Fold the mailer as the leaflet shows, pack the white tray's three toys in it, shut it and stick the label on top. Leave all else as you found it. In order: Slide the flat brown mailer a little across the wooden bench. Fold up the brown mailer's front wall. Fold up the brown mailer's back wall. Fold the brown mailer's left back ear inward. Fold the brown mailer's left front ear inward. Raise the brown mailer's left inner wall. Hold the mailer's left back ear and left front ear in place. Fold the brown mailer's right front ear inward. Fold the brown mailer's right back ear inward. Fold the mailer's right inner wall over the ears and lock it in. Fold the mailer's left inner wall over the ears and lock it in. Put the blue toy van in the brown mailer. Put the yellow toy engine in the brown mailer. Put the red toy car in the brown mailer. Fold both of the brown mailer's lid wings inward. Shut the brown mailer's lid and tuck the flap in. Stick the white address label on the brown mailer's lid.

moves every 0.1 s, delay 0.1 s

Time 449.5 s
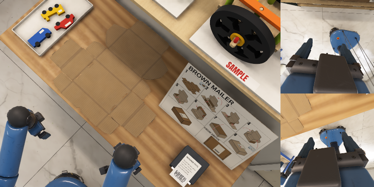C576 R490802260500600500563500423094e462767188 L397820294500600500563500423094e374785221

hold
R498502498501498499500 L503499500500498500500
R496507496501495498496 L509499500501495499500
R491514492502491497500 L518498501502491498500
R487520488504487495496 L526497502503486497500
R485524485505484494500 L531496502504483496500
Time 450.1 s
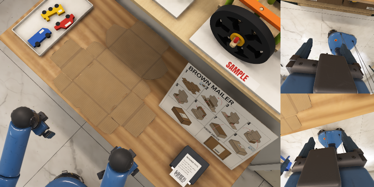C576 R487807257504600503571500429086e460770185 L402820294502600502571501430094e374785222

R484523484504484494497 L533496500504483495500
R485521483504484494500 L534495499503483495500
R485520483504483493497 L534495498502483495500
R486518482504483493500 L534496497502483494500
R487515481504484493497 L533496495501483493500
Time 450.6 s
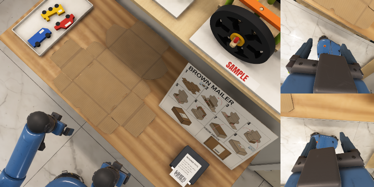C576 R478819247514598515590493458080e449781163 L423817294509599510591496459094e376785224

R487512479503484493500 L534495493501483493500
R487510479503484492497 L534495491500483493500
R488508479503484492500 L534495489499483492500
R489506479503484492500 L534495488499483492497
R489504478503484492500 L534494486498483492500
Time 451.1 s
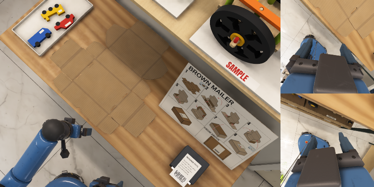C576 R471825236522594526597481486074e443785143 L442815289518597515598483491094e379785226

R490502478503484492495 L533494484497484491500
R491500478502484492500 L533494483497484491500
R490497479502484492497 L532494482496484492500
R491495479502484491500 L531493480495484491500
R492494478502484491497 L530493478494485491500
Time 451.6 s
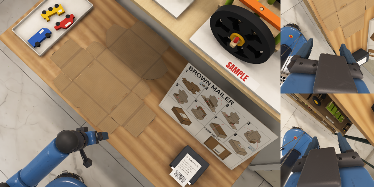C576 R466824224527588538593465515066e440784123 L459811279528595515592469522091e382785226

R493492478502485491500 L530493477494485491500
R493490479503485490497 L529493476493485492500
R493488479503485490500 L528493475493486492500
R494486479502485490497 L527494475493487492500
R494485480501485490500 L521495480494489493500
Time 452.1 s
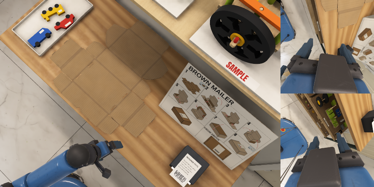C576 R462818212530581550576448538057e440779103 L475808265539591513577460550091e386784226

R494485481502486491500 L514496486495492495500
R495488485502488493500 L507497493497496497500
R497492490501492495500
R498496495500496497500 L500500500
R499498499
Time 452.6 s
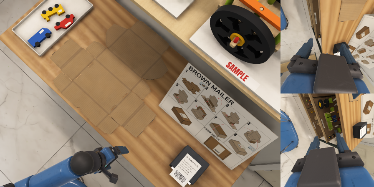C576 R460812205529576557561439550057e441773091 L479807261542590512571459558091e386784226

hold
hold
hold
B501503501
B505510502
B511519505
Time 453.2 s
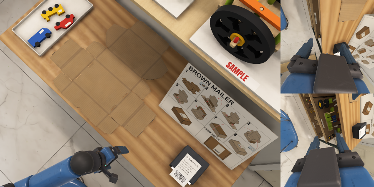C576 R460812205529576558561439550057e441773093 L479807262542590512571459558091e386784227

B516529508
B520538510
B524545511
B527550513
B529555514
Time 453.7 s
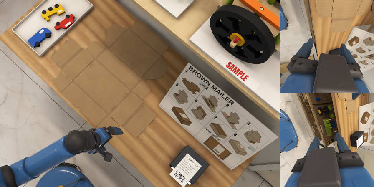C576 R454812230527576558559439552057e439773119 L471807287542590513569459560091e379784251

B530557515
B530558515
B529557515
B529555514
B527551513
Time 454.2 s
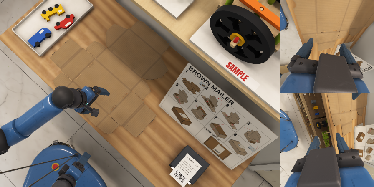C576 R444812264524576560557439555057e435773149 L458807322541590515565459564091e368784278

B524545512
B520539510
B516531508
B512521506
B507512503
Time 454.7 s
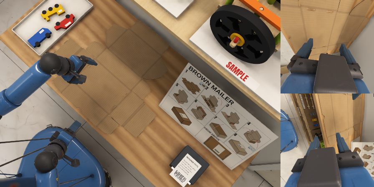C576 R433812294522577560554439558057e430773180 L445807353540590517562459567091e357784306

R501500497501500500500
hold
hold
hold
hold
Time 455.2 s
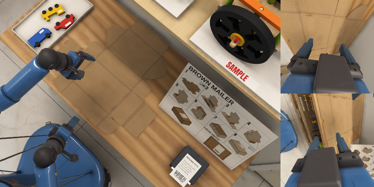C576 R433812295522576561554438557057e430773181 L444807354540590518562459567091e357784306

hold
R500502501 L500502501 B500500500
R500507500e500507500 L500507500e500507500
R500514498e500516500 L500514498e500516500
R500518498e500521500 L500518498e500521500
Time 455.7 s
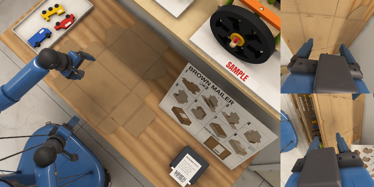C576 R432815296522576561554438558057e430776181 L444809355540590517562459567091e357787306

R500516500e500518500 L500516500e501518500
R500510501e500511500 L500510502e501510500
hold
hold
hold
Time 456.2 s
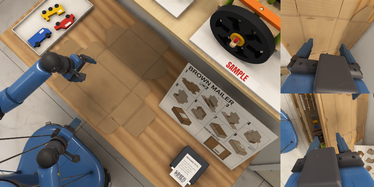C576 R432821296522576561554438558057e430781181 L444815355540590517562459567091e357793306

hold
R500501500
R500505501501499499500 L502503500498497500500
R500511503502499498500 L504506500496494501500
R501518504504499497500 L507510501494490501500
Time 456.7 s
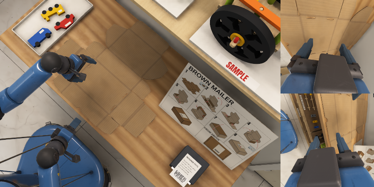C576 R432822296522575562553437557057e430781180 L445816354540590517560461569091e358792307

R501522504505498496500 L509514501491486501500
R501519503504498496500 L511515501490484501500
R500512502503499497500 L511515501490484502500
R500506501 L510516500490484502500
L510516500490484501500
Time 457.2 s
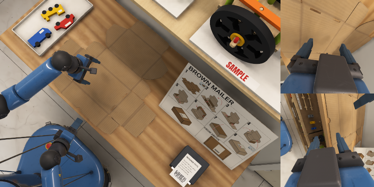C576 R433831298525570567547431554057e432781180 L449823355534593512542474587091e363791310

L511515501490484501500
L511515501490484501500
L511514501491485501500
L509514501491486501500
L507510501493489501500
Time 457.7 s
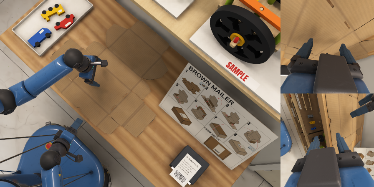C576 R433831298525569567547430554057e432781180 L455832355529596503514493599091e370789314

L504506501496493501500
L502502500
hold
hold
hold
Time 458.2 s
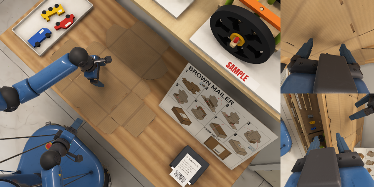C576 R433831298525569567547430554057e432781180 L458835355527596500503500600091e373788316

L500501500
L500503500
L499504500
L499505500
L500505500
L500505500
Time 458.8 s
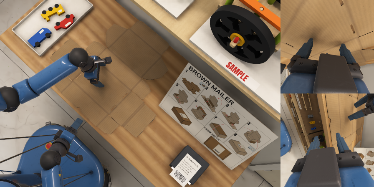C576 R433831298525569567547430554057e432781180 L458837356527596500503500600091e373788316

L500505500
L500505500
L500505500
L500505500
L500500500
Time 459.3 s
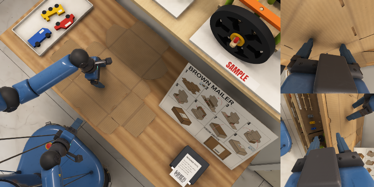C576 R433831298525569567547430554057e432781180 L458839356528596499503500600091e373788316

hold
hold
hold
hold
hold
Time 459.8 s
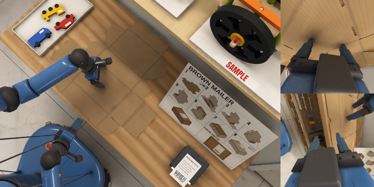C576 R433831298525569567547430554057e432781180 L458839356527596499503500600091e373788316

hold
L500501500
L500503500
L500504500
L500505500
L499506500
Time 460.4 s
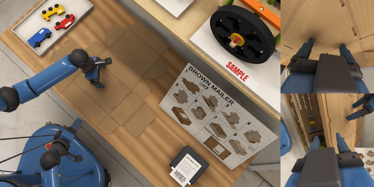C576 R433831298525569568547430554057e432781180 L458839356528596499503500600091e373788316

L497506498
L493506496
L488506493
L483506490
L480506488500500501500
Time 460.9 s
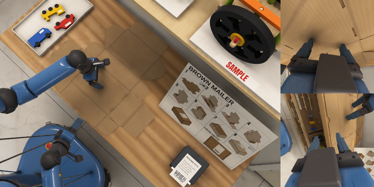C576 R433832298525569567547430554057e432781180 L455839353528596499502500600091e369789313

L479506487
L480506488
L481506489
L482506489
L482506489
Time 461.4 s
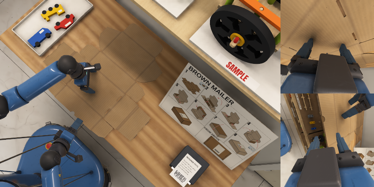C576 R433831298525569567547430554057e432781180 L446839348529596500502500600091e360792308

L485506491
L489506494
hold
hold
hold
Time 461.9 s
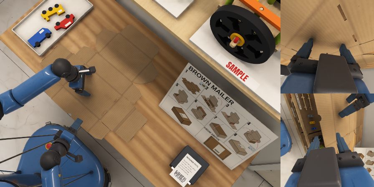C576 R433831298525569568547430554057e432781180 L442839346528596500502500600091e357793306

hold
R502503503501500499500
R504506506502500498500 L497507499
R507511509504500497500
R510514512505500496500 L497508499
R511512513506500495500
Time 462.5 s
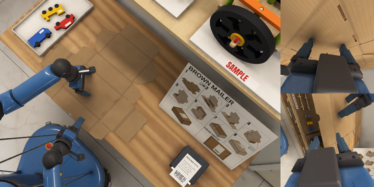C576 R436836301528564571544426550057e430782182 L442839346529596500502500600091e357793306

R510506513505501495500
R506493508503501497500
R503481504501500499492
R503476504
R505477506500500500477
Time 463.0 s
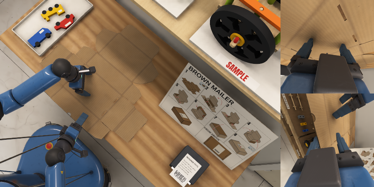C576 R439831305531560574541421546054e428783183 L442839346529596500502500600091e357793306

R508483510
R511493514500500500489
R510503513498500502500
R507511509495500505493
R505514507493500507500
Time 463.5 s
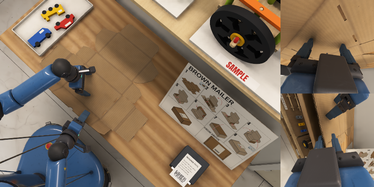C576 R443830309529564571544425550023e422785188 L442839346529596500502500600091e357793306

R504513506493500507485
R502511504494500505500
R501508502497500502491
R501506502499500501500
R501505503
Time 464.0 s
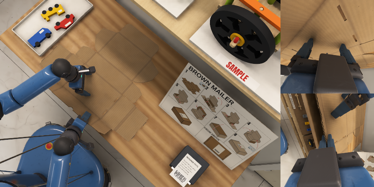C576 R443834309524571566549433556007e420787192 L442839346529596500501500600091e357792306

hold
hold
hold
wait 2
L498500500499499501500
L497489502498497499500
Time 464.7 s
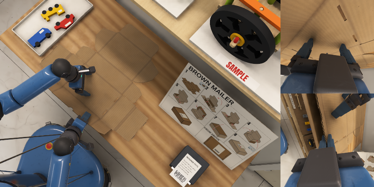C576 R443834310524571566548432555007e420787192 L441839345528596499501501600091e356793306

L499470508497495496500
R499503500 L499458512494492495497
L495462521491491496500
L492472530487490497500
L490481536485490497500
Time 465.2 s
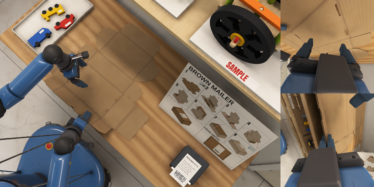C576 R444834310525571566548432555007e420787192 L439821355536593490486515598091e360792312

R499502500 L488485538485491497500
R499498499 L487487537485492497500
R499493499 L488487536485491498497
R499486499 L489488535485491498500
R499480499499500501500 L490491533485492498500
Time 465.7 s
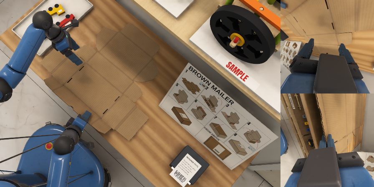C576 R444831310524571566549433555007e420787192 L432814375544585471472544585085e364787328

R498477498498500502500 L493501525485493501500
R497476498498500503500 L497512515484494504500
R497476498498500503500 L500520507484495505500
R498477497498500503500 L502523504484495506500
R497477497497500503500 L503524503485496506500
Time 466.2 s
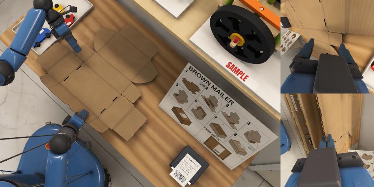C576 R442819309522574563551436558007e420787193 L431819383544576453461564567085e367781340

R497477497497500502500 L502523502486496506500
R497478497497500502500 L501517501490497505500
R497480497497500503500 L501511501494498503500
R498484498 L500505500497499501500
R499490498499500502500
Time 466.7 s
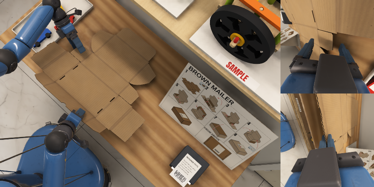C576 R441807307518579559554442561007e420789199 L432828384541569440452572550085e371774350

R499495499
hold
R500500500
hold
L501500500
L504500497
L507500493
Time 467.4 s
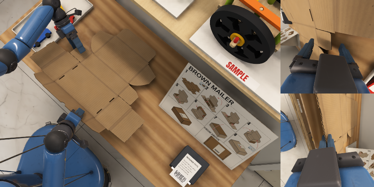C576 R441806307517579559554443561007e420789199 L432828384541569440452572550085e372774349

L513500488
L517499485500500500488
L515497487
L510495491500500500465
L503492496
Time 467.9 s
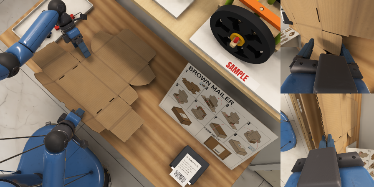C576 R441806307518579558555443561007e420789199 L439828378540569440452572551072e374776345

L498490500500500500463
L497492501
L498493501500500500472
L500494500
L500495500500500500486
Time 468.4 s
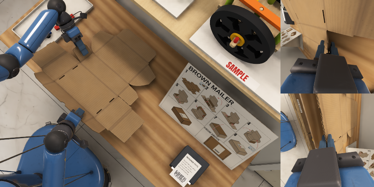C576 R441805307517579559555442561007e420789199 L439823378540569440452571551012e373776345

L500496500
L499497500
hold
hold
hold
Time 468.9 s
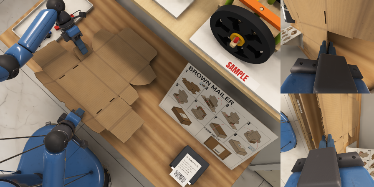C576 R441806307517579559555443561007e420789199 L439822378541569441450571549010e373777344

R500504500500500499500 L499501499502503497500
R501508500501500498500 L499502499505504494500
R501513500503499496500 L499504499507505489500
R501518501505499495500 L499506498510505486500
R502521502506500494500 L498507497511505485500
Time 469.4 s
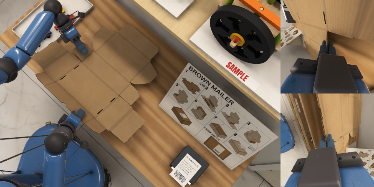C576 R441810307520576562553439559007e420788196 L439824378549569446459572555010e371779342

R502520502506500494500 L498508497511506484500
R502520503506500495500 L499508497512506484500
R502520503506500495500 L499508497512506485500
R502520503506500494500 L499508497512506485500
R502520503506500494500 L499508497512505484500
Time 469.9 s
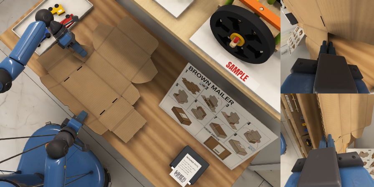C576 R442823308528566570546427550007e423785187 L439828378567561458484567573008e362786332

R502520502505499494500 L498507497512506484500
R501519502505499494500 L498505497511507485500
R501519503505499494500 L497503496511508486500
R501518503505499494500 L496501496510509486500
R501514503 L496501495510510485500
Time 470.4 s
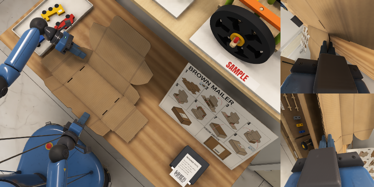C576 R443833309533556576540419543007e424784186 L438830378579548463506554584007e359788328

R500508502502500497500 L496500494510511486500
R500505502 L496501493510511487500
L496502494510512487500
L497502494510512488500
L497501494511512489500
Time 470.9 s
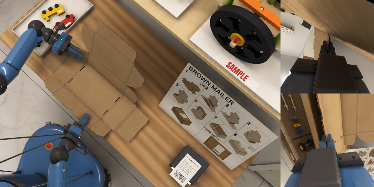C576 R443836309535552578536416540007e426784186 L436829376584531456535531588007e358787332

L497502493512512489500
L497502493512512489500
L497502493512512490500
L497502493512512491500
L497503493513512491500
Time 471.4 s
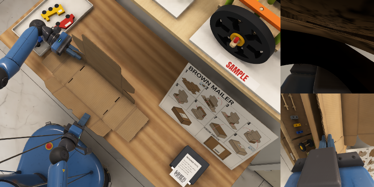C576 R443836309534552578536416540007e426784186 L434829375582523447554502584007e360784337

L498503492513512492500
L498503492514513492500
L498503492514513493500
L498503492514512494500
L498504491515512495500
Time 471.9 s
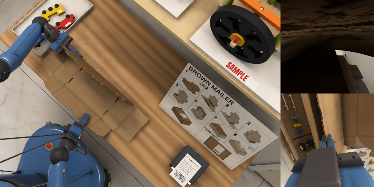C576 R443836309534552578536416540007e426784185 L433829374575523438566471569007e362780343

L498504491515512496500
L499505491515512496500
L499505491515513497500
L500505491515513498500
L500504490515512499500
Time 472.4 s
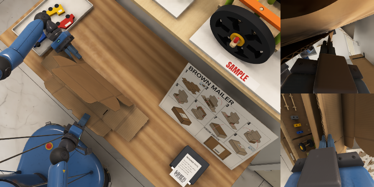C576 R442836308534552579536416540007e425784185 L431830373565533432573447543007e364779345

L500504490516511499500
L500505489516511500500
L501505489515511501500
L501505489515511502500
L501504489515510502506
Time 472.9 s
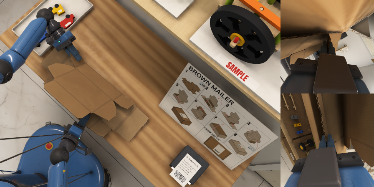C576 R443836308534552578536416541007e425784185 L431830371553553434576436510007e365781340

L501504488515510503500
L501505488515510504510
L502506488514510506503
L503506490515509506503
L502502494516509506500
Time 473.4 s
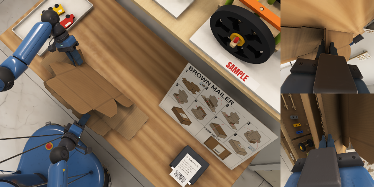C576 R443836309535552578535416540007e426784186 L431831368538573444579443478016e367784333

L501501495516508506504
L499501495517507505500
L499502494517507504512
L499502493517507503500
L498502492517506502500
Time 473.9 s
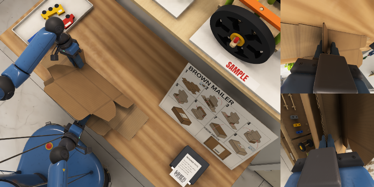C576 R443836309534552578535416540007e426784186 L431831366525591467578461452025e366787324

L494503489513504502500
L491505486508503502500
L492510486504503502500
L494515488500502501503
L494519488498501501503
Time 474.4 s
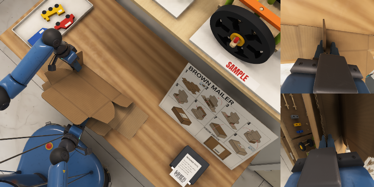C576 R442836308534552578535416541007e425784185 L429831363524595482577470443025e361790317

L493522487497501502503
L494521488
L495520488
hold
L495521488498502504500
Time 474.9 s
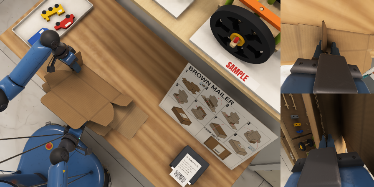C576 R442836308534552578535416541007e425784185 L428833363526595481577468444028e360791316

hold
hold
hold
hold
hold
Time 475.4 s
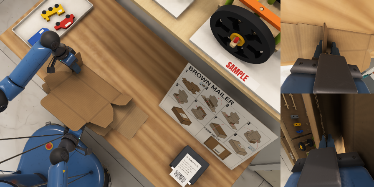C576 R442836308534552578534416541007e425784185 L428834362525595481577469444028e360791315

hold
hold
L501508494
L504500498497502503500
L507497503492500502500
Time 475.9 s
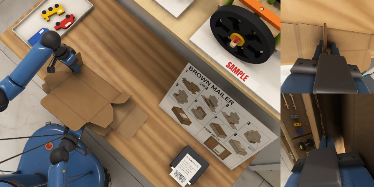C576 R442836308534552578534416541007e425784185 L428833362523595480577469444027e361790317

L508496507486497500500
L507496509483495499500
L505498508482494499500
L503499507482494498500
L502500506483493498500
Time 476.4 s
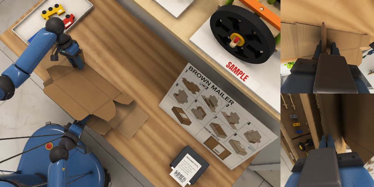C576 R443836309536552578535416541007e426785187 L431831366527584454580453463028e367786329

L501500506484492497500
L501500506484492496500
L500500505484491495500
L499499504485490495500
L498499503486490496500
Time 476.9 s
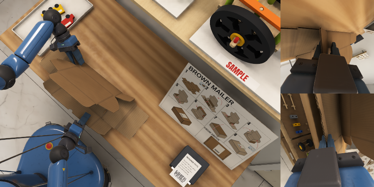C576 R443836310535552578535416541007e426785187 L432831368543564436580440493028e367782337

L499499503486489496500
L499500503485489497500
L500501503485489499500
L500500502485489500500
L500500502486489500500
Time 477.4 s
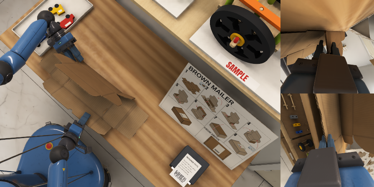C576 R443836310535552578535416541007e426785187 L431831370559543432575440527028e365781341

L500500502486489501500
L501499502485489502500
L501499502485488503500
L501500502486488504500
L501500502486488504500
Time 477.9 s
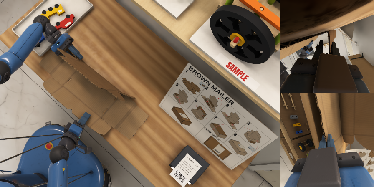C576 R443836310535552578535416541007e426785187 L432830371572528436568455557028e362782340

L501499502486488505496
L502499502487488505500
L502500502488488506493
L502499501488488506500
L502499501488487506496
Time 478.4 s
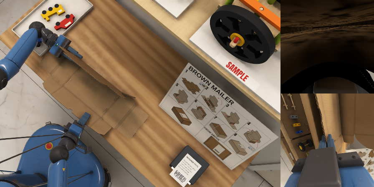C576 R443836310535552578535416541007e426785187 L433830372583522448556478580021e358786333

L502500501489486506500
L501499500491485506495
L501499499492483505500
L501500499493483504497
L501500498495482503500
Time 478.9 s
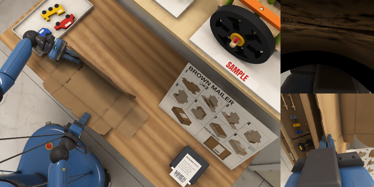C576 R443836310535552578535416541007e426785187 L433830372592523468533497594010e353790321

L501500497496482503497
L500500496497482502500
R501501501499501502500 L501501493498482501500
R502501501497502503500 L501501493499483501500
R502500502495502506500 L501501492499485501500
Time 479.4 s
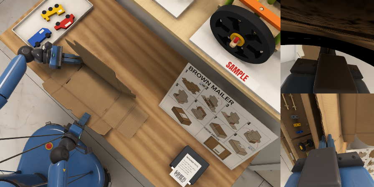C576 R443836309533554577536417542007e425784186 L433829372596526505494502600008e345793298

R503499503491502509500 L500501493499489500500
R504498504487502511500 L500502494499494500505
R503497505486502513500 L500502496499501501500
R503498505486502513500 L499501498499508501522
R503498505487502513500 L497502500499514500500
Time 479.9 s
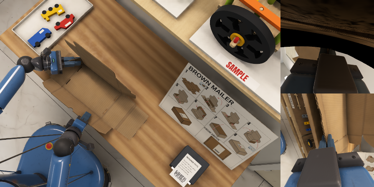C576 R444834310521574563550436558007e419787193 L433829370596526513486502599012e342793294

R502498504487502512500 L494502502499518500532
R500498501490501510500 L487500506499519500500
R500498500494501507500 L479500510499518500507
R500499500497500504500 L472500512500516501500
R499500499498500502500 L471500514501515502506
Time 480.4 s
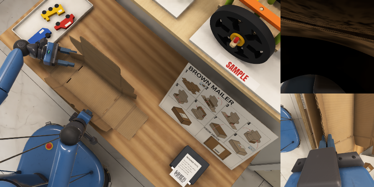C576 R444832311511585552558452566007e418790203 L424830374595526482518503598048e348793310

R499500499 L483501518502516503500
L497502522504517505505
L506503524504517507500
L508504522504516507500
L506502516503512505500
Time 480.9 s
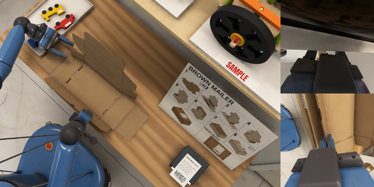C576 R444832311511585551558453566007e419791203 L421831386583535456546501589059e355785338

L504500509502507503500
L501500504502503502500
L500500501501501501500
hold
hold
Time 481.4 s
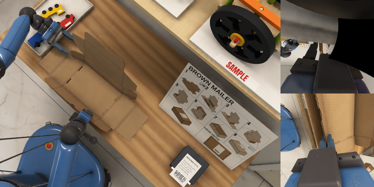C576 R444832311512585551558452566007e419791204 L422831388578539451553500585059e357781344

R500500501498501503500 L505501505500499500506
R501500501495501505500 L511501511500499500516
R502499502492500508500 L520501518500498500500
R503498504490500511500 L526502519500497500500
R503499504488500512500 L526501504500499500500
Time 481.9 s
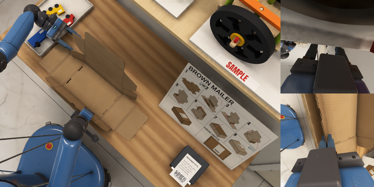C576 R445832312503591542562465570007e420792212 L430831395580538454550500587071e362774353

R503499503487500512500 L520499485500502500500
R503500503488500512500 L507497474
R503501503489500511500 L495495470500499500500
R502503502490500510500 L493496469500496500500
R501506502492501508500 L497498469500493500500
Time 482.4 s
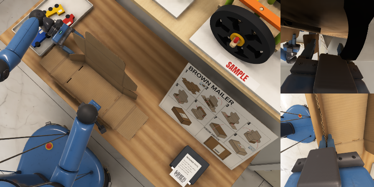C576 R447831314486596523565491575007e424793227 L434830384580539454550500587074e361781343

R501508501495501505500 L504500471500489500500
R500510500 L511501474500486499497
L519501480499486499500
L525502485499488500477
R501509498499501502500 L522502490500492500500
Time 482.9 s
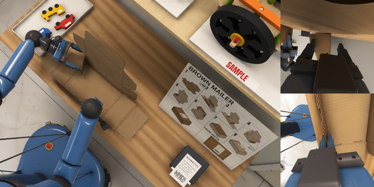C576 R447831314482597518566498576007e427793233 L440830370588539474528501596075e353792315

L515502493500496500460
L509501494500499500472
L506501492500500500479
L505502491
L504502490
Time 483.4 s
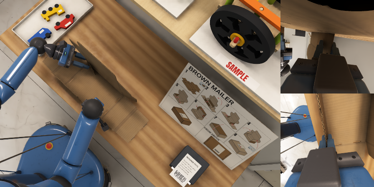C576 R447831314482597518568499574007e427793232 L444831367590538479523499597028e352792312

hold
hold
hold
hold
hold
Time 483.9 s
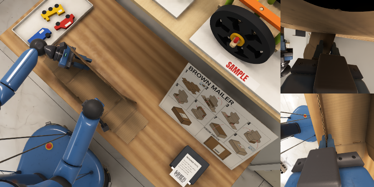C576 R448831314482597518568500573007e427793232 L444831366590539479523499597028e352792311

hold
L501501497499504500507
L497501498499505500526
L488501501499507501500
L478501506500507501518
L470501513502506502500
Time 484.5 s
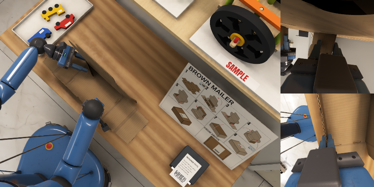C576 R447831314481597518567499574007e427793232 L441831366588539472531500595054e353792314

L466501516504506503490
L470499513508507505500
L476500506512509508491
L480500503513510509500
L480499502513510509492
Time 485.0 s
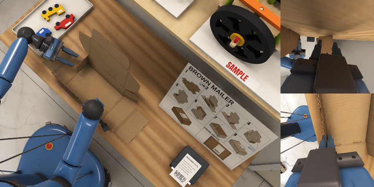C576 R447831314481597518567499574007e427793232 L426830371581549468542491590035e351792316

L481499502513511509500
L481500502513511508493
L481500501513510508500
L480500498513510508494
L480500494513510508500
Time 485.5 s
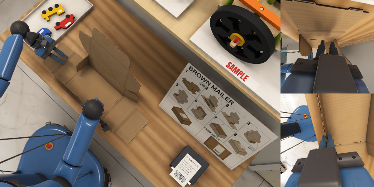C576 R447831314481597518567500574007e427793233 L414830371563571469562477575014e350792314

L480501490514509508495
L480501488514509508500
L480501487514509508500
L480501486514509508500
L480501485513509508493
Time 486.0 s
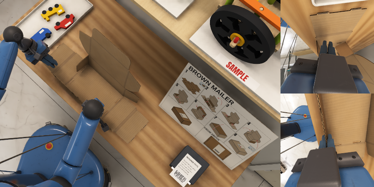C576 R447831314481597518567499574007e427793233 L402830365547586481578469555007e346793301

L483501484514509508500
L487501481514509508500
L492501477514508508500
L497501475514508508500
L506501473513507507500
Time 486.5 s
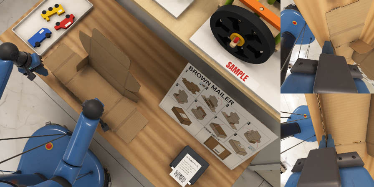C576 R447831314481597518567499574007e427793233 L394830353532595500590470533000e336792285

L515501475512507506500
L519501492509510504500
L518501510506514503500
L519501521505517502500
L521501523504518502500
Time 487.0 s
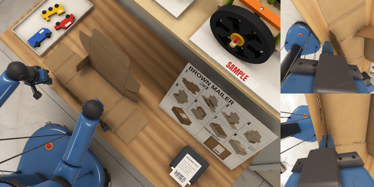C576 R447831314481597518567499574007e427793232 L402830348525596512596474508000e334792288

L524500519504518503500
L527500513504518503500
L528500506503518503500
L527500500502517503500
L525500493501517504500
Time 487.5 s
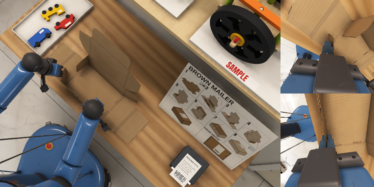C576 R447831314481597518567500574007e427793233 L416830355523597511594481473000e345793299

L523500487501518504500
L519501481500518504500
L514501477500518504500
L508501477500516503500
L504500480500513502500
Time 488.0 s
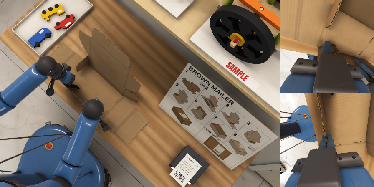C576 R447831314481597518567500574007e427793233 L426830345518598505581488442000e349793302

L500500486500508502500
L499501492499505501500
hold
L500502500
L500502507501500500500
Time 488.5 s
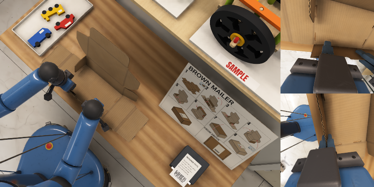C576 R447831313481597517566499576007e427793232 L426830340517598503574490433000e349793301

L499502516502500499500
L492501528503499497500
L484500535504499496500
L475501531508499495500
L468501523513499494500
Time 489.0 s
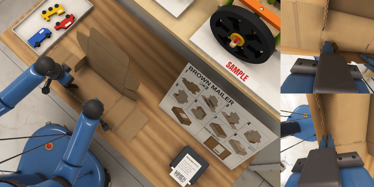C576 R447831314481597517566500575007e427793233 L421830352522597509574490433000e345793300

L465501517516498493500
L466500513517497493500
L467500508518498493500
L469501504518499493500
L470501498518500494500
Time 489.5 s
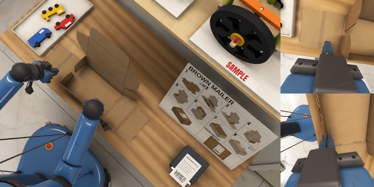C576 R447831314481597517566500575007e427793233 L403830359533586538575500434000e325789279

L471502494518501495500
R499509502498501501500 L473505493517501495500
R499509502497501502500 L476508494515501495500
R499509503496501504500 L486511496509500497500
R500509503494501505500 L496513500
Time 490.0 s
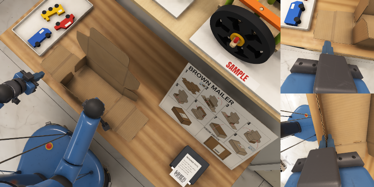C576 R447831314479597515566503575007e428793235 L388832355541568561575513435000e310778262

R500509503495501504500 L501509502
R500509503497500503500 L501504502500500500500
hold
R500508501498500501500
hold
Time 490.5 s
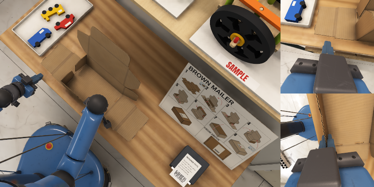C576 R447831314475596511565509575007e430793238 L388835355542567562575514435000e310778262

hold
hold
L501500502
L502501503
hold
hold
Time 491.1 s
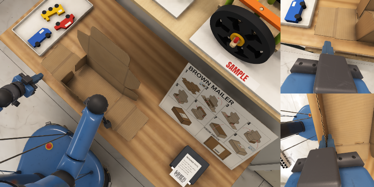C576 R447831314474596511565509575007e430793238 L388835355542567562575514435000e311778263

hold
R500505501 L502502502
R500501501500501500500 L503504503
R500493501501501499500 L503505503
R500484500502500498500 L502504502
R500480500503500497500 L501502501
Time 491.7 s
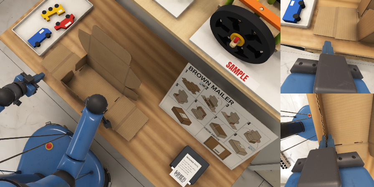C576 R448829315476596512566507575007e429793237 L389837356541567562575514435000e311779263

R499482499503500498500
R499487499502500499500 L503500503
R500492500 L506500507
R500497501500500500500 L510500512
L512500515
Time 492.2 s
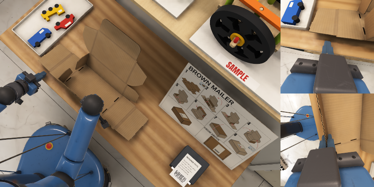C576 R447821315479597516566502575007e429793237 L392837359542567562575514435000e314781266

R500500500 L512496514
R500501499 L510492511
R500506499 L506488506
R500512499498500502500 L503486502
R500521499496500503500 L501490500
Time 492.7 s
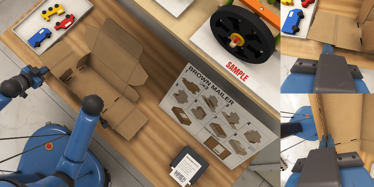C576 R447824315478596515566503575007e429793237 L396833364542567562575513435000e318784270

R500526500495500504500 L500496500
R500523499495499502500 L500496501498500498500
R500515499496498501500 L501492500496500495510
R500509498 L503485498492500490507
R500509498 L506480496489500487511
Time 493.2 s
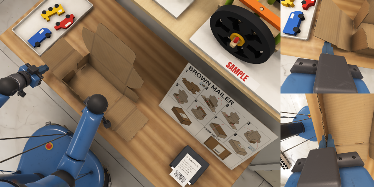C576 R447831315475596511567508574007e430792238 L396828363547568557575503434000e320784267

L512475493488501487500
L517473489487501487519
L520476487486502488500
L520482487485502488522
L520487488485502488500
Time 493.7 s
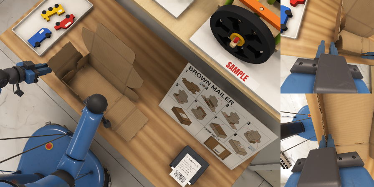C576 R447831315475596511566508574007e430793238 L404816357564567539571469436028e325785267

L519492491485503489521
L521496505487503491500
L523499520491503495529
L524500529495502502500
L523500529500501509524
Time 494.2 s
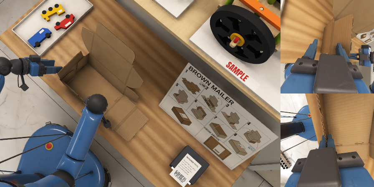C576 R447831315475596511566508574007e430793238 L415814362572565522564450441071e335791281

L521498519504500514500
L520497507507500516505
L520500498509500516500
L521505494510500516500
L519512492509501517500
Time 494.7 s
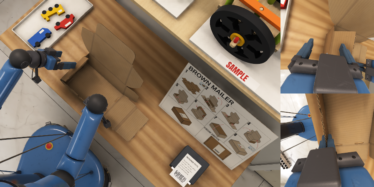C576 R447831315475596511567508574007e430793238 L425813366552580532574478436089e340793295

L516518492506501516500
L512523493504501514500
L510531493502501512500
L508541494500500509500
R504502502500500501500 L504502502500500501500 B500500500
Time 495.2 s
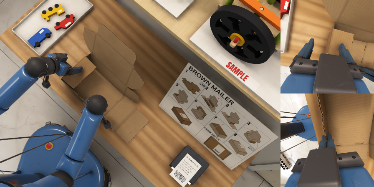C576 R448831315476596512567508574008e429792238 L428816364539584538576495435086e344793299

hold
L505508501501500502496
hold
hold
L500506500500500503500
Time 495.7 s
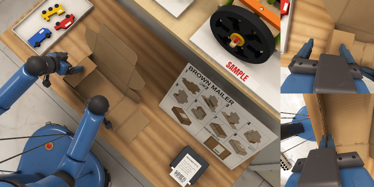C576 R449832315476596513568507573007e430793237 L429815364539584538576494435084e345794299

L499501501500502505500
L497496502500504506481
L493488505501504506500
L488483508501504506474
L487482509
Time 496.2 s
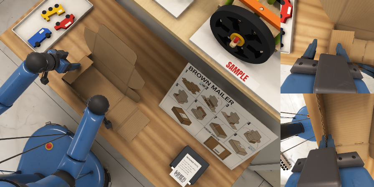C576 R449832315476596513568507573007e429793237 L427810366534587536572501431051e348793302

L487485509500501502472
R497502501 L488488509
R495502501 L489488507500500500476
R492502501 L493486501
R490501501 L498485493500499500491
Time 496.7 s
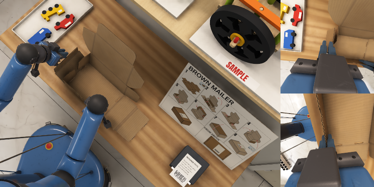C576 R447832316476596512568507573007e429793237 L421802369534587536571501430003e350793304

R489502502 L507489485
R490502502 L514495480
R493504501 L513499483
R496507500 L509500489
R498508500 L504501495
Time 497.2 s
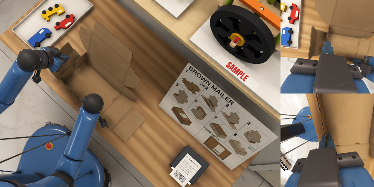C576 R444832316476596513568507573007e428793237 L426799361533587537572502431000e351793304

R498509500
hold
hold
hold
L503506504499500502500
L505514507497500505500
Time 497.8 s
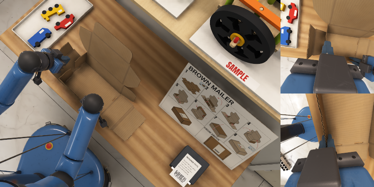C576 R444832316476596513568507573007e429793237 L426799361533587536572502430000e352793304

L507524512495499508500
L509531515494499510500
L509533515494499509500
L508530513494499508500
L505524509
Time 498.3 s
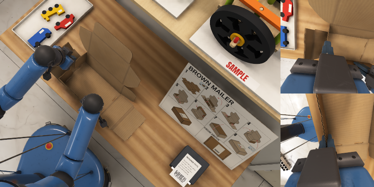C576 R444832316476596513568507573007e428793237 L430814367518594528572506431000e360792310

L502518504
L498512499502500499500
L496509496503500497500
L496510496504500496500
L497510497504500496500
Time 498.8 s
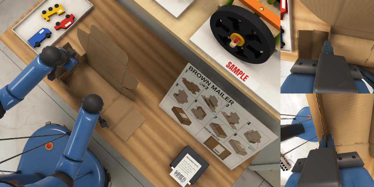C576 R444832316477596513568506573007e428793237 L429820367518594529573507432000e356792307

L498509498504500497500
L498509499504500497500
L498509499503500497500
L499507500502500497500
L500505501
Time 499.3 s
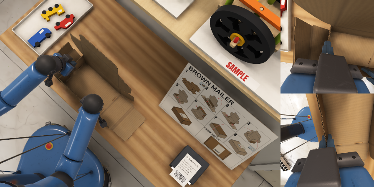C576 R444832316477596513568506573007e428793237 L427823364524591535573507432000e349793302

L501503502
L501501502
L501500502
L501499501
L500498501
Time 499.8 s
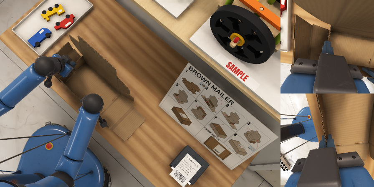C576 R444832316476596513568507573007e429793237 L427823364524590535573507432000e349793302

L500498500
L500498500
L500497500
L499496500
L499494500
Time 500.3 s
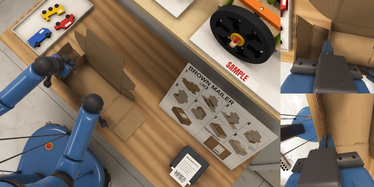C576 R444832316476596513568507573007e429793237 L426822364525590535573507432000e348793302

L499491499
L499490499
L499491499
hold
L500499501
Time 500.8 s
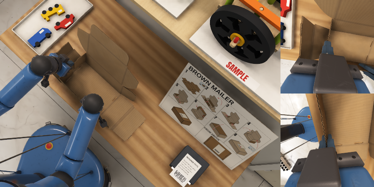C576 R444832316476596513568507573007e429793237 L425816362525590535573507432000e349793302

hold
hold
L501501501500500501524
hold
hold
hold
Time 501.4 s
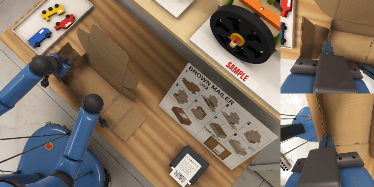C576 R444832316476596513568507573007e428793237 L425817362524590536573508432000e349793302

hold
hold
L500501501500500499500
L499502500501500497500
L497505498502500495500
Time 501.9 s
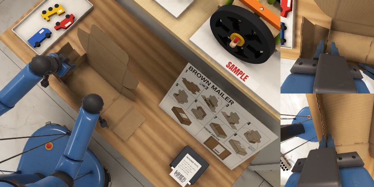C576 R444832316476596513568507573007e429793237 L425817362525590536573507432024e348793301

L495509495505501492500
L495511494506501490500
L498514498505500492500
L502517503503500495500
L505517506
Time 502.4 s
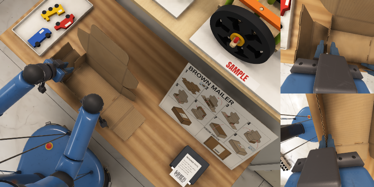C576 R444832316476596513568507573007e429793237 L423822360537582543573502432024e336793294

L506517507
L507516507
L506514506
L505510505
L503507504
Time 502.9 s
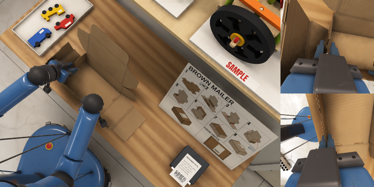C576 R444832316476596513568507573007e429793237 L426830363538582543573502432024e338793295

hold
hold
L500501501500500500483
hold
hold
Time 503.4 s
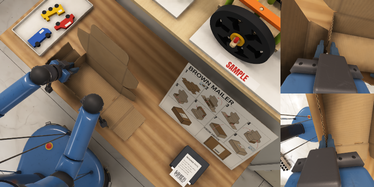C576 R444832316476596513568507573007e429793237 L427832364538582543573502432024e338793295

hold
hold
hold
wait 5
L500502501499500501500
L499503500497500502500
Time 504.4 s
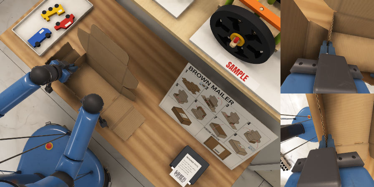C576 R444832316476596513568507573007e429793237 L427832364538582543573502432007e338793295

L498505498495500504500
L497508497494500505500
R497509499500499500500 L496509497494500506500
R497509499501499499500 L496511496494500506500
R497509498502499498500 L497510497495500505500
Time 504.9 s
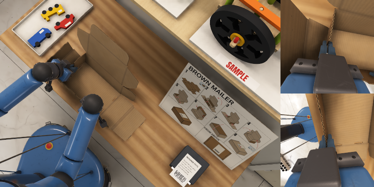C576 R444832316477596514568505574007e428793236 L426833363531588535573502432008e342793298

R496509498502500498500 L497509497496500504500
hold
hold
L498507500
hold
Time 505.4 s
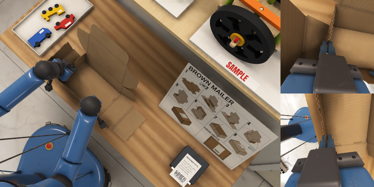C576 R444832316480596517568501573007e427793234 L425834362528590532573502432007e344793298

hold
hold
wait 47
L500505500500500500512
L500504500
hold
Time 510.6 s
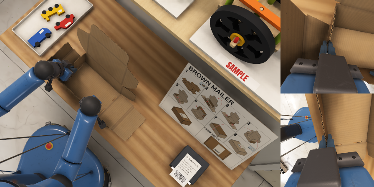C576 R444832316480596517568501573007e427793234 L425834362528590532573502432007e344793298

L500502501501500500500
L504497504505501496500
L508496505508503492500
L511496507511504489500
L512496508512504488500
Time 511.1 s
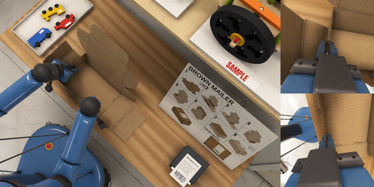C576 R444832316480596517568501573007e427793234 L428833364538583540571502429019e339793296

L510497506510503489500
L507498504507502492500
L504498503504501496500
hold
hold
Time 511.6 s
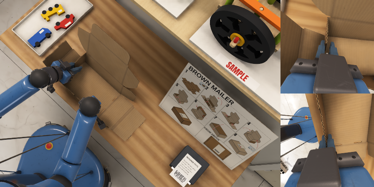C576 R444832316480596517568501573007e427793234 L431832365549573548568502427019e336793293

L500501501500500500481
hold
hold
hold
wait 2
L502501499499501500500
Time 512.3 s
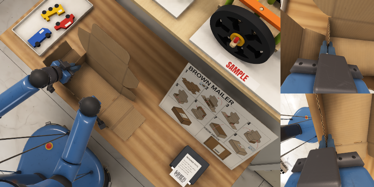C576 R444832316480596517568501573007e427793234 L430832366549572549569502428007e335793293

L501503498497501502500
L499506497495501504500
L498509496493501506500
L497511495492501507500
L495513495493500506500
L494514496493498506500
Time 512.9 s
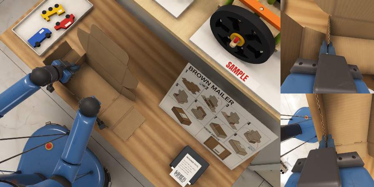C576 R444832316480596518568500573007e427793233 L430833365543578544569503428007e338793295

L494514497494497505500
L494514499497497503500
hold
hold
hold
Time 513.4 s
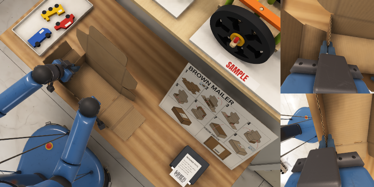C576 R444832316481596518568500573007e427793233 L429833365539582542571502430007e340793296

L497510499499499502512
L498507499500500502500
L498505500
L498504500500500502500
L501501501497498504500
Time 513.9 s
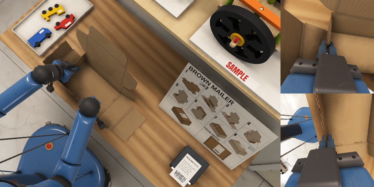C576 R444832316480596517568501573007e427793233 L428834364538583542571503430019e340793296

L502501501493497507500
L502502502491497509500
L502503502489497510500
L502503502488497510500
L502503502489496510500
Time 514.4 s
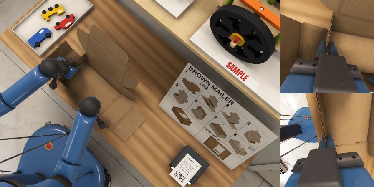C576 R444832316480596517568501573007e427793234 L429835364523592530574503433019e348793302

L502503501490495510500
L502503500491493510500
L504502499495490507500
L505501498499487505500
L504501498501488503500
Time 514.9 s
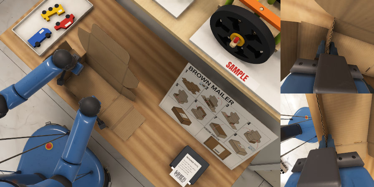C576 R444832316480596517568501573007e427793234 L430836364503598519584507446019e362791310

L504501499502492502500
L502501500501496501500
hold
hold
L501501501500500500482
hold
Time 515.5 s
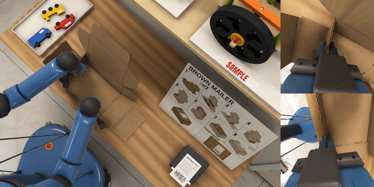C576 R444832316480596517568501573007e427793234 L431836363500598521588510453019e364791311

hold
hold
hold
hold
L500501501501500500500
L499503500504500496500
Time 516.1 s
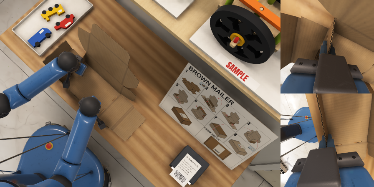C576 R444832316480596517568501573007e427793234 L431836363501598521588510453006e364791311

L499505500509500492500
L498507500512500490500
L498507500512500489500
L499507500508500493500
L500508500
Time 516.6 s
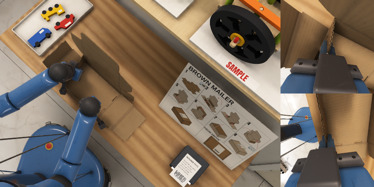C576 R444832316480596517568501574007e427793234 L431838363516592537589503454006e352793303

L500511501502500499500
L500511501
hold
hold
R499506500498499501517
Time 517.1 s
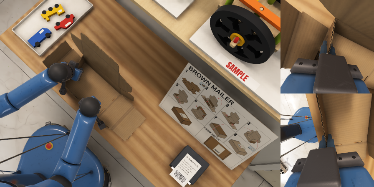C576 R444832316480596518568501574007e427793234 L431838363516592536589503454006e352793304

R499503500
R499502500
hold
hold
hold
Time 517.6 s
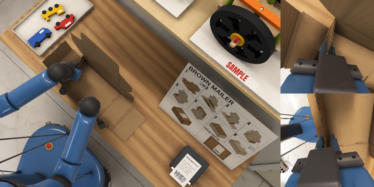C576 R443832315479597516567502574024e427793234 L431838363516592536589503454006e352793303

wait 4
R501501502
R502501502
hold
hold
hold
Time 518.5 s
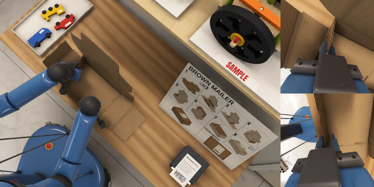C576 R443832316479597516567502574024e427793234 L431838363516592536589503454006e352793303

R502493500502500499500
R504484498503500497500
R507473496505501495500
R509465493507502493492
R510470488505508494500
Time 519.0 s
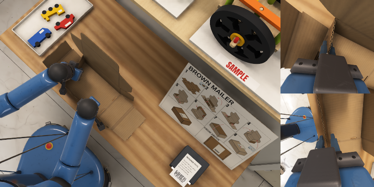C576 R446821314487596524568491573024e426793231 L431838363516592536589503454006e352793303

R511480484502514497485
R512490483499518499500
R511496483498519500487
R509501482498519501500
R508504481498518500495
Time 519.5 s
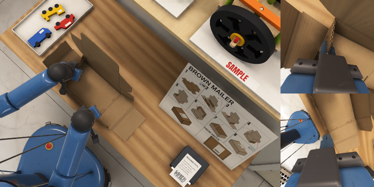C576 R451815304498596526587489548002e423793223 L431838363516592536589503454006e352793303

R507510478499518498500
R506517477500518497500
R507528484501513498500
R509536494501509499500
R516528505501511501500
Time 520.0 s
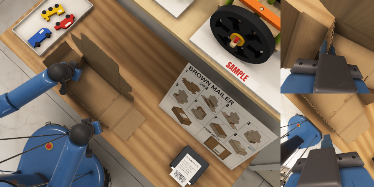C576 R455827294508596526597486522000e416792210 L431838363516592536589503454006e352793303

R523514513501514503500
R525504522501516504500
R521500527501517504500
R513499531501517505500
R504499533500517506500
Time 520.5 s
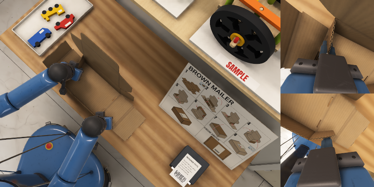C576 R465830305508596525599494492000e423793223 L431838363516592536589503454006e352793303

R493499533499517507500
R485499530498517507500
R478500523498517507500
R474501516498517507500
R475501509498515506500
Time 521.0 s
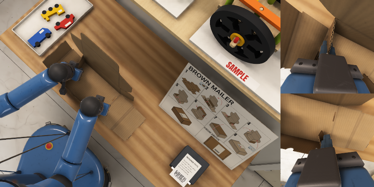C576 R456830319503598520592505460000e427793235 L431838363516592536589503454006e352793303

R478501503498512505500
R485501501499508503500
R492501500499504502500
R497501500
hold
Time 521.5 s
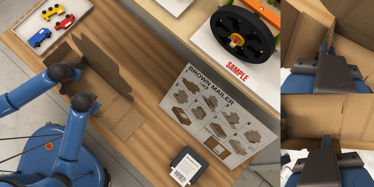C576 R449830320501598518585509448000e427793236 L431838363516592536589503454006e352793303

hold
R501501500500500500500
R502501500
R509501501501502500500
R519501500502503499500
R530500494503502497500
R538499487504501497510
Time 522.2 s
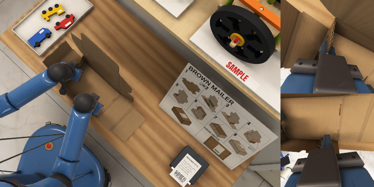C576 R454830319502598520584509446000e427793234 L431838363516592536589503454006e352793303

R539500484507503503507
R535501486509504509510
R531502490509504513500
R529502493508504515510
R529502494508505515500
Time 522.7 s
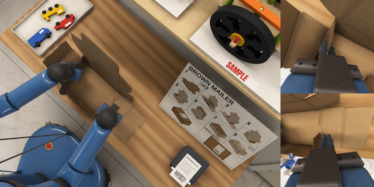C576 R473830312491594534578528444004e430793232 L431838363516592536589503454006e352793303

R529502496508505515511
R531502499508504515500
R535502503507503514508
R538502513504502509500
R539502522502500505509
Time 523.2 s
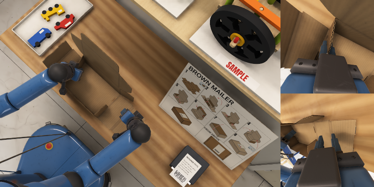C576 R490831311470582549562556445030e444790240 L431838363516592536589503454006e352793303

R539502527500499503500
R538502528500499502504
R531502534500499502500
R520502538
R498504535
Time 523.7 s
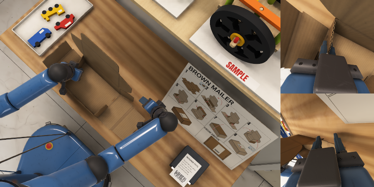C576 R508831324464579549560560447043e463781252 L431838363516592536589503454006e352793303

R476507527
R466509513
R469507499500501499500
R482504484500501497500
R494500473499502496500
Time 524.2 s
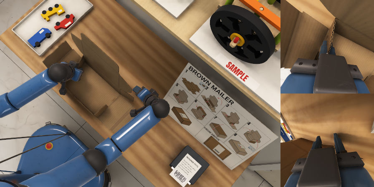C576 R497834334465580549560559446043e455784252 L431838363516592536589503454006e352793303

R494498470499503495500
R487498472498502492500
R479499479496502489497
R474500486494502487493
R471500494493502487500
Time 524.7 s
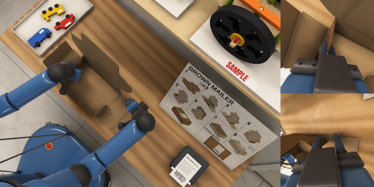C576 R489833320481586547566546441043e439791239 L431838363516592536589503454006e352793303

R470500501493502487486
R472500508493501487500
R474501515493500487488
R476502521494501488500
R479502524496501489488
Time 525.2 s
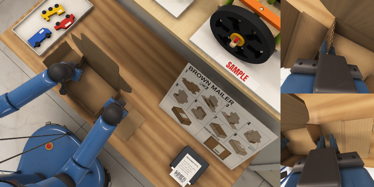C576 R474832322506594535573520434013e430793236 L431838363516592536589503454006e352793303

R484502528498500491500
R488502530499500494500
R494502527501500497500
R499502521
R502501514501500500500
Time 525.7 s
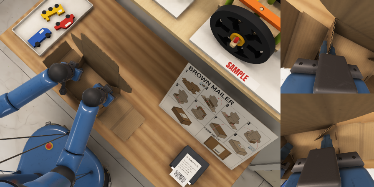C576 R467833336518593533574509433000e430791244 L431838363516592536589503454006e352793303

R502501509501500500500
R502501505
hold
hold
R502500495499500501500
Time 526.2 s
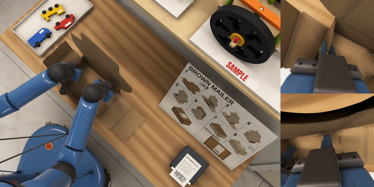C576 R467833339518593533574510433000e431791245 L431838363516592536589503454006e352793303

R503500486498500502500
R509500476498499505500
R516500470498499508500
R521500469500500507500
R524500470503500503500
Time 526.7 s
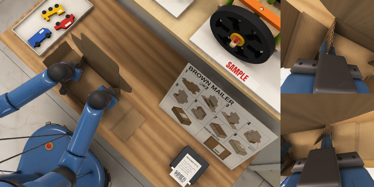C576 R472833327510595531574514434000e431792239 L431838363516592536589503454006e352793303

R521499468505501496500
R515498465506502490500
R504499464506501487500
R494499465505500485500
R489499466504501483500
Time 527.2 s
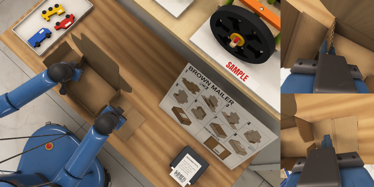C576 R479832308523589541574511434000e418793218 L431838363516592536589503454006e352793303

R487499466504501483500
R486500466504500483500
R486500467504500483500
R487503469504500484500
R489507473503500486500
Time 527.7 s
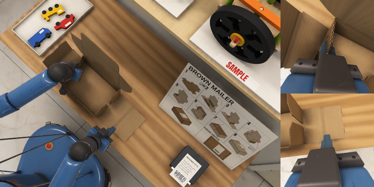C576 R471831289550573547574492434000e406783188 L431838363516592536589503454006e352793303

R494511485502500492500
R498513496
R501509501500500500500
hold
hold
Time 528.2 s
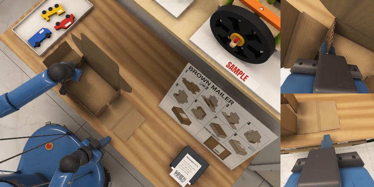C576 R468836283557567549574486434000e407780182 L431838363516592536589503454006e352793303

hold
R501503502 L500508501502500498500
R501505502 L500506501501500497500
R501505502 L500505501500500495500
R501503501 L500504501498500493500
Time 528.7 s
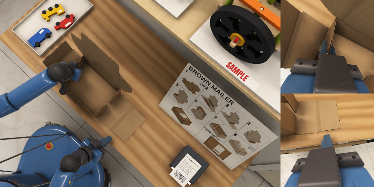C576 R468837283556567549574486434000e407780182 L431838363517592535589501454006e352793303

R501502501 L500504501497500492500
L500504502497500492500
R500500501 L500504501498500494500
L500505501499500495500
L500505501
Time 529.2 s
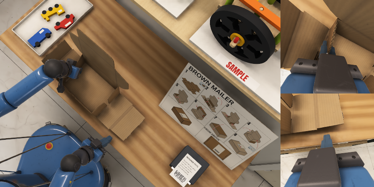C576 R469837284556567549574486434000e407781183 L431838363524593529589490455006e350793303

hold
hold
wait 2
R499500501
hold
hold
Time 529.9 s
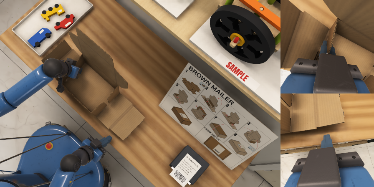C576 R468837284556567549574486434000e407781182 L430838363525593528589490455006e350793303

hold
R503500503
R507500507
R511500512
R513500515
R512496514
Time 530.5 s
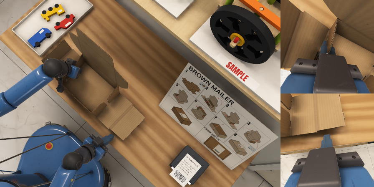C576 R472837287556567549574486434000e407783188 L430838363525593528589490455006e350793303

R510491511
R506488507 L500505501503501499500
R503486504 L501505500505501501500
R501491501 L501506499508501503500
L501507499510501504500
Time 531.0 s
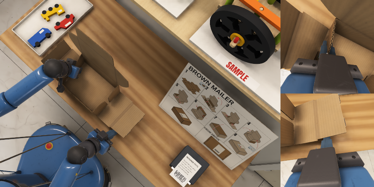C576 R475832291556567549574486434000e407785192 L430838363522592531589494455006e350793303

R501496500502500502500 L501509499509500503500
R500492501505500505510 L501511499507500501500
R498486504508500509507 L501511499
R496480506511500512511
R492475510512499514500
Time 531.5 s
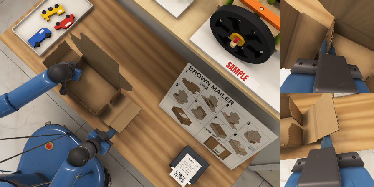C576 R474827292550568554574499433000e402784193 L431838363516591538589503455006e352793303

R488473514512499515516
R486476517511499515500
R485482518510498516510
R487487517510497516500
R490492517510497516521
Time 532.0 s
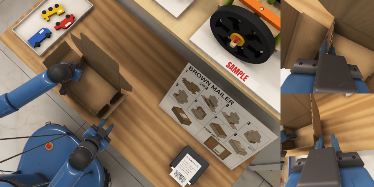C576 R467815299529566569571534438028e401786197 L431838363516591538589503454006e352793303

R503497521508497514500
R518500524504497510528
R527500525497498504500
R526499524491500499523
R516498523487500495500
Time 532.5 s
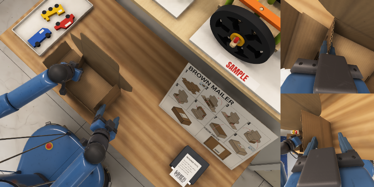C576 R473814311515566574567549443077e412792213 L431838363516591538589503454006e352793303

R506497520485500491505
R497500519485500489500
R492505518485499489500
R490512517484499490500
R491518514484500492500
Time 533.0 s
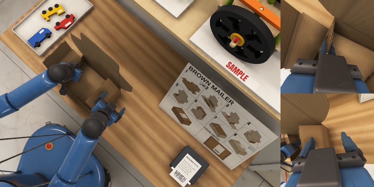C576 R473814321527580554573519435089e423793224 L431838363516591538589503454006e352793303

R493523510486500494500
R495526506490499496497
R498527503494499499500
R500528500497500500476
R500523500
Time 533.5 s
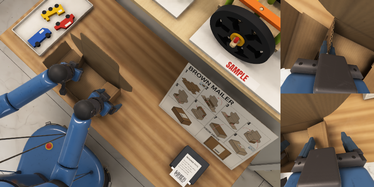C576 R470825325533586538574501433086e425793230 L431838363516591538589503454006e352793303

R500517500499500500478
R501513500
R501511500500500500494
R501508500
R502506500500500500460
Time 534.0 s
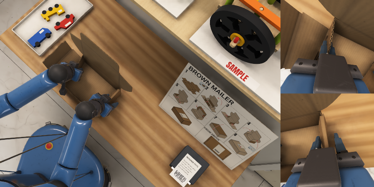C576 R470834325533587537574501433045e425793228 L431838363516591538589503454006e352793303

R503503500500500500460
R504502498499500499467
R506502496
R505502497
R506501496
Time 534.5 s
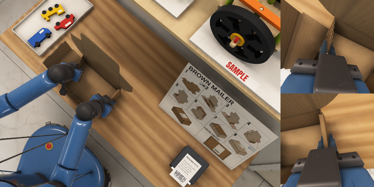C576 R470834325533587537574500433013e425793228 L431838363516591538589503454006e352793303

R507500495
R507499495
R507499496500500501500
hold
hold
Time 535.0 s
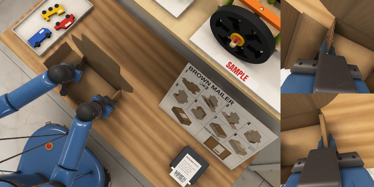C576 R471834324533587537574500433013e425793228 L432838362517591537589502454006e352793303

R505498498
hold
hold
R504500498
R503502499500500500510
R502505500
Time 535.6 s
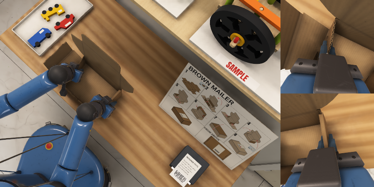C576 R471834324533587537574500433013e425793228 L432838362517591538589502454006e351793303

R501510500
R501514500
R501515501
R500518501500500500490
R500521501
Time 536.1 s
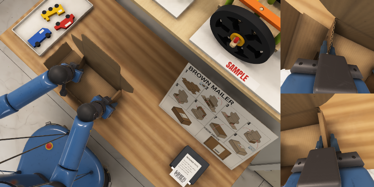C576 R470836324532587537574501433023e425793228 L432838362517591538589503454006e352793303

R500522501
R501522501
hold
hold
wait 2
R502522502
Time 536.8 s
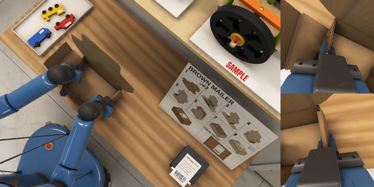C576 R470837324530588536575502433014e425793229 L431838362517591538589503454006e352793303

R502523502503501496504
hold
R502524502
hold
hold
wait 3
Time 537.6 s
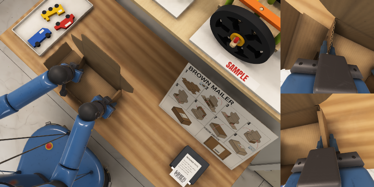C576 R470837324529589536575502434018e425793229 L431838362517591538589503454006e352793303

R502523502502501495500
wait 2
R503523501503501495495 L497510504503499499513
hold
L497508503502500500500
R504523500 L498507502501500501500
L499505500501500501500
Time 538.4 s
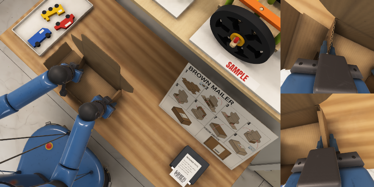C576 R470837324529589535575502434015e425793229 L431838362516591538589504454014e352793303

L500504500500500502500
L500502501495500505500
L502499502492500507500
L503498502495500505500
L503500502498500502500
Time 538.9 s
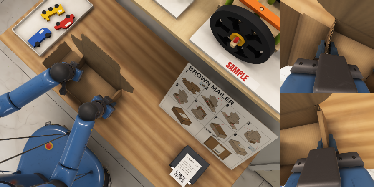C576 R470837324529589535575501434014e425793229 L431837361510594532588507453019e356793306

hold
hold
hold
L502503503
L503504503
hold
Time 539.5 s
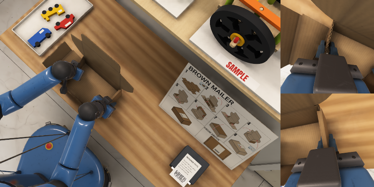C576 R470837324529589535575501434014e425793229 L431837361509595531588507453019e357792306

hold
hold
L503498504
L503495505500500500481
L503497504
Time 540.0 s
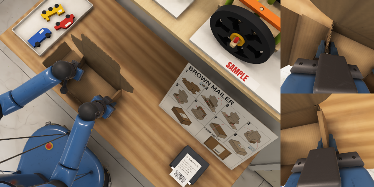C576 R470837324529589535575502434014e425793229 L431836362509595531588507453019e357792306

hold
hold
hold
hold
hold
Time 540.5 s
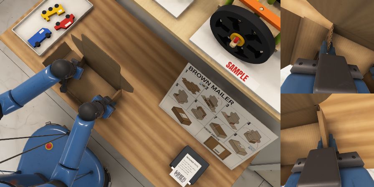C576 R470837324529589535575502434014e425793229 L431836362511595531588505453007e357792306

L502503502501500502500
L502504502502500501500
L501505502504500499500
L501505502506500498500
L501506502506500498500
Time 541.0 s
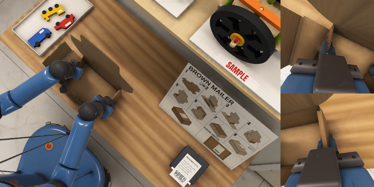C576 R470837324529589535575501434014e425793229 L431836362513594533589504454007e355793305

L501505502505501499500
L501505502504501500500
L501504502503500500500
hold
hold
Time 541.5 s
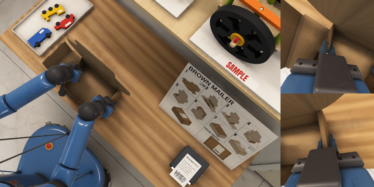C576 R470837324529589535575501434014e425793229 L431837362519590539588501453007e350793302

R504517501503501496493
R503511502503501496493
R503506503504501495493
R503501504
R503499504504501496493
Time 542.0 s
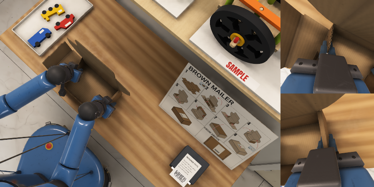C576 R470837323530589534575501434013e425794229 L431837362519590539589501454007e350793302

R502498505504501496496
R502499504
R502501503
R501505502
R501509502
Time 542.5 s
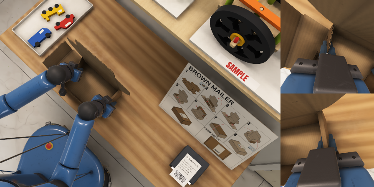C576 R470836324531588535575500434013e425793229 L431837363520590540589501454007e350793302

R501512501
R501515500
R502519500
R502521499
R502523499
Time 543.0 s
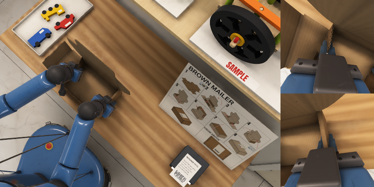C576 R470837324531588535575500434013e425793229 L431837362519590539589501454007e350793302

R502524498
hold
hold
R502522499503501497504 L502503501502500502510
R502521499503501497490 L503503501502500502509
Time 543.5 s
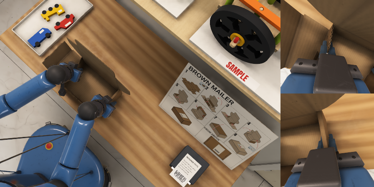C576 R470837324531588535575501434013e425793229 L431837362519590539589501454007e350793302

R502518499 L503502502
R502514500 L504498503
R502511500 L503491502
R502508500 L501483501500502501500
R502507501 L497479501500508500500
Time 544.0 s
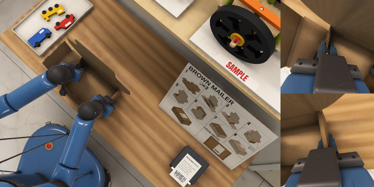C576 R470837324531588535575500434013e425794229 L432833363518590540588503453016e351793303

R501506501 L494477502501514498500
L491476502501516498500
L489473500501516497497
L485467496501510496500
L481461493501504495494
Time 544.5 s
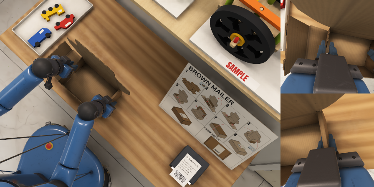C576 R470837324531588535575500434013e425793229 L426818362532588535574500432016e345793299

L477461496500501493500
L474466504498499492504
L470476516496499490500
L468487527495499490518
L470498534493499490500
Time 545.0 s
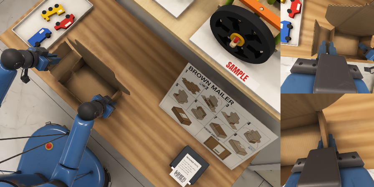C576 R470837324531588535575500434013e425793229 L412802365545583532572487432020e340793294

L474508536492500490516
L480518534493500492500
L487526529494500494512
L496532520
L503533511499499500504
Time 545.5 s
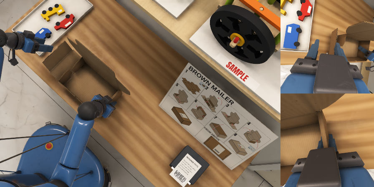C576 R470837324531588535575500434013e425793229 L401812383558579522568467435053e345793299

L505527505
L504517502
L502508501
L501503501500500500500
hold
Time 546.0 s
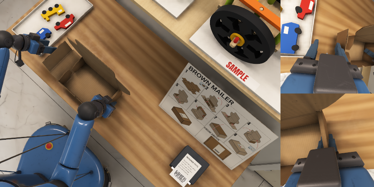C576 R470837324531588535575500434013e425793229 L403820384558579522569468435057e344793298

hold
hold
hold
L500500500
L499499499
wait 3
L503501497
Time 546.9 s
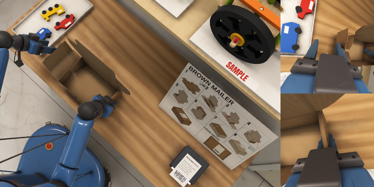C576 R470837324531588535575500434013e425793229 L402820384558579522569468435057e344793297

R501507501 L506501494500499500509
R501508501 L511498489
L516493486501499499522
L520489485502499500500
R501509501 L521489486503499502508
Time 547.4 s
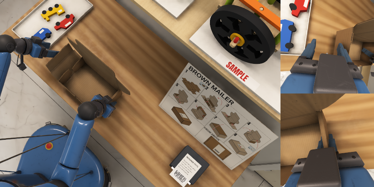C576 R470837324531588535575500434013e425793229 L407818378558578524570468436079e342793294

L522491486504500503500
L523494485504500504500
L523497485504500505500
L522499486505500505500
L520503487505501506500
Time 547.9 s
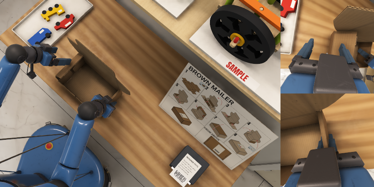C576 R470837324531588535575500433013e425793229 L419814369551580530572478435087e340793294

L518507488504501507503
L516514490503500510500
L512519493503500513500
L508523495503501512500
L505525497502501508494
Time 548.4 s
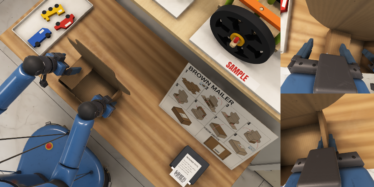C576 R470837324531588535575500433013e425793229 L427820364537586537574497433090e344793298

L502525499500500504500
L500523501500500502473
L500519501
L500514501500500500472
L500511501
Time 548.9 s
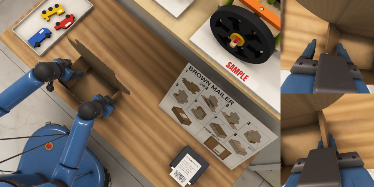C576 R470837324531589535575500434013e425793229 L428831363532587538574502433057e343793298

L500510501500500501495
L500509501
L500507502500500501460
L499505503500500500460
L497504505500500500468
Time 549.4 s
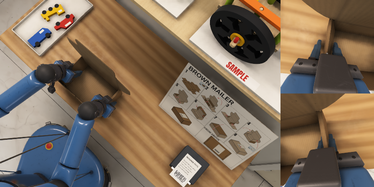C576 R470837324531589535575500434013e425793229 L428835362532587537574502432025e343793298

L496503506
L497503506
L496501506
L495500507
L495499507
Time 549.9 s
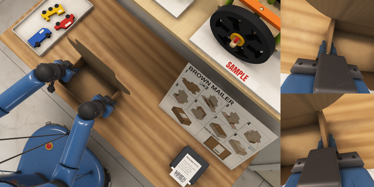C576 R470837324530589535575501434013e425793229 L427835363532587537574501433013e342793298

R503509500
L497498506
hold
L497499505
hold
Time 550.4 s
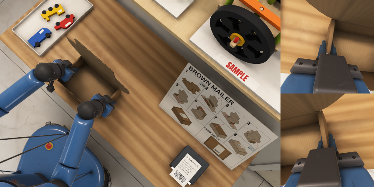C576 R470837325530588535575501433013e425793230 L427835363532587537574501433013e342793298

hold
L498501505
L498503504500501500506
L498506503
L498510503
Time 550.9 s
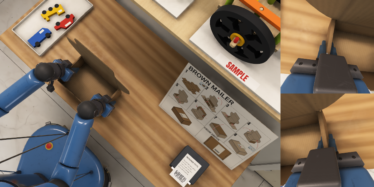C576 R470837325531589535575500433013e425793230 L427835364532587537574501433013e343793298

L498514502
L498518502
L497522501
L497525501
L497525501501501501500
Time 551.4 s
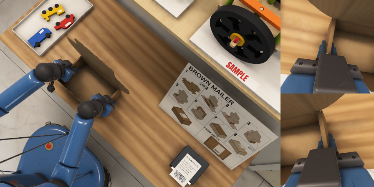C576 R470837325531589535575500433013e425793230 L427836363532587536575500433014e343793298

L497525501
hold
hold
hold
hold
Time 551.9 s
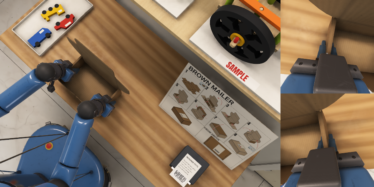C576 R470837325531589535575500433013e425793230 L427837363531588536574501433014e343793298

hold
R504508499 L498523501
R504505499 L498520501
R504501499503501497507 L498517501
R504499499 L498514501
R505497499504500497520 L498510501
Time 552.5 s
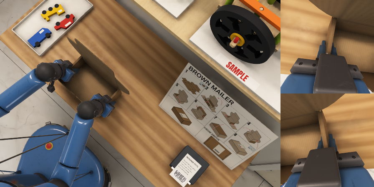C576 R469837325531589535574500433013e425794229 L427837363531588536574501433014e343794298

R504497499 L498507502
R501499499502500499506 L498504501502500499510
R498493498 L498501501
R494484495 L499499501503500498519
R488471488 L499499501
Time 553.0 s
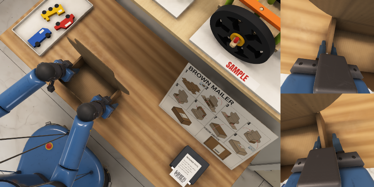C576 R470833323533587537574501433034e424794226 L427836363531588536574501433016e342794298

R484461483500499500505 L498499500502500499511
R488461480501494501500 L496494497
R493467480501488502503 L494485494
R499476482501484503500 L490473489
R503484484502482503500 L486465486500501500505
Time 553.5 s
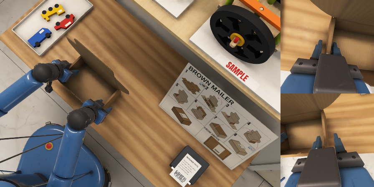C576 R464814314526587542582503443042e421793220 L424831362531587537574502433034e339793296

R505488485502482503500 L481463492
R506489486502482503505 L476468502499500500504
R507489488503482503500 L472479518498500501500
R509489490504482502503 L470491531498501502505
R512490493505483500500 L470500537498501502500
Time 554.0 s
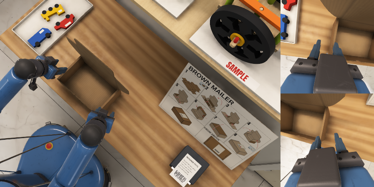C576 R467807306505585552596510474050e419793221 L411815364531588535573501432048e339793293

R514491497506484498504 L470505537498501502506
R517492501508485496500 L469508536498501503500
R519492504510486495504 L469509536498500503506
R521492506511487494500 L469509535498500503500
R521493506512487494503 L469509535498501503504
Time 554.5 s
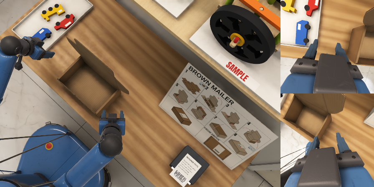C576 R476802306493576564600506505058e424793226 L395818384528591531572501431060e345793300

R521493506512487494500 L471508535498501503500
R520493506511487494504 L473507532498501503500
R520494507511488494500 L480505524
R519494506510489495500 L487504515499500501500
R514495503508491496500 L494502507
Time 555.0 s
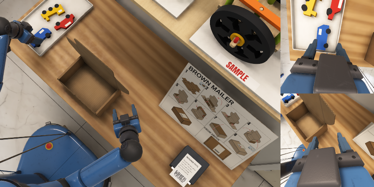C576 R487799309483562576595491528065e433793231 L381822400525593527570501429064e348793311

R508496502505495497500 L498500502500500501503
R504498501502498498500
hold
hold
hold
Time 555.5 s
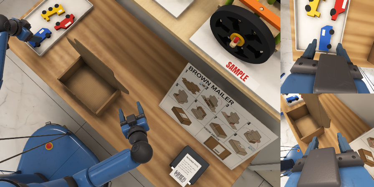C576 R491797310480558579593485535065e436793232 L380823401524593526570502429067e348793312

hold
hold
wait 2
R499500499 L499499499
hold
L500500499
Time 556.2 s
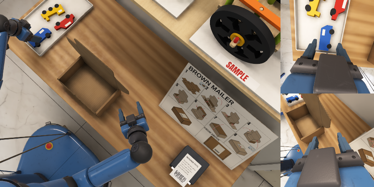C576 R491797310480558579593485534065e435793232 L380822401524593527570502429067e348793311

hold
hold
L499504501500499500500
L498510502
R500500500 L497517503
L496521504500499500500
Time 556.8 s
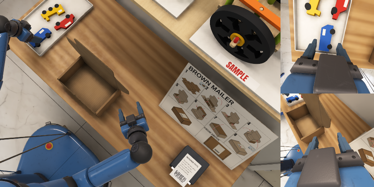C576 R491797310480558579593486534065e435793232 L379827401524593527571502430067e348793311

L497520504
L499518503501499500500
L501516502
L502513501
L502509501
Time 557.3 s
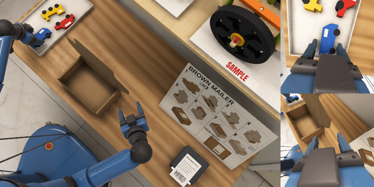C576 R491797310480558579593485534065e435793232 L379837403524593528572502431067e347793310

L501506501
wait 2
L500501500500500500460
L500501500500500500460
L500501500500500500460
hold
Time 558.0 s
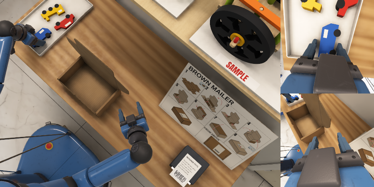C576 R491797310480558579593485534065e435793232 L379838403524593527572502431067e347793310

L499500501500500500460
L499501500500500500490
L500501500500500500490
L500501500500500500490
L500501500500500500490
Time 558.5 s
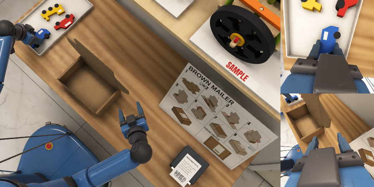C576 R491797310480558579593485534065e435793232 L379838403524593527572501430046e347793310

L500501500501500500490
hold
hold
hold
L500495500
L501488499
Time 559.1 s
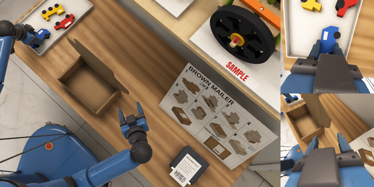C576 R491797310480558579593485534065e435793232 L379838403524593527572502430045e347793310

L506477493
L512471485
L521473474501499499500
L528478465501499498500
L530480461501500498500
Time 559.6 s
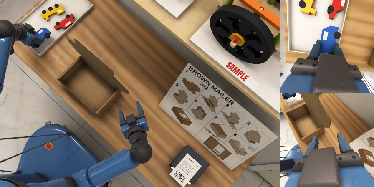C576 R491797310480558579593485534065e435793232 L384827397524593529572502431045e347793306

L530481462501500498500
L531481462501500498500
L532482462
L533483462500500499500
L534484463501500499500
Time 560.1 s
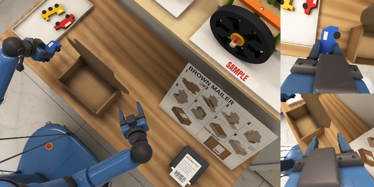C576 R491797310480558579593485534065e435793232 L403815374527591531573502432045e343793297

L536486463
L537489464
L539493465500500499500
L540497466501500498500
L541500468
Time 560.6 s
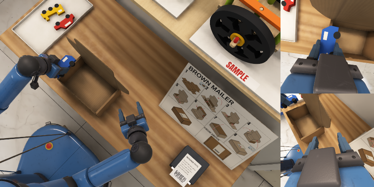C576 R491797310480558579593485534065e435793232 L423809354527590533573502432045e346793300

L541504470501500499500
L540508473
L537513476500500499500
L529521482499500500500
L521527488498500501500
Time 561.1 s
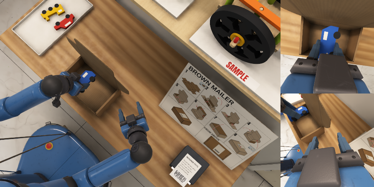C576 R491797310480558579593486534065e435793232 L444814339528590534574503433045e356793302

L515530492497501502500
L512532493496501502500
L511532494496500502500
L510530495497500502500
L507523497498500502500
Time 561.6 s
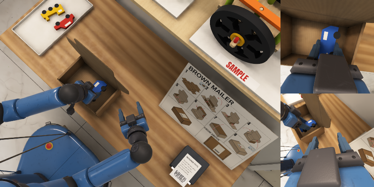C576 R491797310480558579593485534065e435793232 L452831335524593529574502432045e361792302

L503516499
L500510499
L499505500500500500514
L500502500
hold
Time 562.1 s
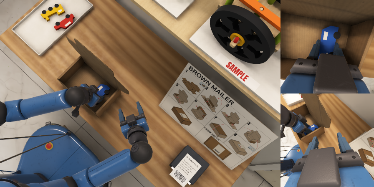C576 R491797310480558579593485534065e435793232 L453838334523593528574502432045e362792303

L500500500
hold
hold
hold
hold
L497491498501500499500
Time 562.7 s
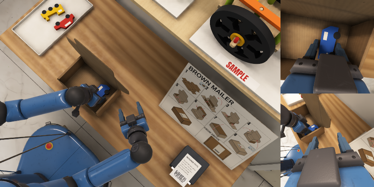C576 R491797310480558579593485534065e435793232 L453838334523593528574502432059e361792303

L494481496502500498500
L490467501503500497500
L485456507504500497500
L481454515504501497500
L479459522503501497503
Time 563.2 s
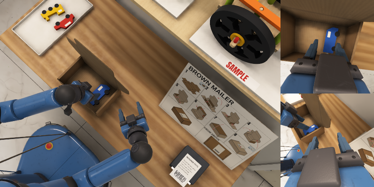C576 R491797310480558579593485534065e435793232 L447820336529590533573502432059e356793302

L474474531501502499500
L470489539500503501500
L467498543500504502500
L467501543499505502505
L467502543499505502500
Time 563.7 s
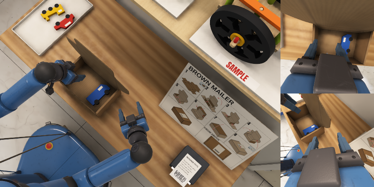C576 R491797310480558579593486534065e435793232 L431813357530590530568502427064e350793302

L468503542500504502500
L469504543500504502500
L471504545499504501503
L473505546499504501500
L475506547500504502500
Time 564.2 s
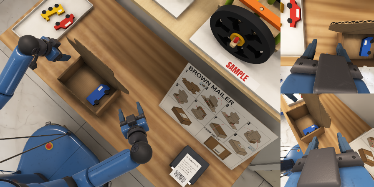C576 R491797310480558579593485534065e435793232 L414815381531592526562502421067e351793308

L478506548500504502500
L480506549499503501503
L482507550499503501500
L484507550500503501500
L486506551500502501500
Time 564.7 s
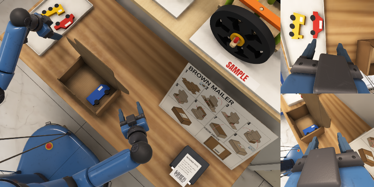C576 R491797310480558579593485534065e435793232 L404819408531593522556502417070e356789325

L487506551500502501503
L487506549500502501500
L487506546500501501500
L491504534500501501500
L495502521
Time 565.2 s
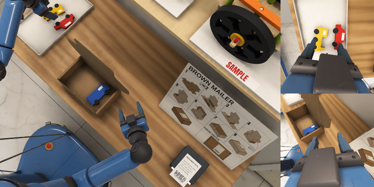C576 R491797310480558579593485534065e435793232 L397822433530593520553501415073e358780345

L498501509
hold
L500499500
hold
L500501500500500500497
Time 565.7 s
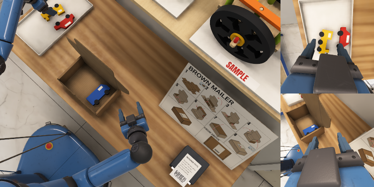C576 R491797310480558579593485534065e435793232 L396822436530593521553502415073e358779348

L497504500
L494508501
L489514502500500500489
L485519502500500500489
L488521502
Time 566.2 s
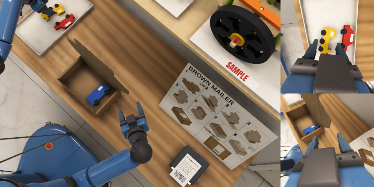C576 R491797310480558579593486534065e435793232 L392829437530593520553502415059e356779347

L494520502
L498517502
L501514502
L502510501
L502506500
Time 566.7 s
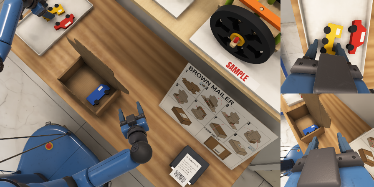C576 R491797310480558579593486534065e435793232 L391838438530593520553502415059e356779348

hold
hold
L499501500500500500460
L499501500500500500460
L500501500500500500460
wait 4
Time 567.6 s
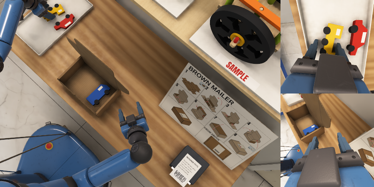C576 R491797310480558579593485534065e435793232 L391838438530593520553502415059e356779348

L500501500500500500460
L499500500500500500460
hold
hold
hold
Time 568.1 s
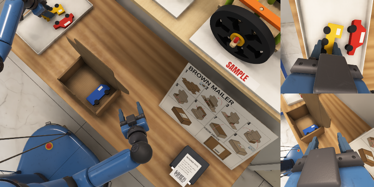C576 R491797310480558579593485534065e435793232 L391838438530593520553501415038e356779348

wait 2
L500494500
L500487498
L502478492500499500500
L505472482501498500500
L509475468501497499500
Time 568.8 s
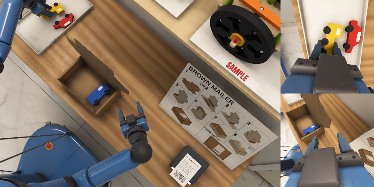C576 R491797310480558579593486534065e435793232 L391831436530593521554502416038e356781344

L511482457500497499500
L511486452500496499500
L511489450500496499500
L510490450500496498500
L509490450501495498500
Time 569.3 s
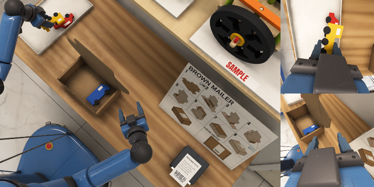C576 R491797310480558579593486534065e436793232 L397822411530592524560502420038e353790322

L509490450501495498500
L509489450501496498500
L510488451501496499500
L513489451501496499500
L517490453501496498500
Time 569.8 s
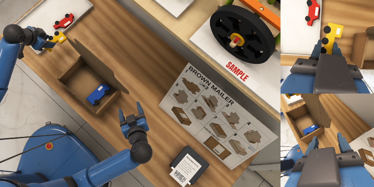C576 R491797310480558579593485534065e435793232 L401817387530591529566502425038e348793305

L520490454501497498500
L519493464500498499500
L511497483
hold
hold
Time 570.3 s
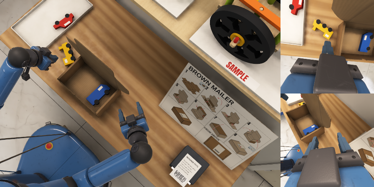C576 R491797310480558579593485534065e435793232 L410812367530590532570502429000e342793296

L500500500500500500500
L500500500500499500540
L500501501499497500540
L501503503498493499540
L502505506497488499540
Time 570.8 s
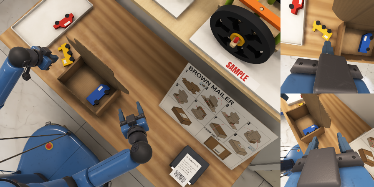C576 R491797310480558579593485534065e435793232 L410813367529590532573501431000e342793297

L502507508496485498540
L502508508496484498538
L501508507496484498524
L502508507496484498500
L502508508495484498500
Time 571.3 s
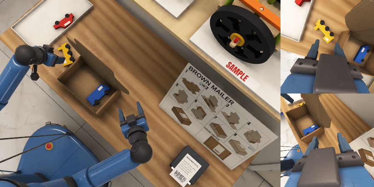C576 R491797310480558579593485534065e435793232 L411817371523592533589494455055e346793300

L502508508495484498500
L502507508496483498500
L502508508496483499500
L502508508495484498503
L502507508496484498500
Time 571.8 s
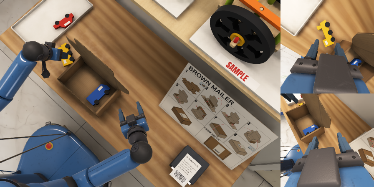C576 R491797310480558579593485534065e435793232 L412822376516594531598488486055e350793305

L502507507496484498500
L502508507496484498500
L501508508496484498500
L502507508496484498500
L502506507496486499500
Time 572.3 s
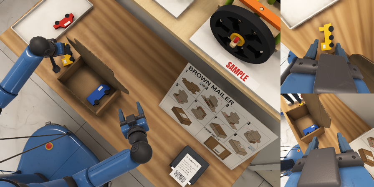C576 R491797310480558579593485534065e435793232 L413826380510596527597485518058e354792309

L501505505497490499500
L500503502498494499500
L500501501
L500500500500499500500
hold
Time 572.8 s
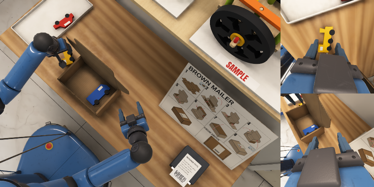C576 R491797310480558579593485534065e435793232 L414828382508597524594484531058e356792311

hold
L501503501
L502507502
L503512503500499500500
L504516503
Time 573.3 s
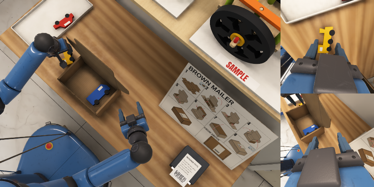C576 R491797310480558579593485534065e435793232 L414830383508597524593484532058e356792312

L504516503
L502513503
L501509502
L500505501
hold
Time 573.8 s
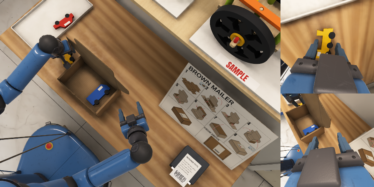C576 R491797310480558579593485534065e435793232 L416838384508597524593485533058e357792312

L500500500
L500500500500499500460
L500500500500499500460
L500500500500500500460
hold
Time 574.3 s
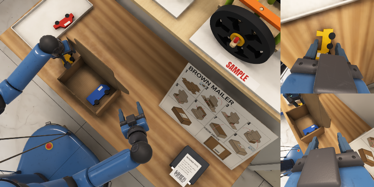C576 R491797310480558579593486534065e435793232 L416838384508597524593484533047e357792312

L500500500500500500460
L499499500500500500490
L500499500500500500490
L500500500500500500490
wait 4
L498494498
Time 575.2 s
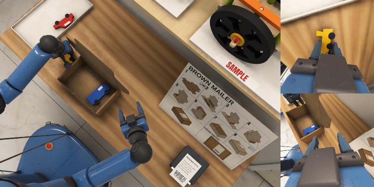C576 R491797310480558579593485534065e435793232 L416838384508597524593484533039e357792312

L496487496
L494477493501502500500
L492469490501505500500
L491466488502510500500
L492467487503515500500
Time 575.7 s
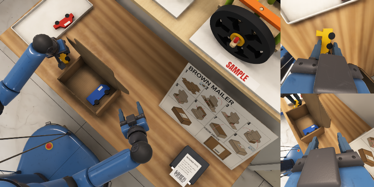C576 R491797310480558579593486534065e435793232 L412825380510596526595483525039e354792309

L496469487503517500500
L500473486503517500500
L504477484504518500500
L508480482504518500500
L513483478503517500500
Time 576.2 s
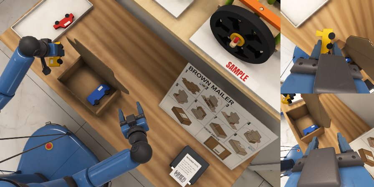C576 R491797310480558579593486534065e435793232 L413811372519594528598483491039e351793306

L516486475503517500500
L520490472503518500500
L523494471502518501500
L526499471502517501500
L529504472502517501500
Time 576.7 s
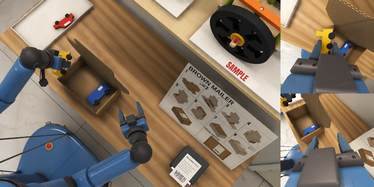C576 R491797310480558579593485534065e435793232 L424806356527593525590485459039e352793304

L532511477501517502500
L532518483500516502500
L524526489499512502500
L516531495498507502500
L509533499497502503500
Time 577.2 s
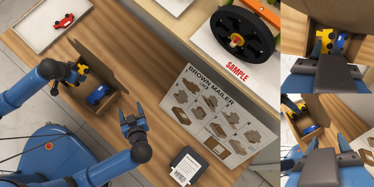C576 R491797310480558579593486534065e435793232 L438816348528594519578489438039e355793305

L505533501496500503500
L503532502496500503500
L502530502497500502500
L502523501499500501500
L501515500
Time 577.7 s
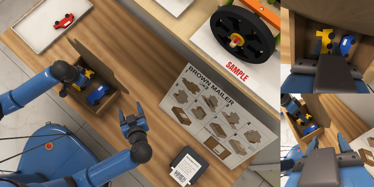C576 R491797310480558579593486534065e435793232 L441834349523596513578489438039e357792306

L500508500
L499505500500500500515
hold
hold
hold
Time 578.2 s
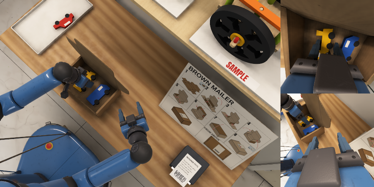C576 R491797310480558579593485534065e435793232 L441837349523596513578489438054e356793305

hold
hold
L498492498
L496482497502500499500
L495468498503500497500
L495458499504500496500
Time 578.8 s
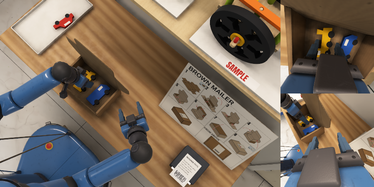C576 R491797310480558579593486534065e435793232 L439832348525596514578490438054e355793304

L493454503504500497500
L490457509504500497500
L482473522503501498500
L474490533502502500500
L469500538502502501500
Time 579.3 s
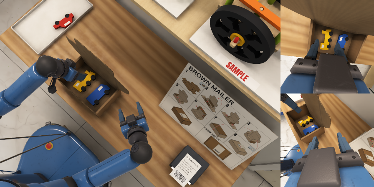C576 R491797310480558579593486534065e435793232 L433812355530593520576489436054e354793305

L469504538502502501500
L470506538502502501500
L471507539503502501503
L474508541503502501500
L478508543503503502500
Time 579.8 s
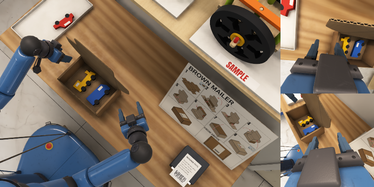C576 R491797310480558579593485534065e435793232 L416815376530593523574493433054e352793308

L483507546
L488507547502502502500
L493507548502502502500
L497507547502501502500
L500506546502501501500
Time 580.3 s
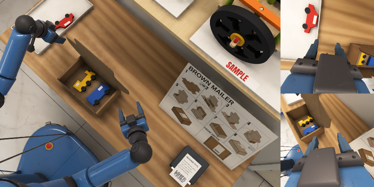C576 R491797310480558579593485534065e435793232 L409819402528593524571497429057e357790323

L502506543502501501500
L502505532
L502503520
L501500509
hold
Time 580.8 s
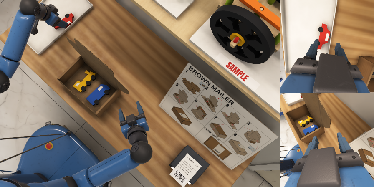C576 R491797310480558579593486534065e435793232 L410822419527593526570499428057e361785334

hold
hold
L499504505500501500500
L498508511500502500500
L495513518500503500500
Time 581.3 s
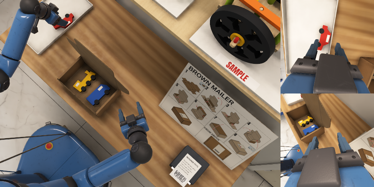C576 R491797310480558579593485534065e435793232 L409823421527593525569500428057e361785335

L493517523500504500500
L493519524500504500500
L494518521501503500500
L495515513
L496510506
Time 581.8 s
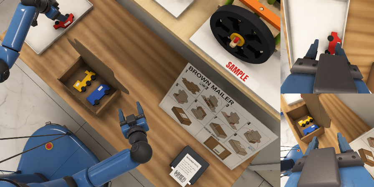C576 R491797310480558579593485534065e435793232 L406833432529593524565500424057e361780343

L494505505
L492501507
L492498507
L493495505
L497492496
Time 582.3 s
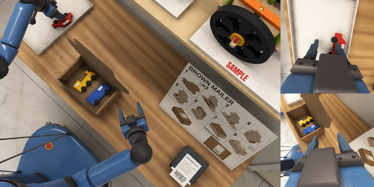C576 R491797310480558579593485534065e435793232 L403834435529593524565500424057e360779345

L501491485
L504492478
L505494477
L503497482
L501499490
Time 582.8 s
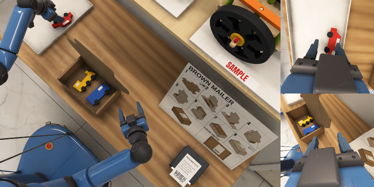C576 R491797310480558579593485534065e435793232 L404830427529593525565500424057e359784337

L501500496
hold
hold
hold
L501502499
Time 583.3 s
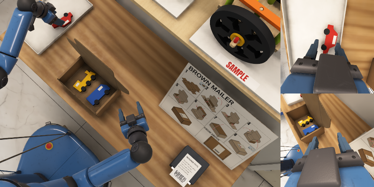C576 R491797310480558579593485534065e435793232 L404830425529593524565500424057e359784336

L502505499500498500500
L504509499500496500500
L504512499500496500500
L504512500
L503509502
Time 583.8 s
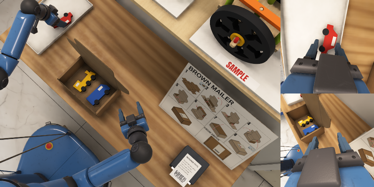C576 R491797310480558579593485534065e435793232 L406835425527593525568500427057e360785336

L502506502
L501504501
hold
L500500500
L500500500500500500460
L500500500500500500460
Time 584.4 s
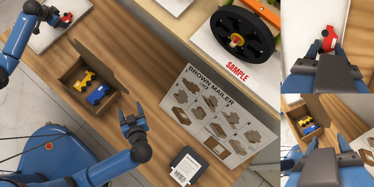C576 R491797310480558579593485534065e435793232 L407837425527593525568500427057e360784336

L500500500500500500460
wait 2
L500499500500500500460
L500499500500500500490
L500499500500500500490
L500500500500500500490
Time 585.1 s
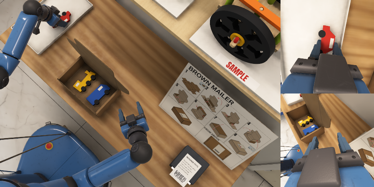C576 R491797310480558579593485534065e435793232 L407837425527593525568500427041e360784336

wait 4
L500493499
L500486498
L499478491
L498473481500501500500
L497475467501503499500
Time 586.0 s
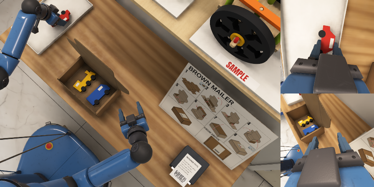C576 R491797310480558579593486534065e435793232 L406830423527593526568500427041e359786333

L496481456501504499500
L496485450501505498500
L496487449501506498500
L497487449501507499500
L498487449502507499500
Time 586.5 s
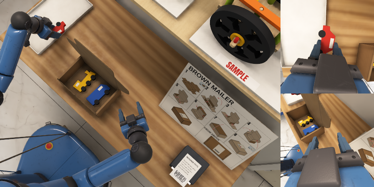C576 R491797310480558579593486534065e435793232 L404821398532591525561501421041e352792313

L502486449502508498500
L507486450501509499500
L514486451501509499500
L521487453502509499500
L527489456502510499500
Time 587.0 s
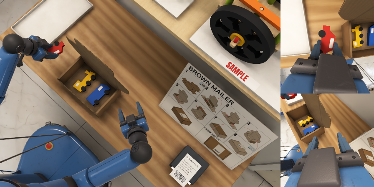C576 R491797310480558579593485534065e435793232 L408813371538590524549503413041e343793297

L532492459501509499500
L536495464500508500500
L539498467500508500500
L541501471501507500500
L542505474500506500500
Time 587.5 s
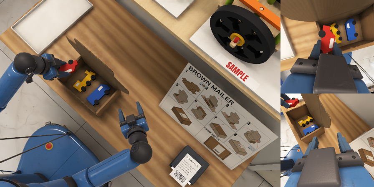C576 R491797310480558579593485534065e435793232 L424810352541589520536505407041e343793298

L539510477499505500500
L534515481499505501500
L525523488498503502500
L516530494496501503500
L510532498495500503500
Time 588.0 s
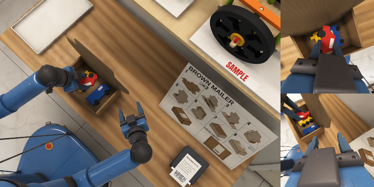C576 R491797310480558579593485534065e435793232 L444819340540591515527504404041e353793303

L507530499496500503500
L504524500
L501517500
L500510499
L500505499500500500513
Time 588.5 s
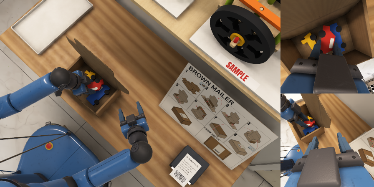C576 R491797310480558579593486534065e435793232 L447832340536593510527500404041e354793303

L499502500
hold
hold
hold
hold
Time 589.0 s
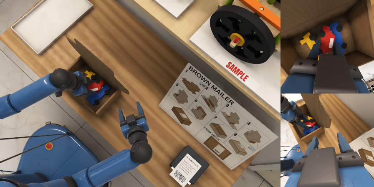C576 R491797310480558579593486534065e435793232 L447833340536593510527500404054e354793303

hold
hold
L497492499
L494483498502500498500
L492470500503500497500
L491459502504501496500
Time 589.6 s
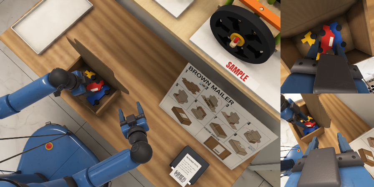C576 R491797310480558579593486534065e435793232 L445828340538592512527501404054e351793302

L488458508505503494500
L484463515504505492503
L478474523503508491500
L474484529503511490505
L472488532502512489500
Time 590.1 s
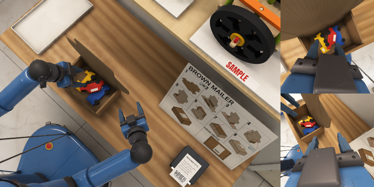C576 R491797310480558579593486534065e435793232 L436809348551585514518505402054e345793299

L471488531502513489507
L471487531503513489500
L472488532503512489500
L474489534502512490500
L476489535502513490504
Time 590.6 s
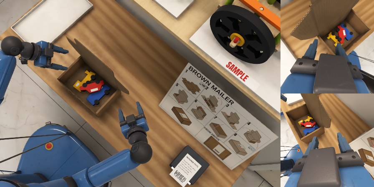C576 R491797310480558579593485534065e435793232 L421802365570571502495508400062e346793301

L480490535502512490500
L483491533502511491500
L488493526502509493500
L494495516501505495500
L498497507500502498500
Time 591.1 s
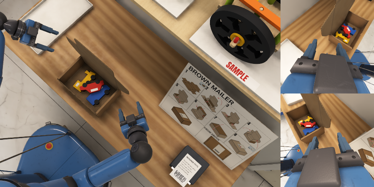C576 R491797310480558579593485534065e435793232 L411798382580559489476513404066e349792316

hold
hold
hold
R500500507498500502500 L506501500498500502500
R500500515496500504500 L514501500496500504500
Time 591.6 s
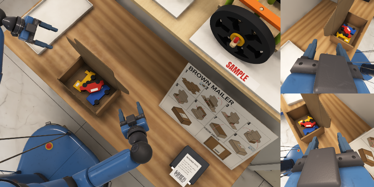C576 R491797310480559579593486534065e436792232 L411797383580558488476513404066e349792318

R501501525494500506500 L524502500494499506500
R499502532492500507500 L531503499492499507500
R493504530494500506500 L529505494494499505500
R486507523497500503500 L523506488497499503500
R482507517 L518507485
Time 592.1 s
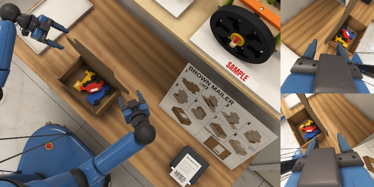C576 R489799325473564572594500535065e443790240 L425799381574564482476500403066e354790322

R482506513 L515506484
R487505509 L510505488
R492503506500500500463 L507503493500500499463
R497502502 L502501497
R499501497500500500460 L497500498500500500460
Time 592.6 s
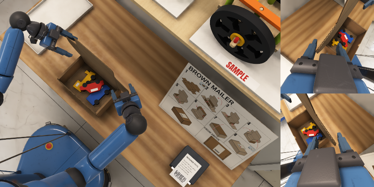C576 R482802330473565571594500535065e440791240 L431802375575564482476500403066e354791318

R499499492500500500460 L492500498500500500460
R497499489500500500460 L490500496500500500460
R498499492500500500460 L493499497500500500460
L497499499500500500471
R501500500
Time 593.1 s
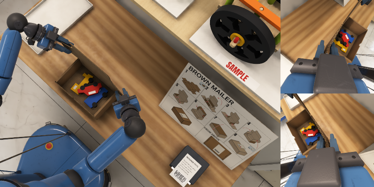C576 R481802327473565571593500536009e438792238 L428802374575564481476500403010e353792316

R503500500500501500500
hold
hold
R501500499500505500500 L499500502500496500500
R500500499500509500500 L499500500500491500500
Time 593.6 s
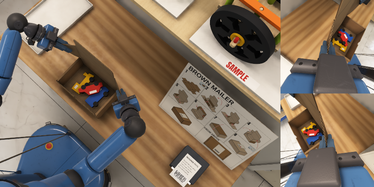C576 R481802327472565571593500536007e439791238 L428802373574564481475500403007e353791317

R498500498501514500500 L498500498500486500500
R496500498501518500500 L498500496500482500500
R495500498500520500500 L499500495500480500500
R495500499500520500500 L499500494500480500500
R495500499500520500500 L500500494500481500500
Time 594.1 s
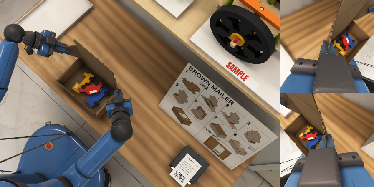C576 R478802327491564576599500512007e429793231 L428802371577564500500500400007e348793305

R495500500500520500500 L501500494500481500500
R494500500501519500500 L501501494500481500500
R494501500501519500500 L501501494500481500500
R494501501501519500500 L502501494500481500500
R494501502501519500500 L502502493500481500500
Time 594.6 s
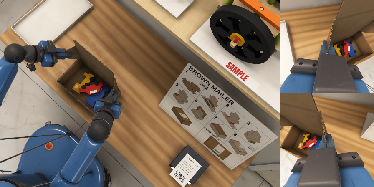C576 R475802327522564574596500472006e420793220 L429802368571563531539500408007e338793292

R494502502502519499500 L502502493501481499500
R494502502502519499500 L503502493501481498500
R494502502503519499500 L503503494501482498500
R494503502503518499500 L503503494501483497500
R493504501505517498500 L502504493503483495500
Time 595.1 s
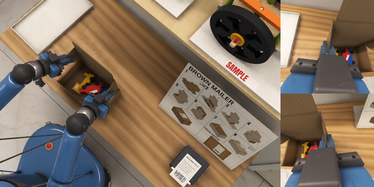C576 R471802327549559564580500440006e422793217 L430802364558559556569500428007e331792291

R493505499508515496500 L501506492505485493500
R493508497510511493500 L498508492508490491500
R493509495512505490500 L496510492511495489500
R494511493513501488500 L494512492513499488500
R495511492512499488500 L493513494513501489500
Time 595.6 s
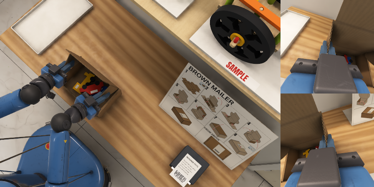C576 R467805326567541562566504425006e423792211 L429805360553541574582497443007e323790292

R496511493511498488500 L493513495513502490500
R496511494510497488500 L494513495512503491500
R497508496507498491500 L495511496509502494500
R498505498504499495500 L497508498505502496500
R499503500501499498500 L498505499
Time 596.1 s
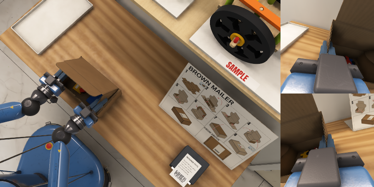C576 R465811323570510571570505429006e424790203 L426810357562509578579496438007e314788291

R500501500
hold
hold
R500500500500500500500
hold
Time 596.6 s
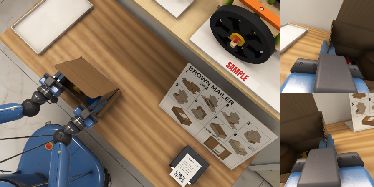C576 R465811322570508571571505430006e424790202 L426810357562507578578496438007e314788291

hold
hold
R500500501499500500514
hold
hold
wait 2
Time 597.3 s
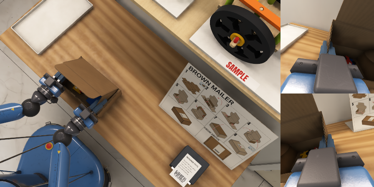C576 R465811322569508572571504430013e424790202 L426810357562508578578496438007e314788291

hold
R500499499
R496498495498501501500
R490497489497501503500
R483494481494500504500
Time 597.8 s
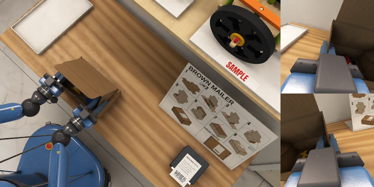C576 R463811320570511571571504429020e425790200 L426810357563508578578496437007e314788291

R479491474491499506503
R489489476487499507500
R504490484484498506505
R513490490483497506500
R517490493482497506508
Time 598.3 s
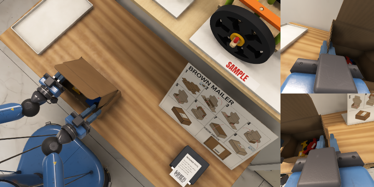C576 R459806310566534568573496431024e428786191 L426810357563508577578496437007e314788291

R518490494482495505500
R517488495483494505506
R516485498485491504500
R515482502487487503508
R513479506491484501500
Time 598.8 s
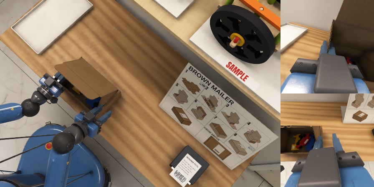C576 R469798308551561561583483447042e416790201 L426810357563508577578496437007e314788291

R511478509495482499507
R509477510498481499500
R509477511499481499508
R509477512499481498500
R508478512499481499507
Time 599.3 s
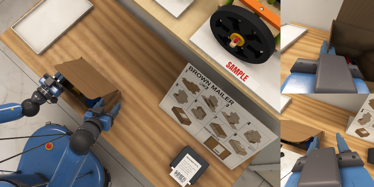C576 R475785313529563572596479480057e418793218 L426810357563508577578496437007e314788291

R508478511498481499500
R508477511499481499507
R507478511499481498500
R505480511499481498503
R499483512499482497500
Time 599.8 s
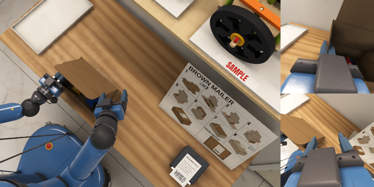C576 R478773319503564576596476516074e435792236 L426810357563508577578496437007e314788291

R493487513499482495500
R486492514499483494500
R481495514499483493500
R477497514500483492500
R476498514500483491500
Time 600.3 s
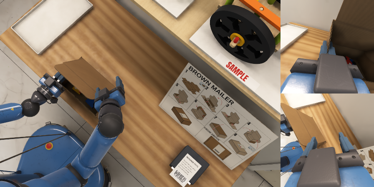C576 R472769326488566574584467544074e442790244 L426810357563508577578496437007e314788291

R475499514500483491500
R475499515500484492500
R473502519500487493500
R470507522500490495500
R474508520500494497500
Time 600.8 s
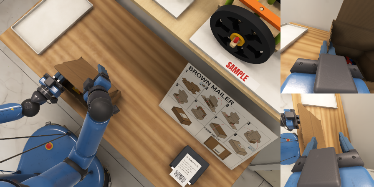C576 R455770337477569568561455566074e440788251 L426810357563508577578496437007e314788291

R483507514
R490506505499501500500
R493506496498501500500
R491510489496502500500
R488516485494503499500
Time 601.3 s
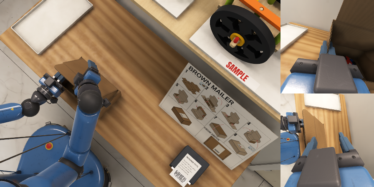C576 R448774338478572566560457567074e436789250 L426810357563508577578496437007e314788291

R488521486492503499500
R490525489490502500500
R494529492489502500500
R498530496490502500500
R500524498493502500500
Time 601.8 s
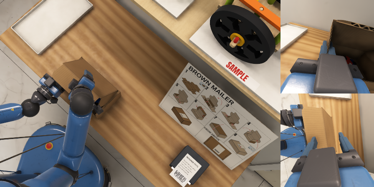C576 R444787333481582554563467571073e432791245 L426811357563507577577496437007e314788291

R500517499495501500500
R500510499
hold
hold
L500501502499499501514
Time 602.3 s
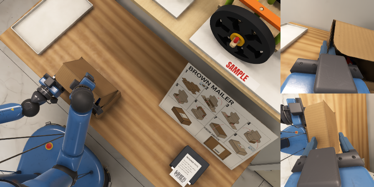C576 R444791333482584551564470571074e432791245 L426811357563508577578496437007e314788291

hold
hold
hold
hold
hold
L500500500
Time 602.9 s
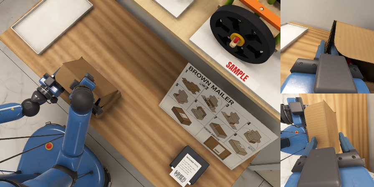C576 R444791333482584551564471571074e431791245 L426811357562509578578496438021e314788291

L496499495
R501501501500500499500 L491498489499500501500
L484496481497500503500
L478495474496500505497
R501501501500500500500 L477497481494500509497
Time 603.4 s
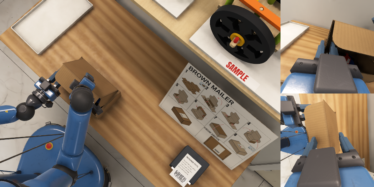C576 R444791333482585550564471572074e431791245 L419809349562514577578497438021e305784295

L481500495493501514500
L486502505492502517500
L489503510492502517496
L491504513493502517500
L492504513493503517500
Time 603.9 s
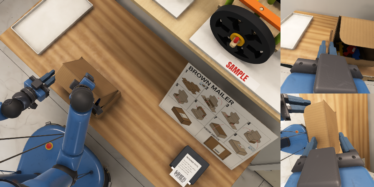C576 R444791333482585550564471572074e432791245 L411810351555542572575511435014e302782287

L492504513493504517500
L493504514493505517496
L496505514492506516500
L498506514492508515500
L501505513493511514500
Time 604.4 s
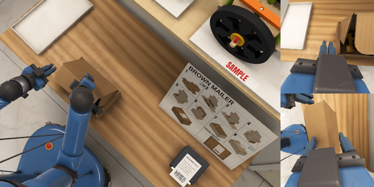C576 R444791333482585550564471572074e432791245 L408813359546567559563522426009e316786279

L504505513493513513500
L506505514493514511500
L507505514492515509503
L509505513492515508503
L510506512493515507503
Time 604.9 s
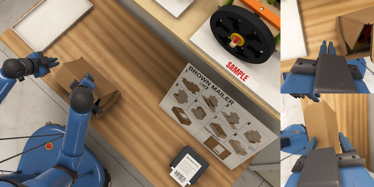C576 R444791333482585550564471572074e432791245 L411816366544582536536521409009e335792288

L510506512493516507503
L510505512493516507494
L510505512493516506500
L510505513493516506488
L511504513493516505500
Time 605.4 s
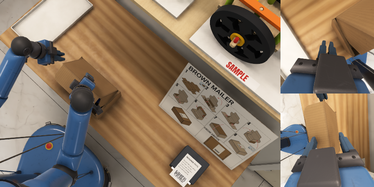C576 R444791333482585550564471572074e432791245 L416818372541590514508512401005e346793301

L512504512493517504500
L513504512494517502500
L513504512494517500500
L514504511494517498500
L515503511495517496500
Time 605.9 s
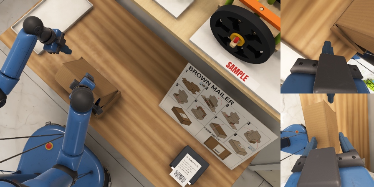C576 R444791333482585550564471572074e432791245 L423821379539591487472499404000e359790322

L515502511495517495500
L515502510495517494500
L516502509495516494500
L518503508495516494500
L523503500496514495500
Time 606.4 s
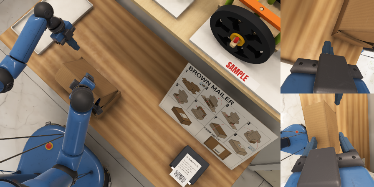C576 R444791333482585550564471572074e432791245 L431822384541586468445495417000e366784333

L529503489497511496500
L534503478498507497500
L535503471
L535503467
L535503467
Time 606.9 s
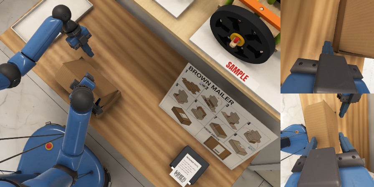C576 R444791333482585550564471572074e432791245 L450824372540582458433495426000e375780335

L531503469
L524503471
L514501477
L503500484
L498500491
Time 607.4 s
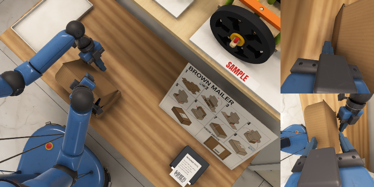C576 R444791333482585550564471572074e432791245 L460825358540582459433495426000e378782329

L498500494
hold
hold
hold
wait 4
R500504499501500499497
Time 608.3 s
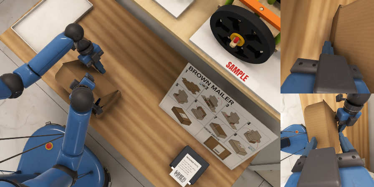C576 R444791333482585550564471572074e432791245 L460825356540582458433495426000e377783328

R498508497
R496513496500500498488 L501500500
R496517495500500497500
R499521498501501496500
R502522502501501495497
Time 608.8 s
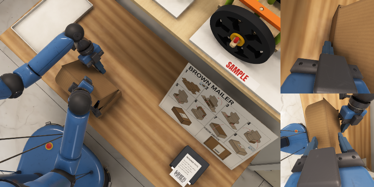C576 R442797331485585550563469571063e428793238 L460825356540582459433495426000e377783328

R505521506501502493500
R507520507501502492500
R506515507502502492500
R505510505502502493500
R503507502501502494500
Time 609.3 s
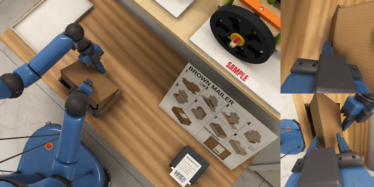C576 R444807333497586552561461569060e426793234 L460825356540582458433495426000e377783328

R501507501501502494497
R500510500502503492497
R498512499503503490497
R497513497503503489500
R497513497502503491500
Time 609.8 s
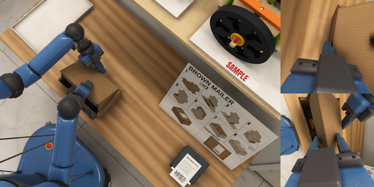C576 R444811332512583554558450565058e424793227 L460825356540582458433495426000e377783328

R498511497501502494500
R498508498500502497500
R499505499497501500500
R499502499494501503494
R499501499490501506500
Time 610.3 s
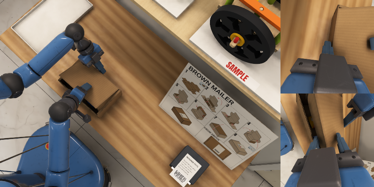C576 R443815331520582553556446563058e424793226 L460825356540582458433495426000e377783328

R499502498487502508493
R498502498485502508500
R497503497485501508510
R495505494485501509512
R493507491485501508525
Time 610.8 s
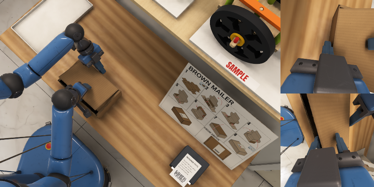C576 R441815330511594532563469571053e426792240 L460825356540582458433495426000e377783328

R492510491488501505500
R492513492493501502527
R495514495497500500500
R498514497498500500500
R499512498
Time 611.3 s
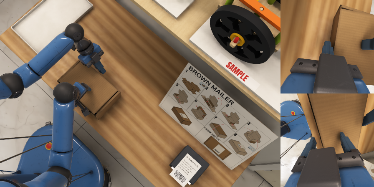C576 R438821326507598518565482574080e426792241 L460825356540582458433495426000e377783328

R499508499
R499505499
hold
hold
R501496497500500500500 L500495505
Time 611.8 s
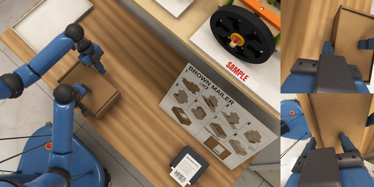C576 R438823326508598519565481573081e426792241 L460825356540582458433495426000e377783328

R505487494502500499497 L499489509
R516480488504500497500 L493480512
R528480479505500496494 L486473512
R535487473505500496500 L480471511501500499500
R539494471505501496491 L476475509501500498500
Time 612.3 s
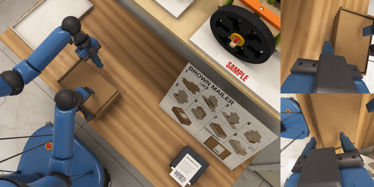C576 R447815319512596525564473572080e425793232 L456816362540582459434495425000e376782331

R541498470504501495500 L470485506501500497500
R541499470504500495500 L465494502502500495500
R540499470504500496496 L464499500502500494500
R540498470504501496494 L467500500503500495500
R541498470504501495500 L476500499502500496500
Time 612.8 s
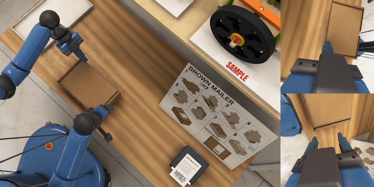C576 R467814304518593532562464569068e422793222 L440810364546580462434502425000e366787326

R541499470504501495497 L485500499501501497500
R541500469504500496500 L493500500
R541500469504500496496
R540500468504501495500
R538500467504501495497
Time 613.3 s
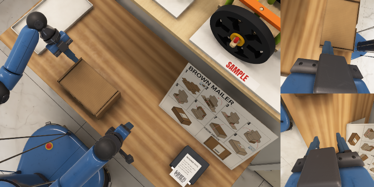C576 R491813286526588540559453565058e415793220 L433810364550579463433507426000e361789323

R536501466504501496500
R535501464504501496497
R534502463503500496500
R533503462503500496497
R531504461504501496500
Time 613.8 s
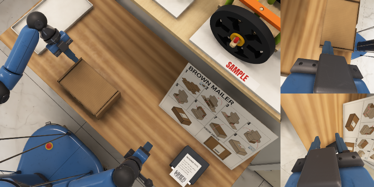C576 R510814266533583546556444561049e418793225 L433810364550579463433507426000e361789323

R530503460504501496497
R528504459504501496500
R527504458503501496497
R526504460503501496500
R524504463503500497500
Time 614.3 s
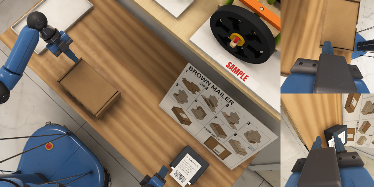C576 R526816243539576552552435556043e428793225 L433810364550579463433507426000e361789323

R518503472502500498500
R511502483501501498500
R505501492
R501500498500500500500
hold
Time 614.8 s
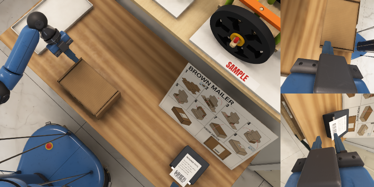C576 R533818233542573554550432553043e434793223 L433810364550579463433507426000e361789323

hold
R502501502
R504504505
R507507508
R509509511
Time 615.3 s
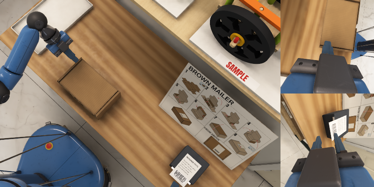C576 R534819234542573554550432553043e435793223 L433810364550579463433507426000e361789323

R510508512500499500500
R510505513
R510502511
R510501510
R507500508
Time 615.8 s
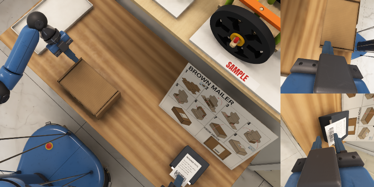C576 R540822240541573555550432554043e439792223 L433810364550579463433507426000e361789323

R504499505500500500460
R502495502500500500460
R501491501500500500460
R500490500
R500491500500500500465
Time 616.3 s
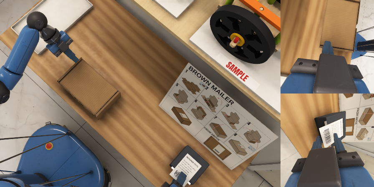C576 R542820243541573554550432554028e440792223 L433810364550579463433507426000e361789323

R501494501
hold
hold
hold
hold
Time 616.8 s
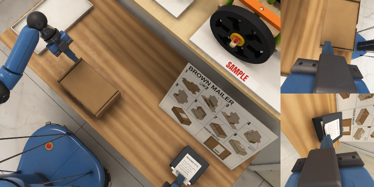C576 R542817243541573555549432554000e441792223 L433810364550579463433507426000e361789323

hold
R497499498
R496496496
R496488495
R496480495
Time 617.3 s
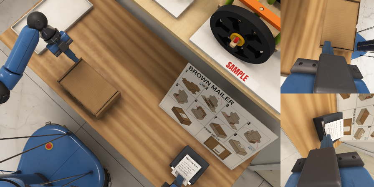C576 R541816242541573555550432554000e440792223 L433810364550579463433507426000e361789323

R497473496
R499467500
R498464505
R494465510
R483475522
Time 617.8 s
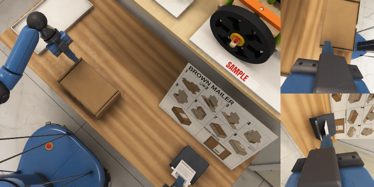C576 R540801242541573554550432554000e444791222 L433810364550579463433507426000e361789323

R472487534
R466495539501500499500
R464497540
R463498541
R464499540
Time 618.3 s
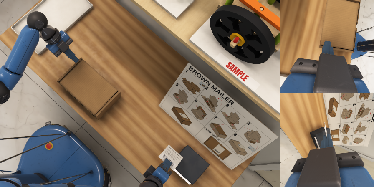C576 R523794261542573554549431553000e429793226 L433810364550579463433507426000e361789323

R464500540501499500500
R464500540
R463499539
R462499538
R462500538
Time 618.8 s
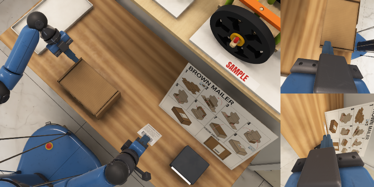C576 R505794281542572555549431553000e418793224 L433810364550579463433507426000e361789323

R462500538
R461500538501499499500
R460500537
R460500536
R461500536
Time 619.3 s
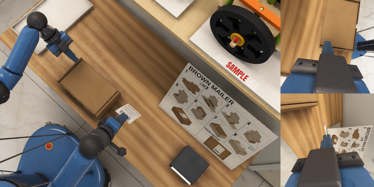C576 R482794304542572556548430553000e417793216 L433810364550579463433507426000e361789323

R460500537
R460500537501499500500
R460500537
R460501536
R461504534
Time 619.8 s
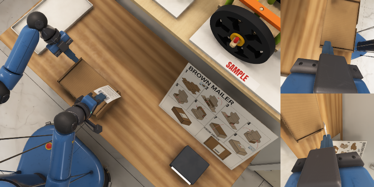C576 R460794324543571556548430553000e424793225 L433810364550579463433507426000e361789323

R464508531
R476518518
R488527504
R493528494
R492523489
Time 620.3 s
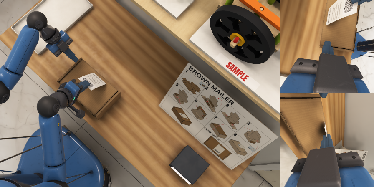C576 R447803335542571556548430553000e424793227 L433810364550579463433507426000e361789323

R492519490
R493517492
R495512495
R497507497
hold
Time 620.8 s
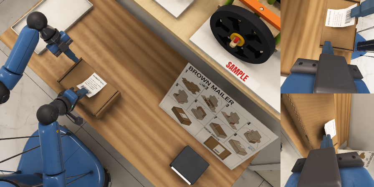C576 R443812330542571557548430553000e424793221 L433810364550579463433507426000e361789323

R500501499
hold
hold
R499502499 L505501495
R499504499 L511502489
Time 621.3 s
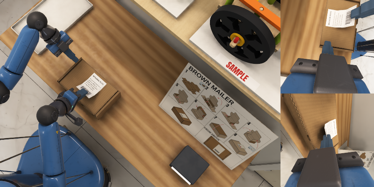C576 R443813330542571557548430553000e424793220 L433810364550579463433507426000e361789323

R498507498 L518503482
R498509497 L524503476
R498508498 L527504473
R499505499 L528504473
L528505473
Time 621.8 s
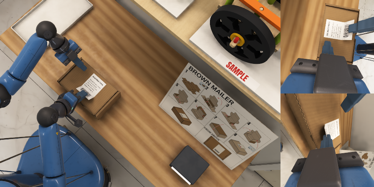C576 R442816329542571557548430553000e425793219 L443812354549579463433507426000e363790319

R500502499500500500500 L525506475
L517509483
L509512492
L503513498
L500511500500501500500
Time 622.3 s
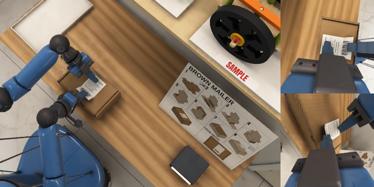C576 R442816329543570557547429552000e425793218 L454817343549579463433507426000e365790316

L500507500
R500502500499500501533 L500508500
R500500500
R500499500
R500497500
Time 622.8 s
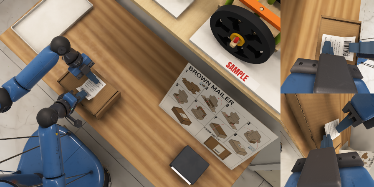C576 R442816329543570557547429552000e425793218 L454818343550578463433508426000e365790316

R500496500
R499494499
R499495499
R499497499
R498499497499500501500
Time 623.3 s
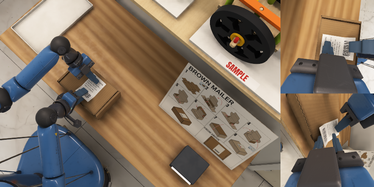C576 R441814329542571557547429553033e425793218 L454818343550578463433508426000e365790316

R495500493498500502500
R492499490497500503500
R490499490496500503500
R491499491497500503500
R494499493498500502500
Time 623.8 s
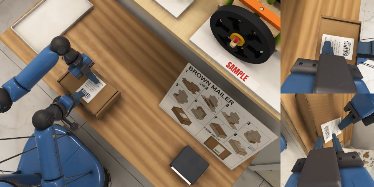C576 R437814324539575554550434556033e425793217 L454818343550578463433508426000e365790316

R497500496498500501493
R501500502499499502500
R506500507500498503478
R510500511500497505500
R513500515500496507482
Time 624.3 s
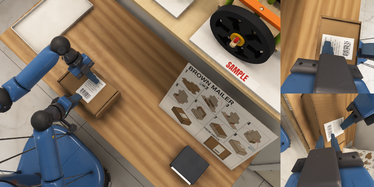C576 R436813323536577553552436557018e425793217 L454818343550578463433508426000e365790316

R516501518501496507500
R517502519501497505500
R517504518
R515507516500499501500
R509511510
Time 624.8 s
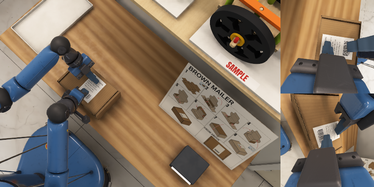C576 R444814332525579555554441560000e424793224 L454818343550578463433508426000e365790316

R504512505
R502512501
R501510501
R501508501
R501508501
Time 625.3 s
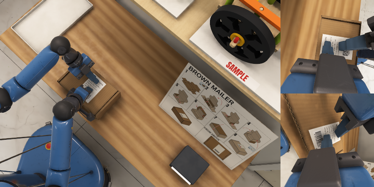C576 R447819334525579556554441560000e424793225 L454818343550578463433508426000e365790316

R501505501
R501501500
R499494499
R496489496
R492490491
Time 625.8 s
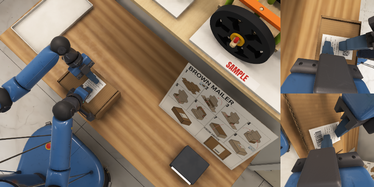C576 R446817334525579556554441560000e424793225 L454818343550578463433508426000e365790316

R488497486
R490505488
R494510494
R498512498
R500511500
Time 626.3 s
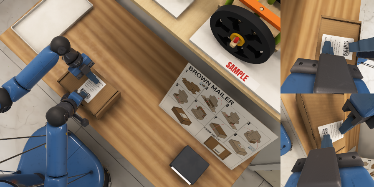C576 R441818328525579556554441560000e424793219 L454818343550578463433508426000e365790316

R501509501
R501508501
R501508501
hold
hold
R501504501 L500504500
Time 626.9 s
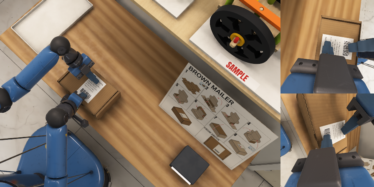C576 R441819328525579556554440559000e424793218 L454818343550578463433508426000e365790316

R501498500 L500499500
R502488500 L499489501
R505479497500500501515 L496479503501500500514
R513477488501499503500 L486476509504499499500
R522481479501497506531 L475480516507499498531
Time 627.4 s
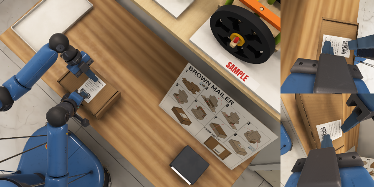C576 R444812326523580556555442560000e423793218 L452811345550579465433509426002e365790316

R528486473501497507500 L468486522509499497500
R532490472501497507539 L466490526510499497531
R533492471501496507500 L465492527510499497500
R533492471501496508526 L464492527510499497519
R532492471500496508500 L464492526510499497500
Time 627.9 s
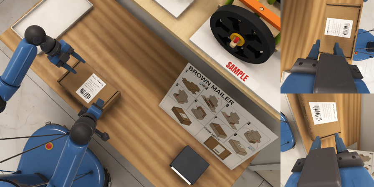C576 R461806311507580559558449563062e417793215 L433805359556581481436527428061e356792313

R533491471500496507517 L464492526510499497518
R532492472501497507500 L466492526510499497500
R530493474501497507507 L468493524509499497507
R523495481500498505500 L476494518507499498500
R514497488499499503500 L485496511505500499500
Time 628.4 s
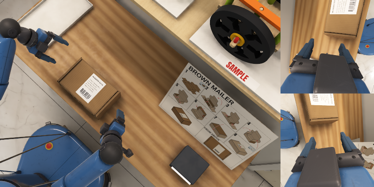C576 R477802296493579561560455566084e421793224 L416801371560580495439542433085e350793311

R507499494 L493499505
L498500501
R500500500500500500500
hold
hold
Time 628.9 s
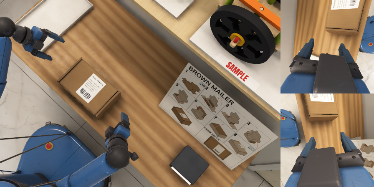C576 R478801295491579560560456567084e422793225 L414800373561579497439544434085e350793311

hold
hold
hold
hold
hold
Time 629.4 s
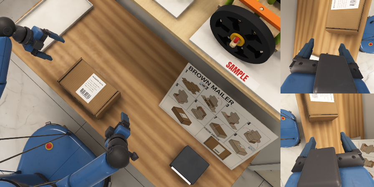C576 R478801295491579560560456567084e422793225 L414800373561579497439544434085e350793311

done
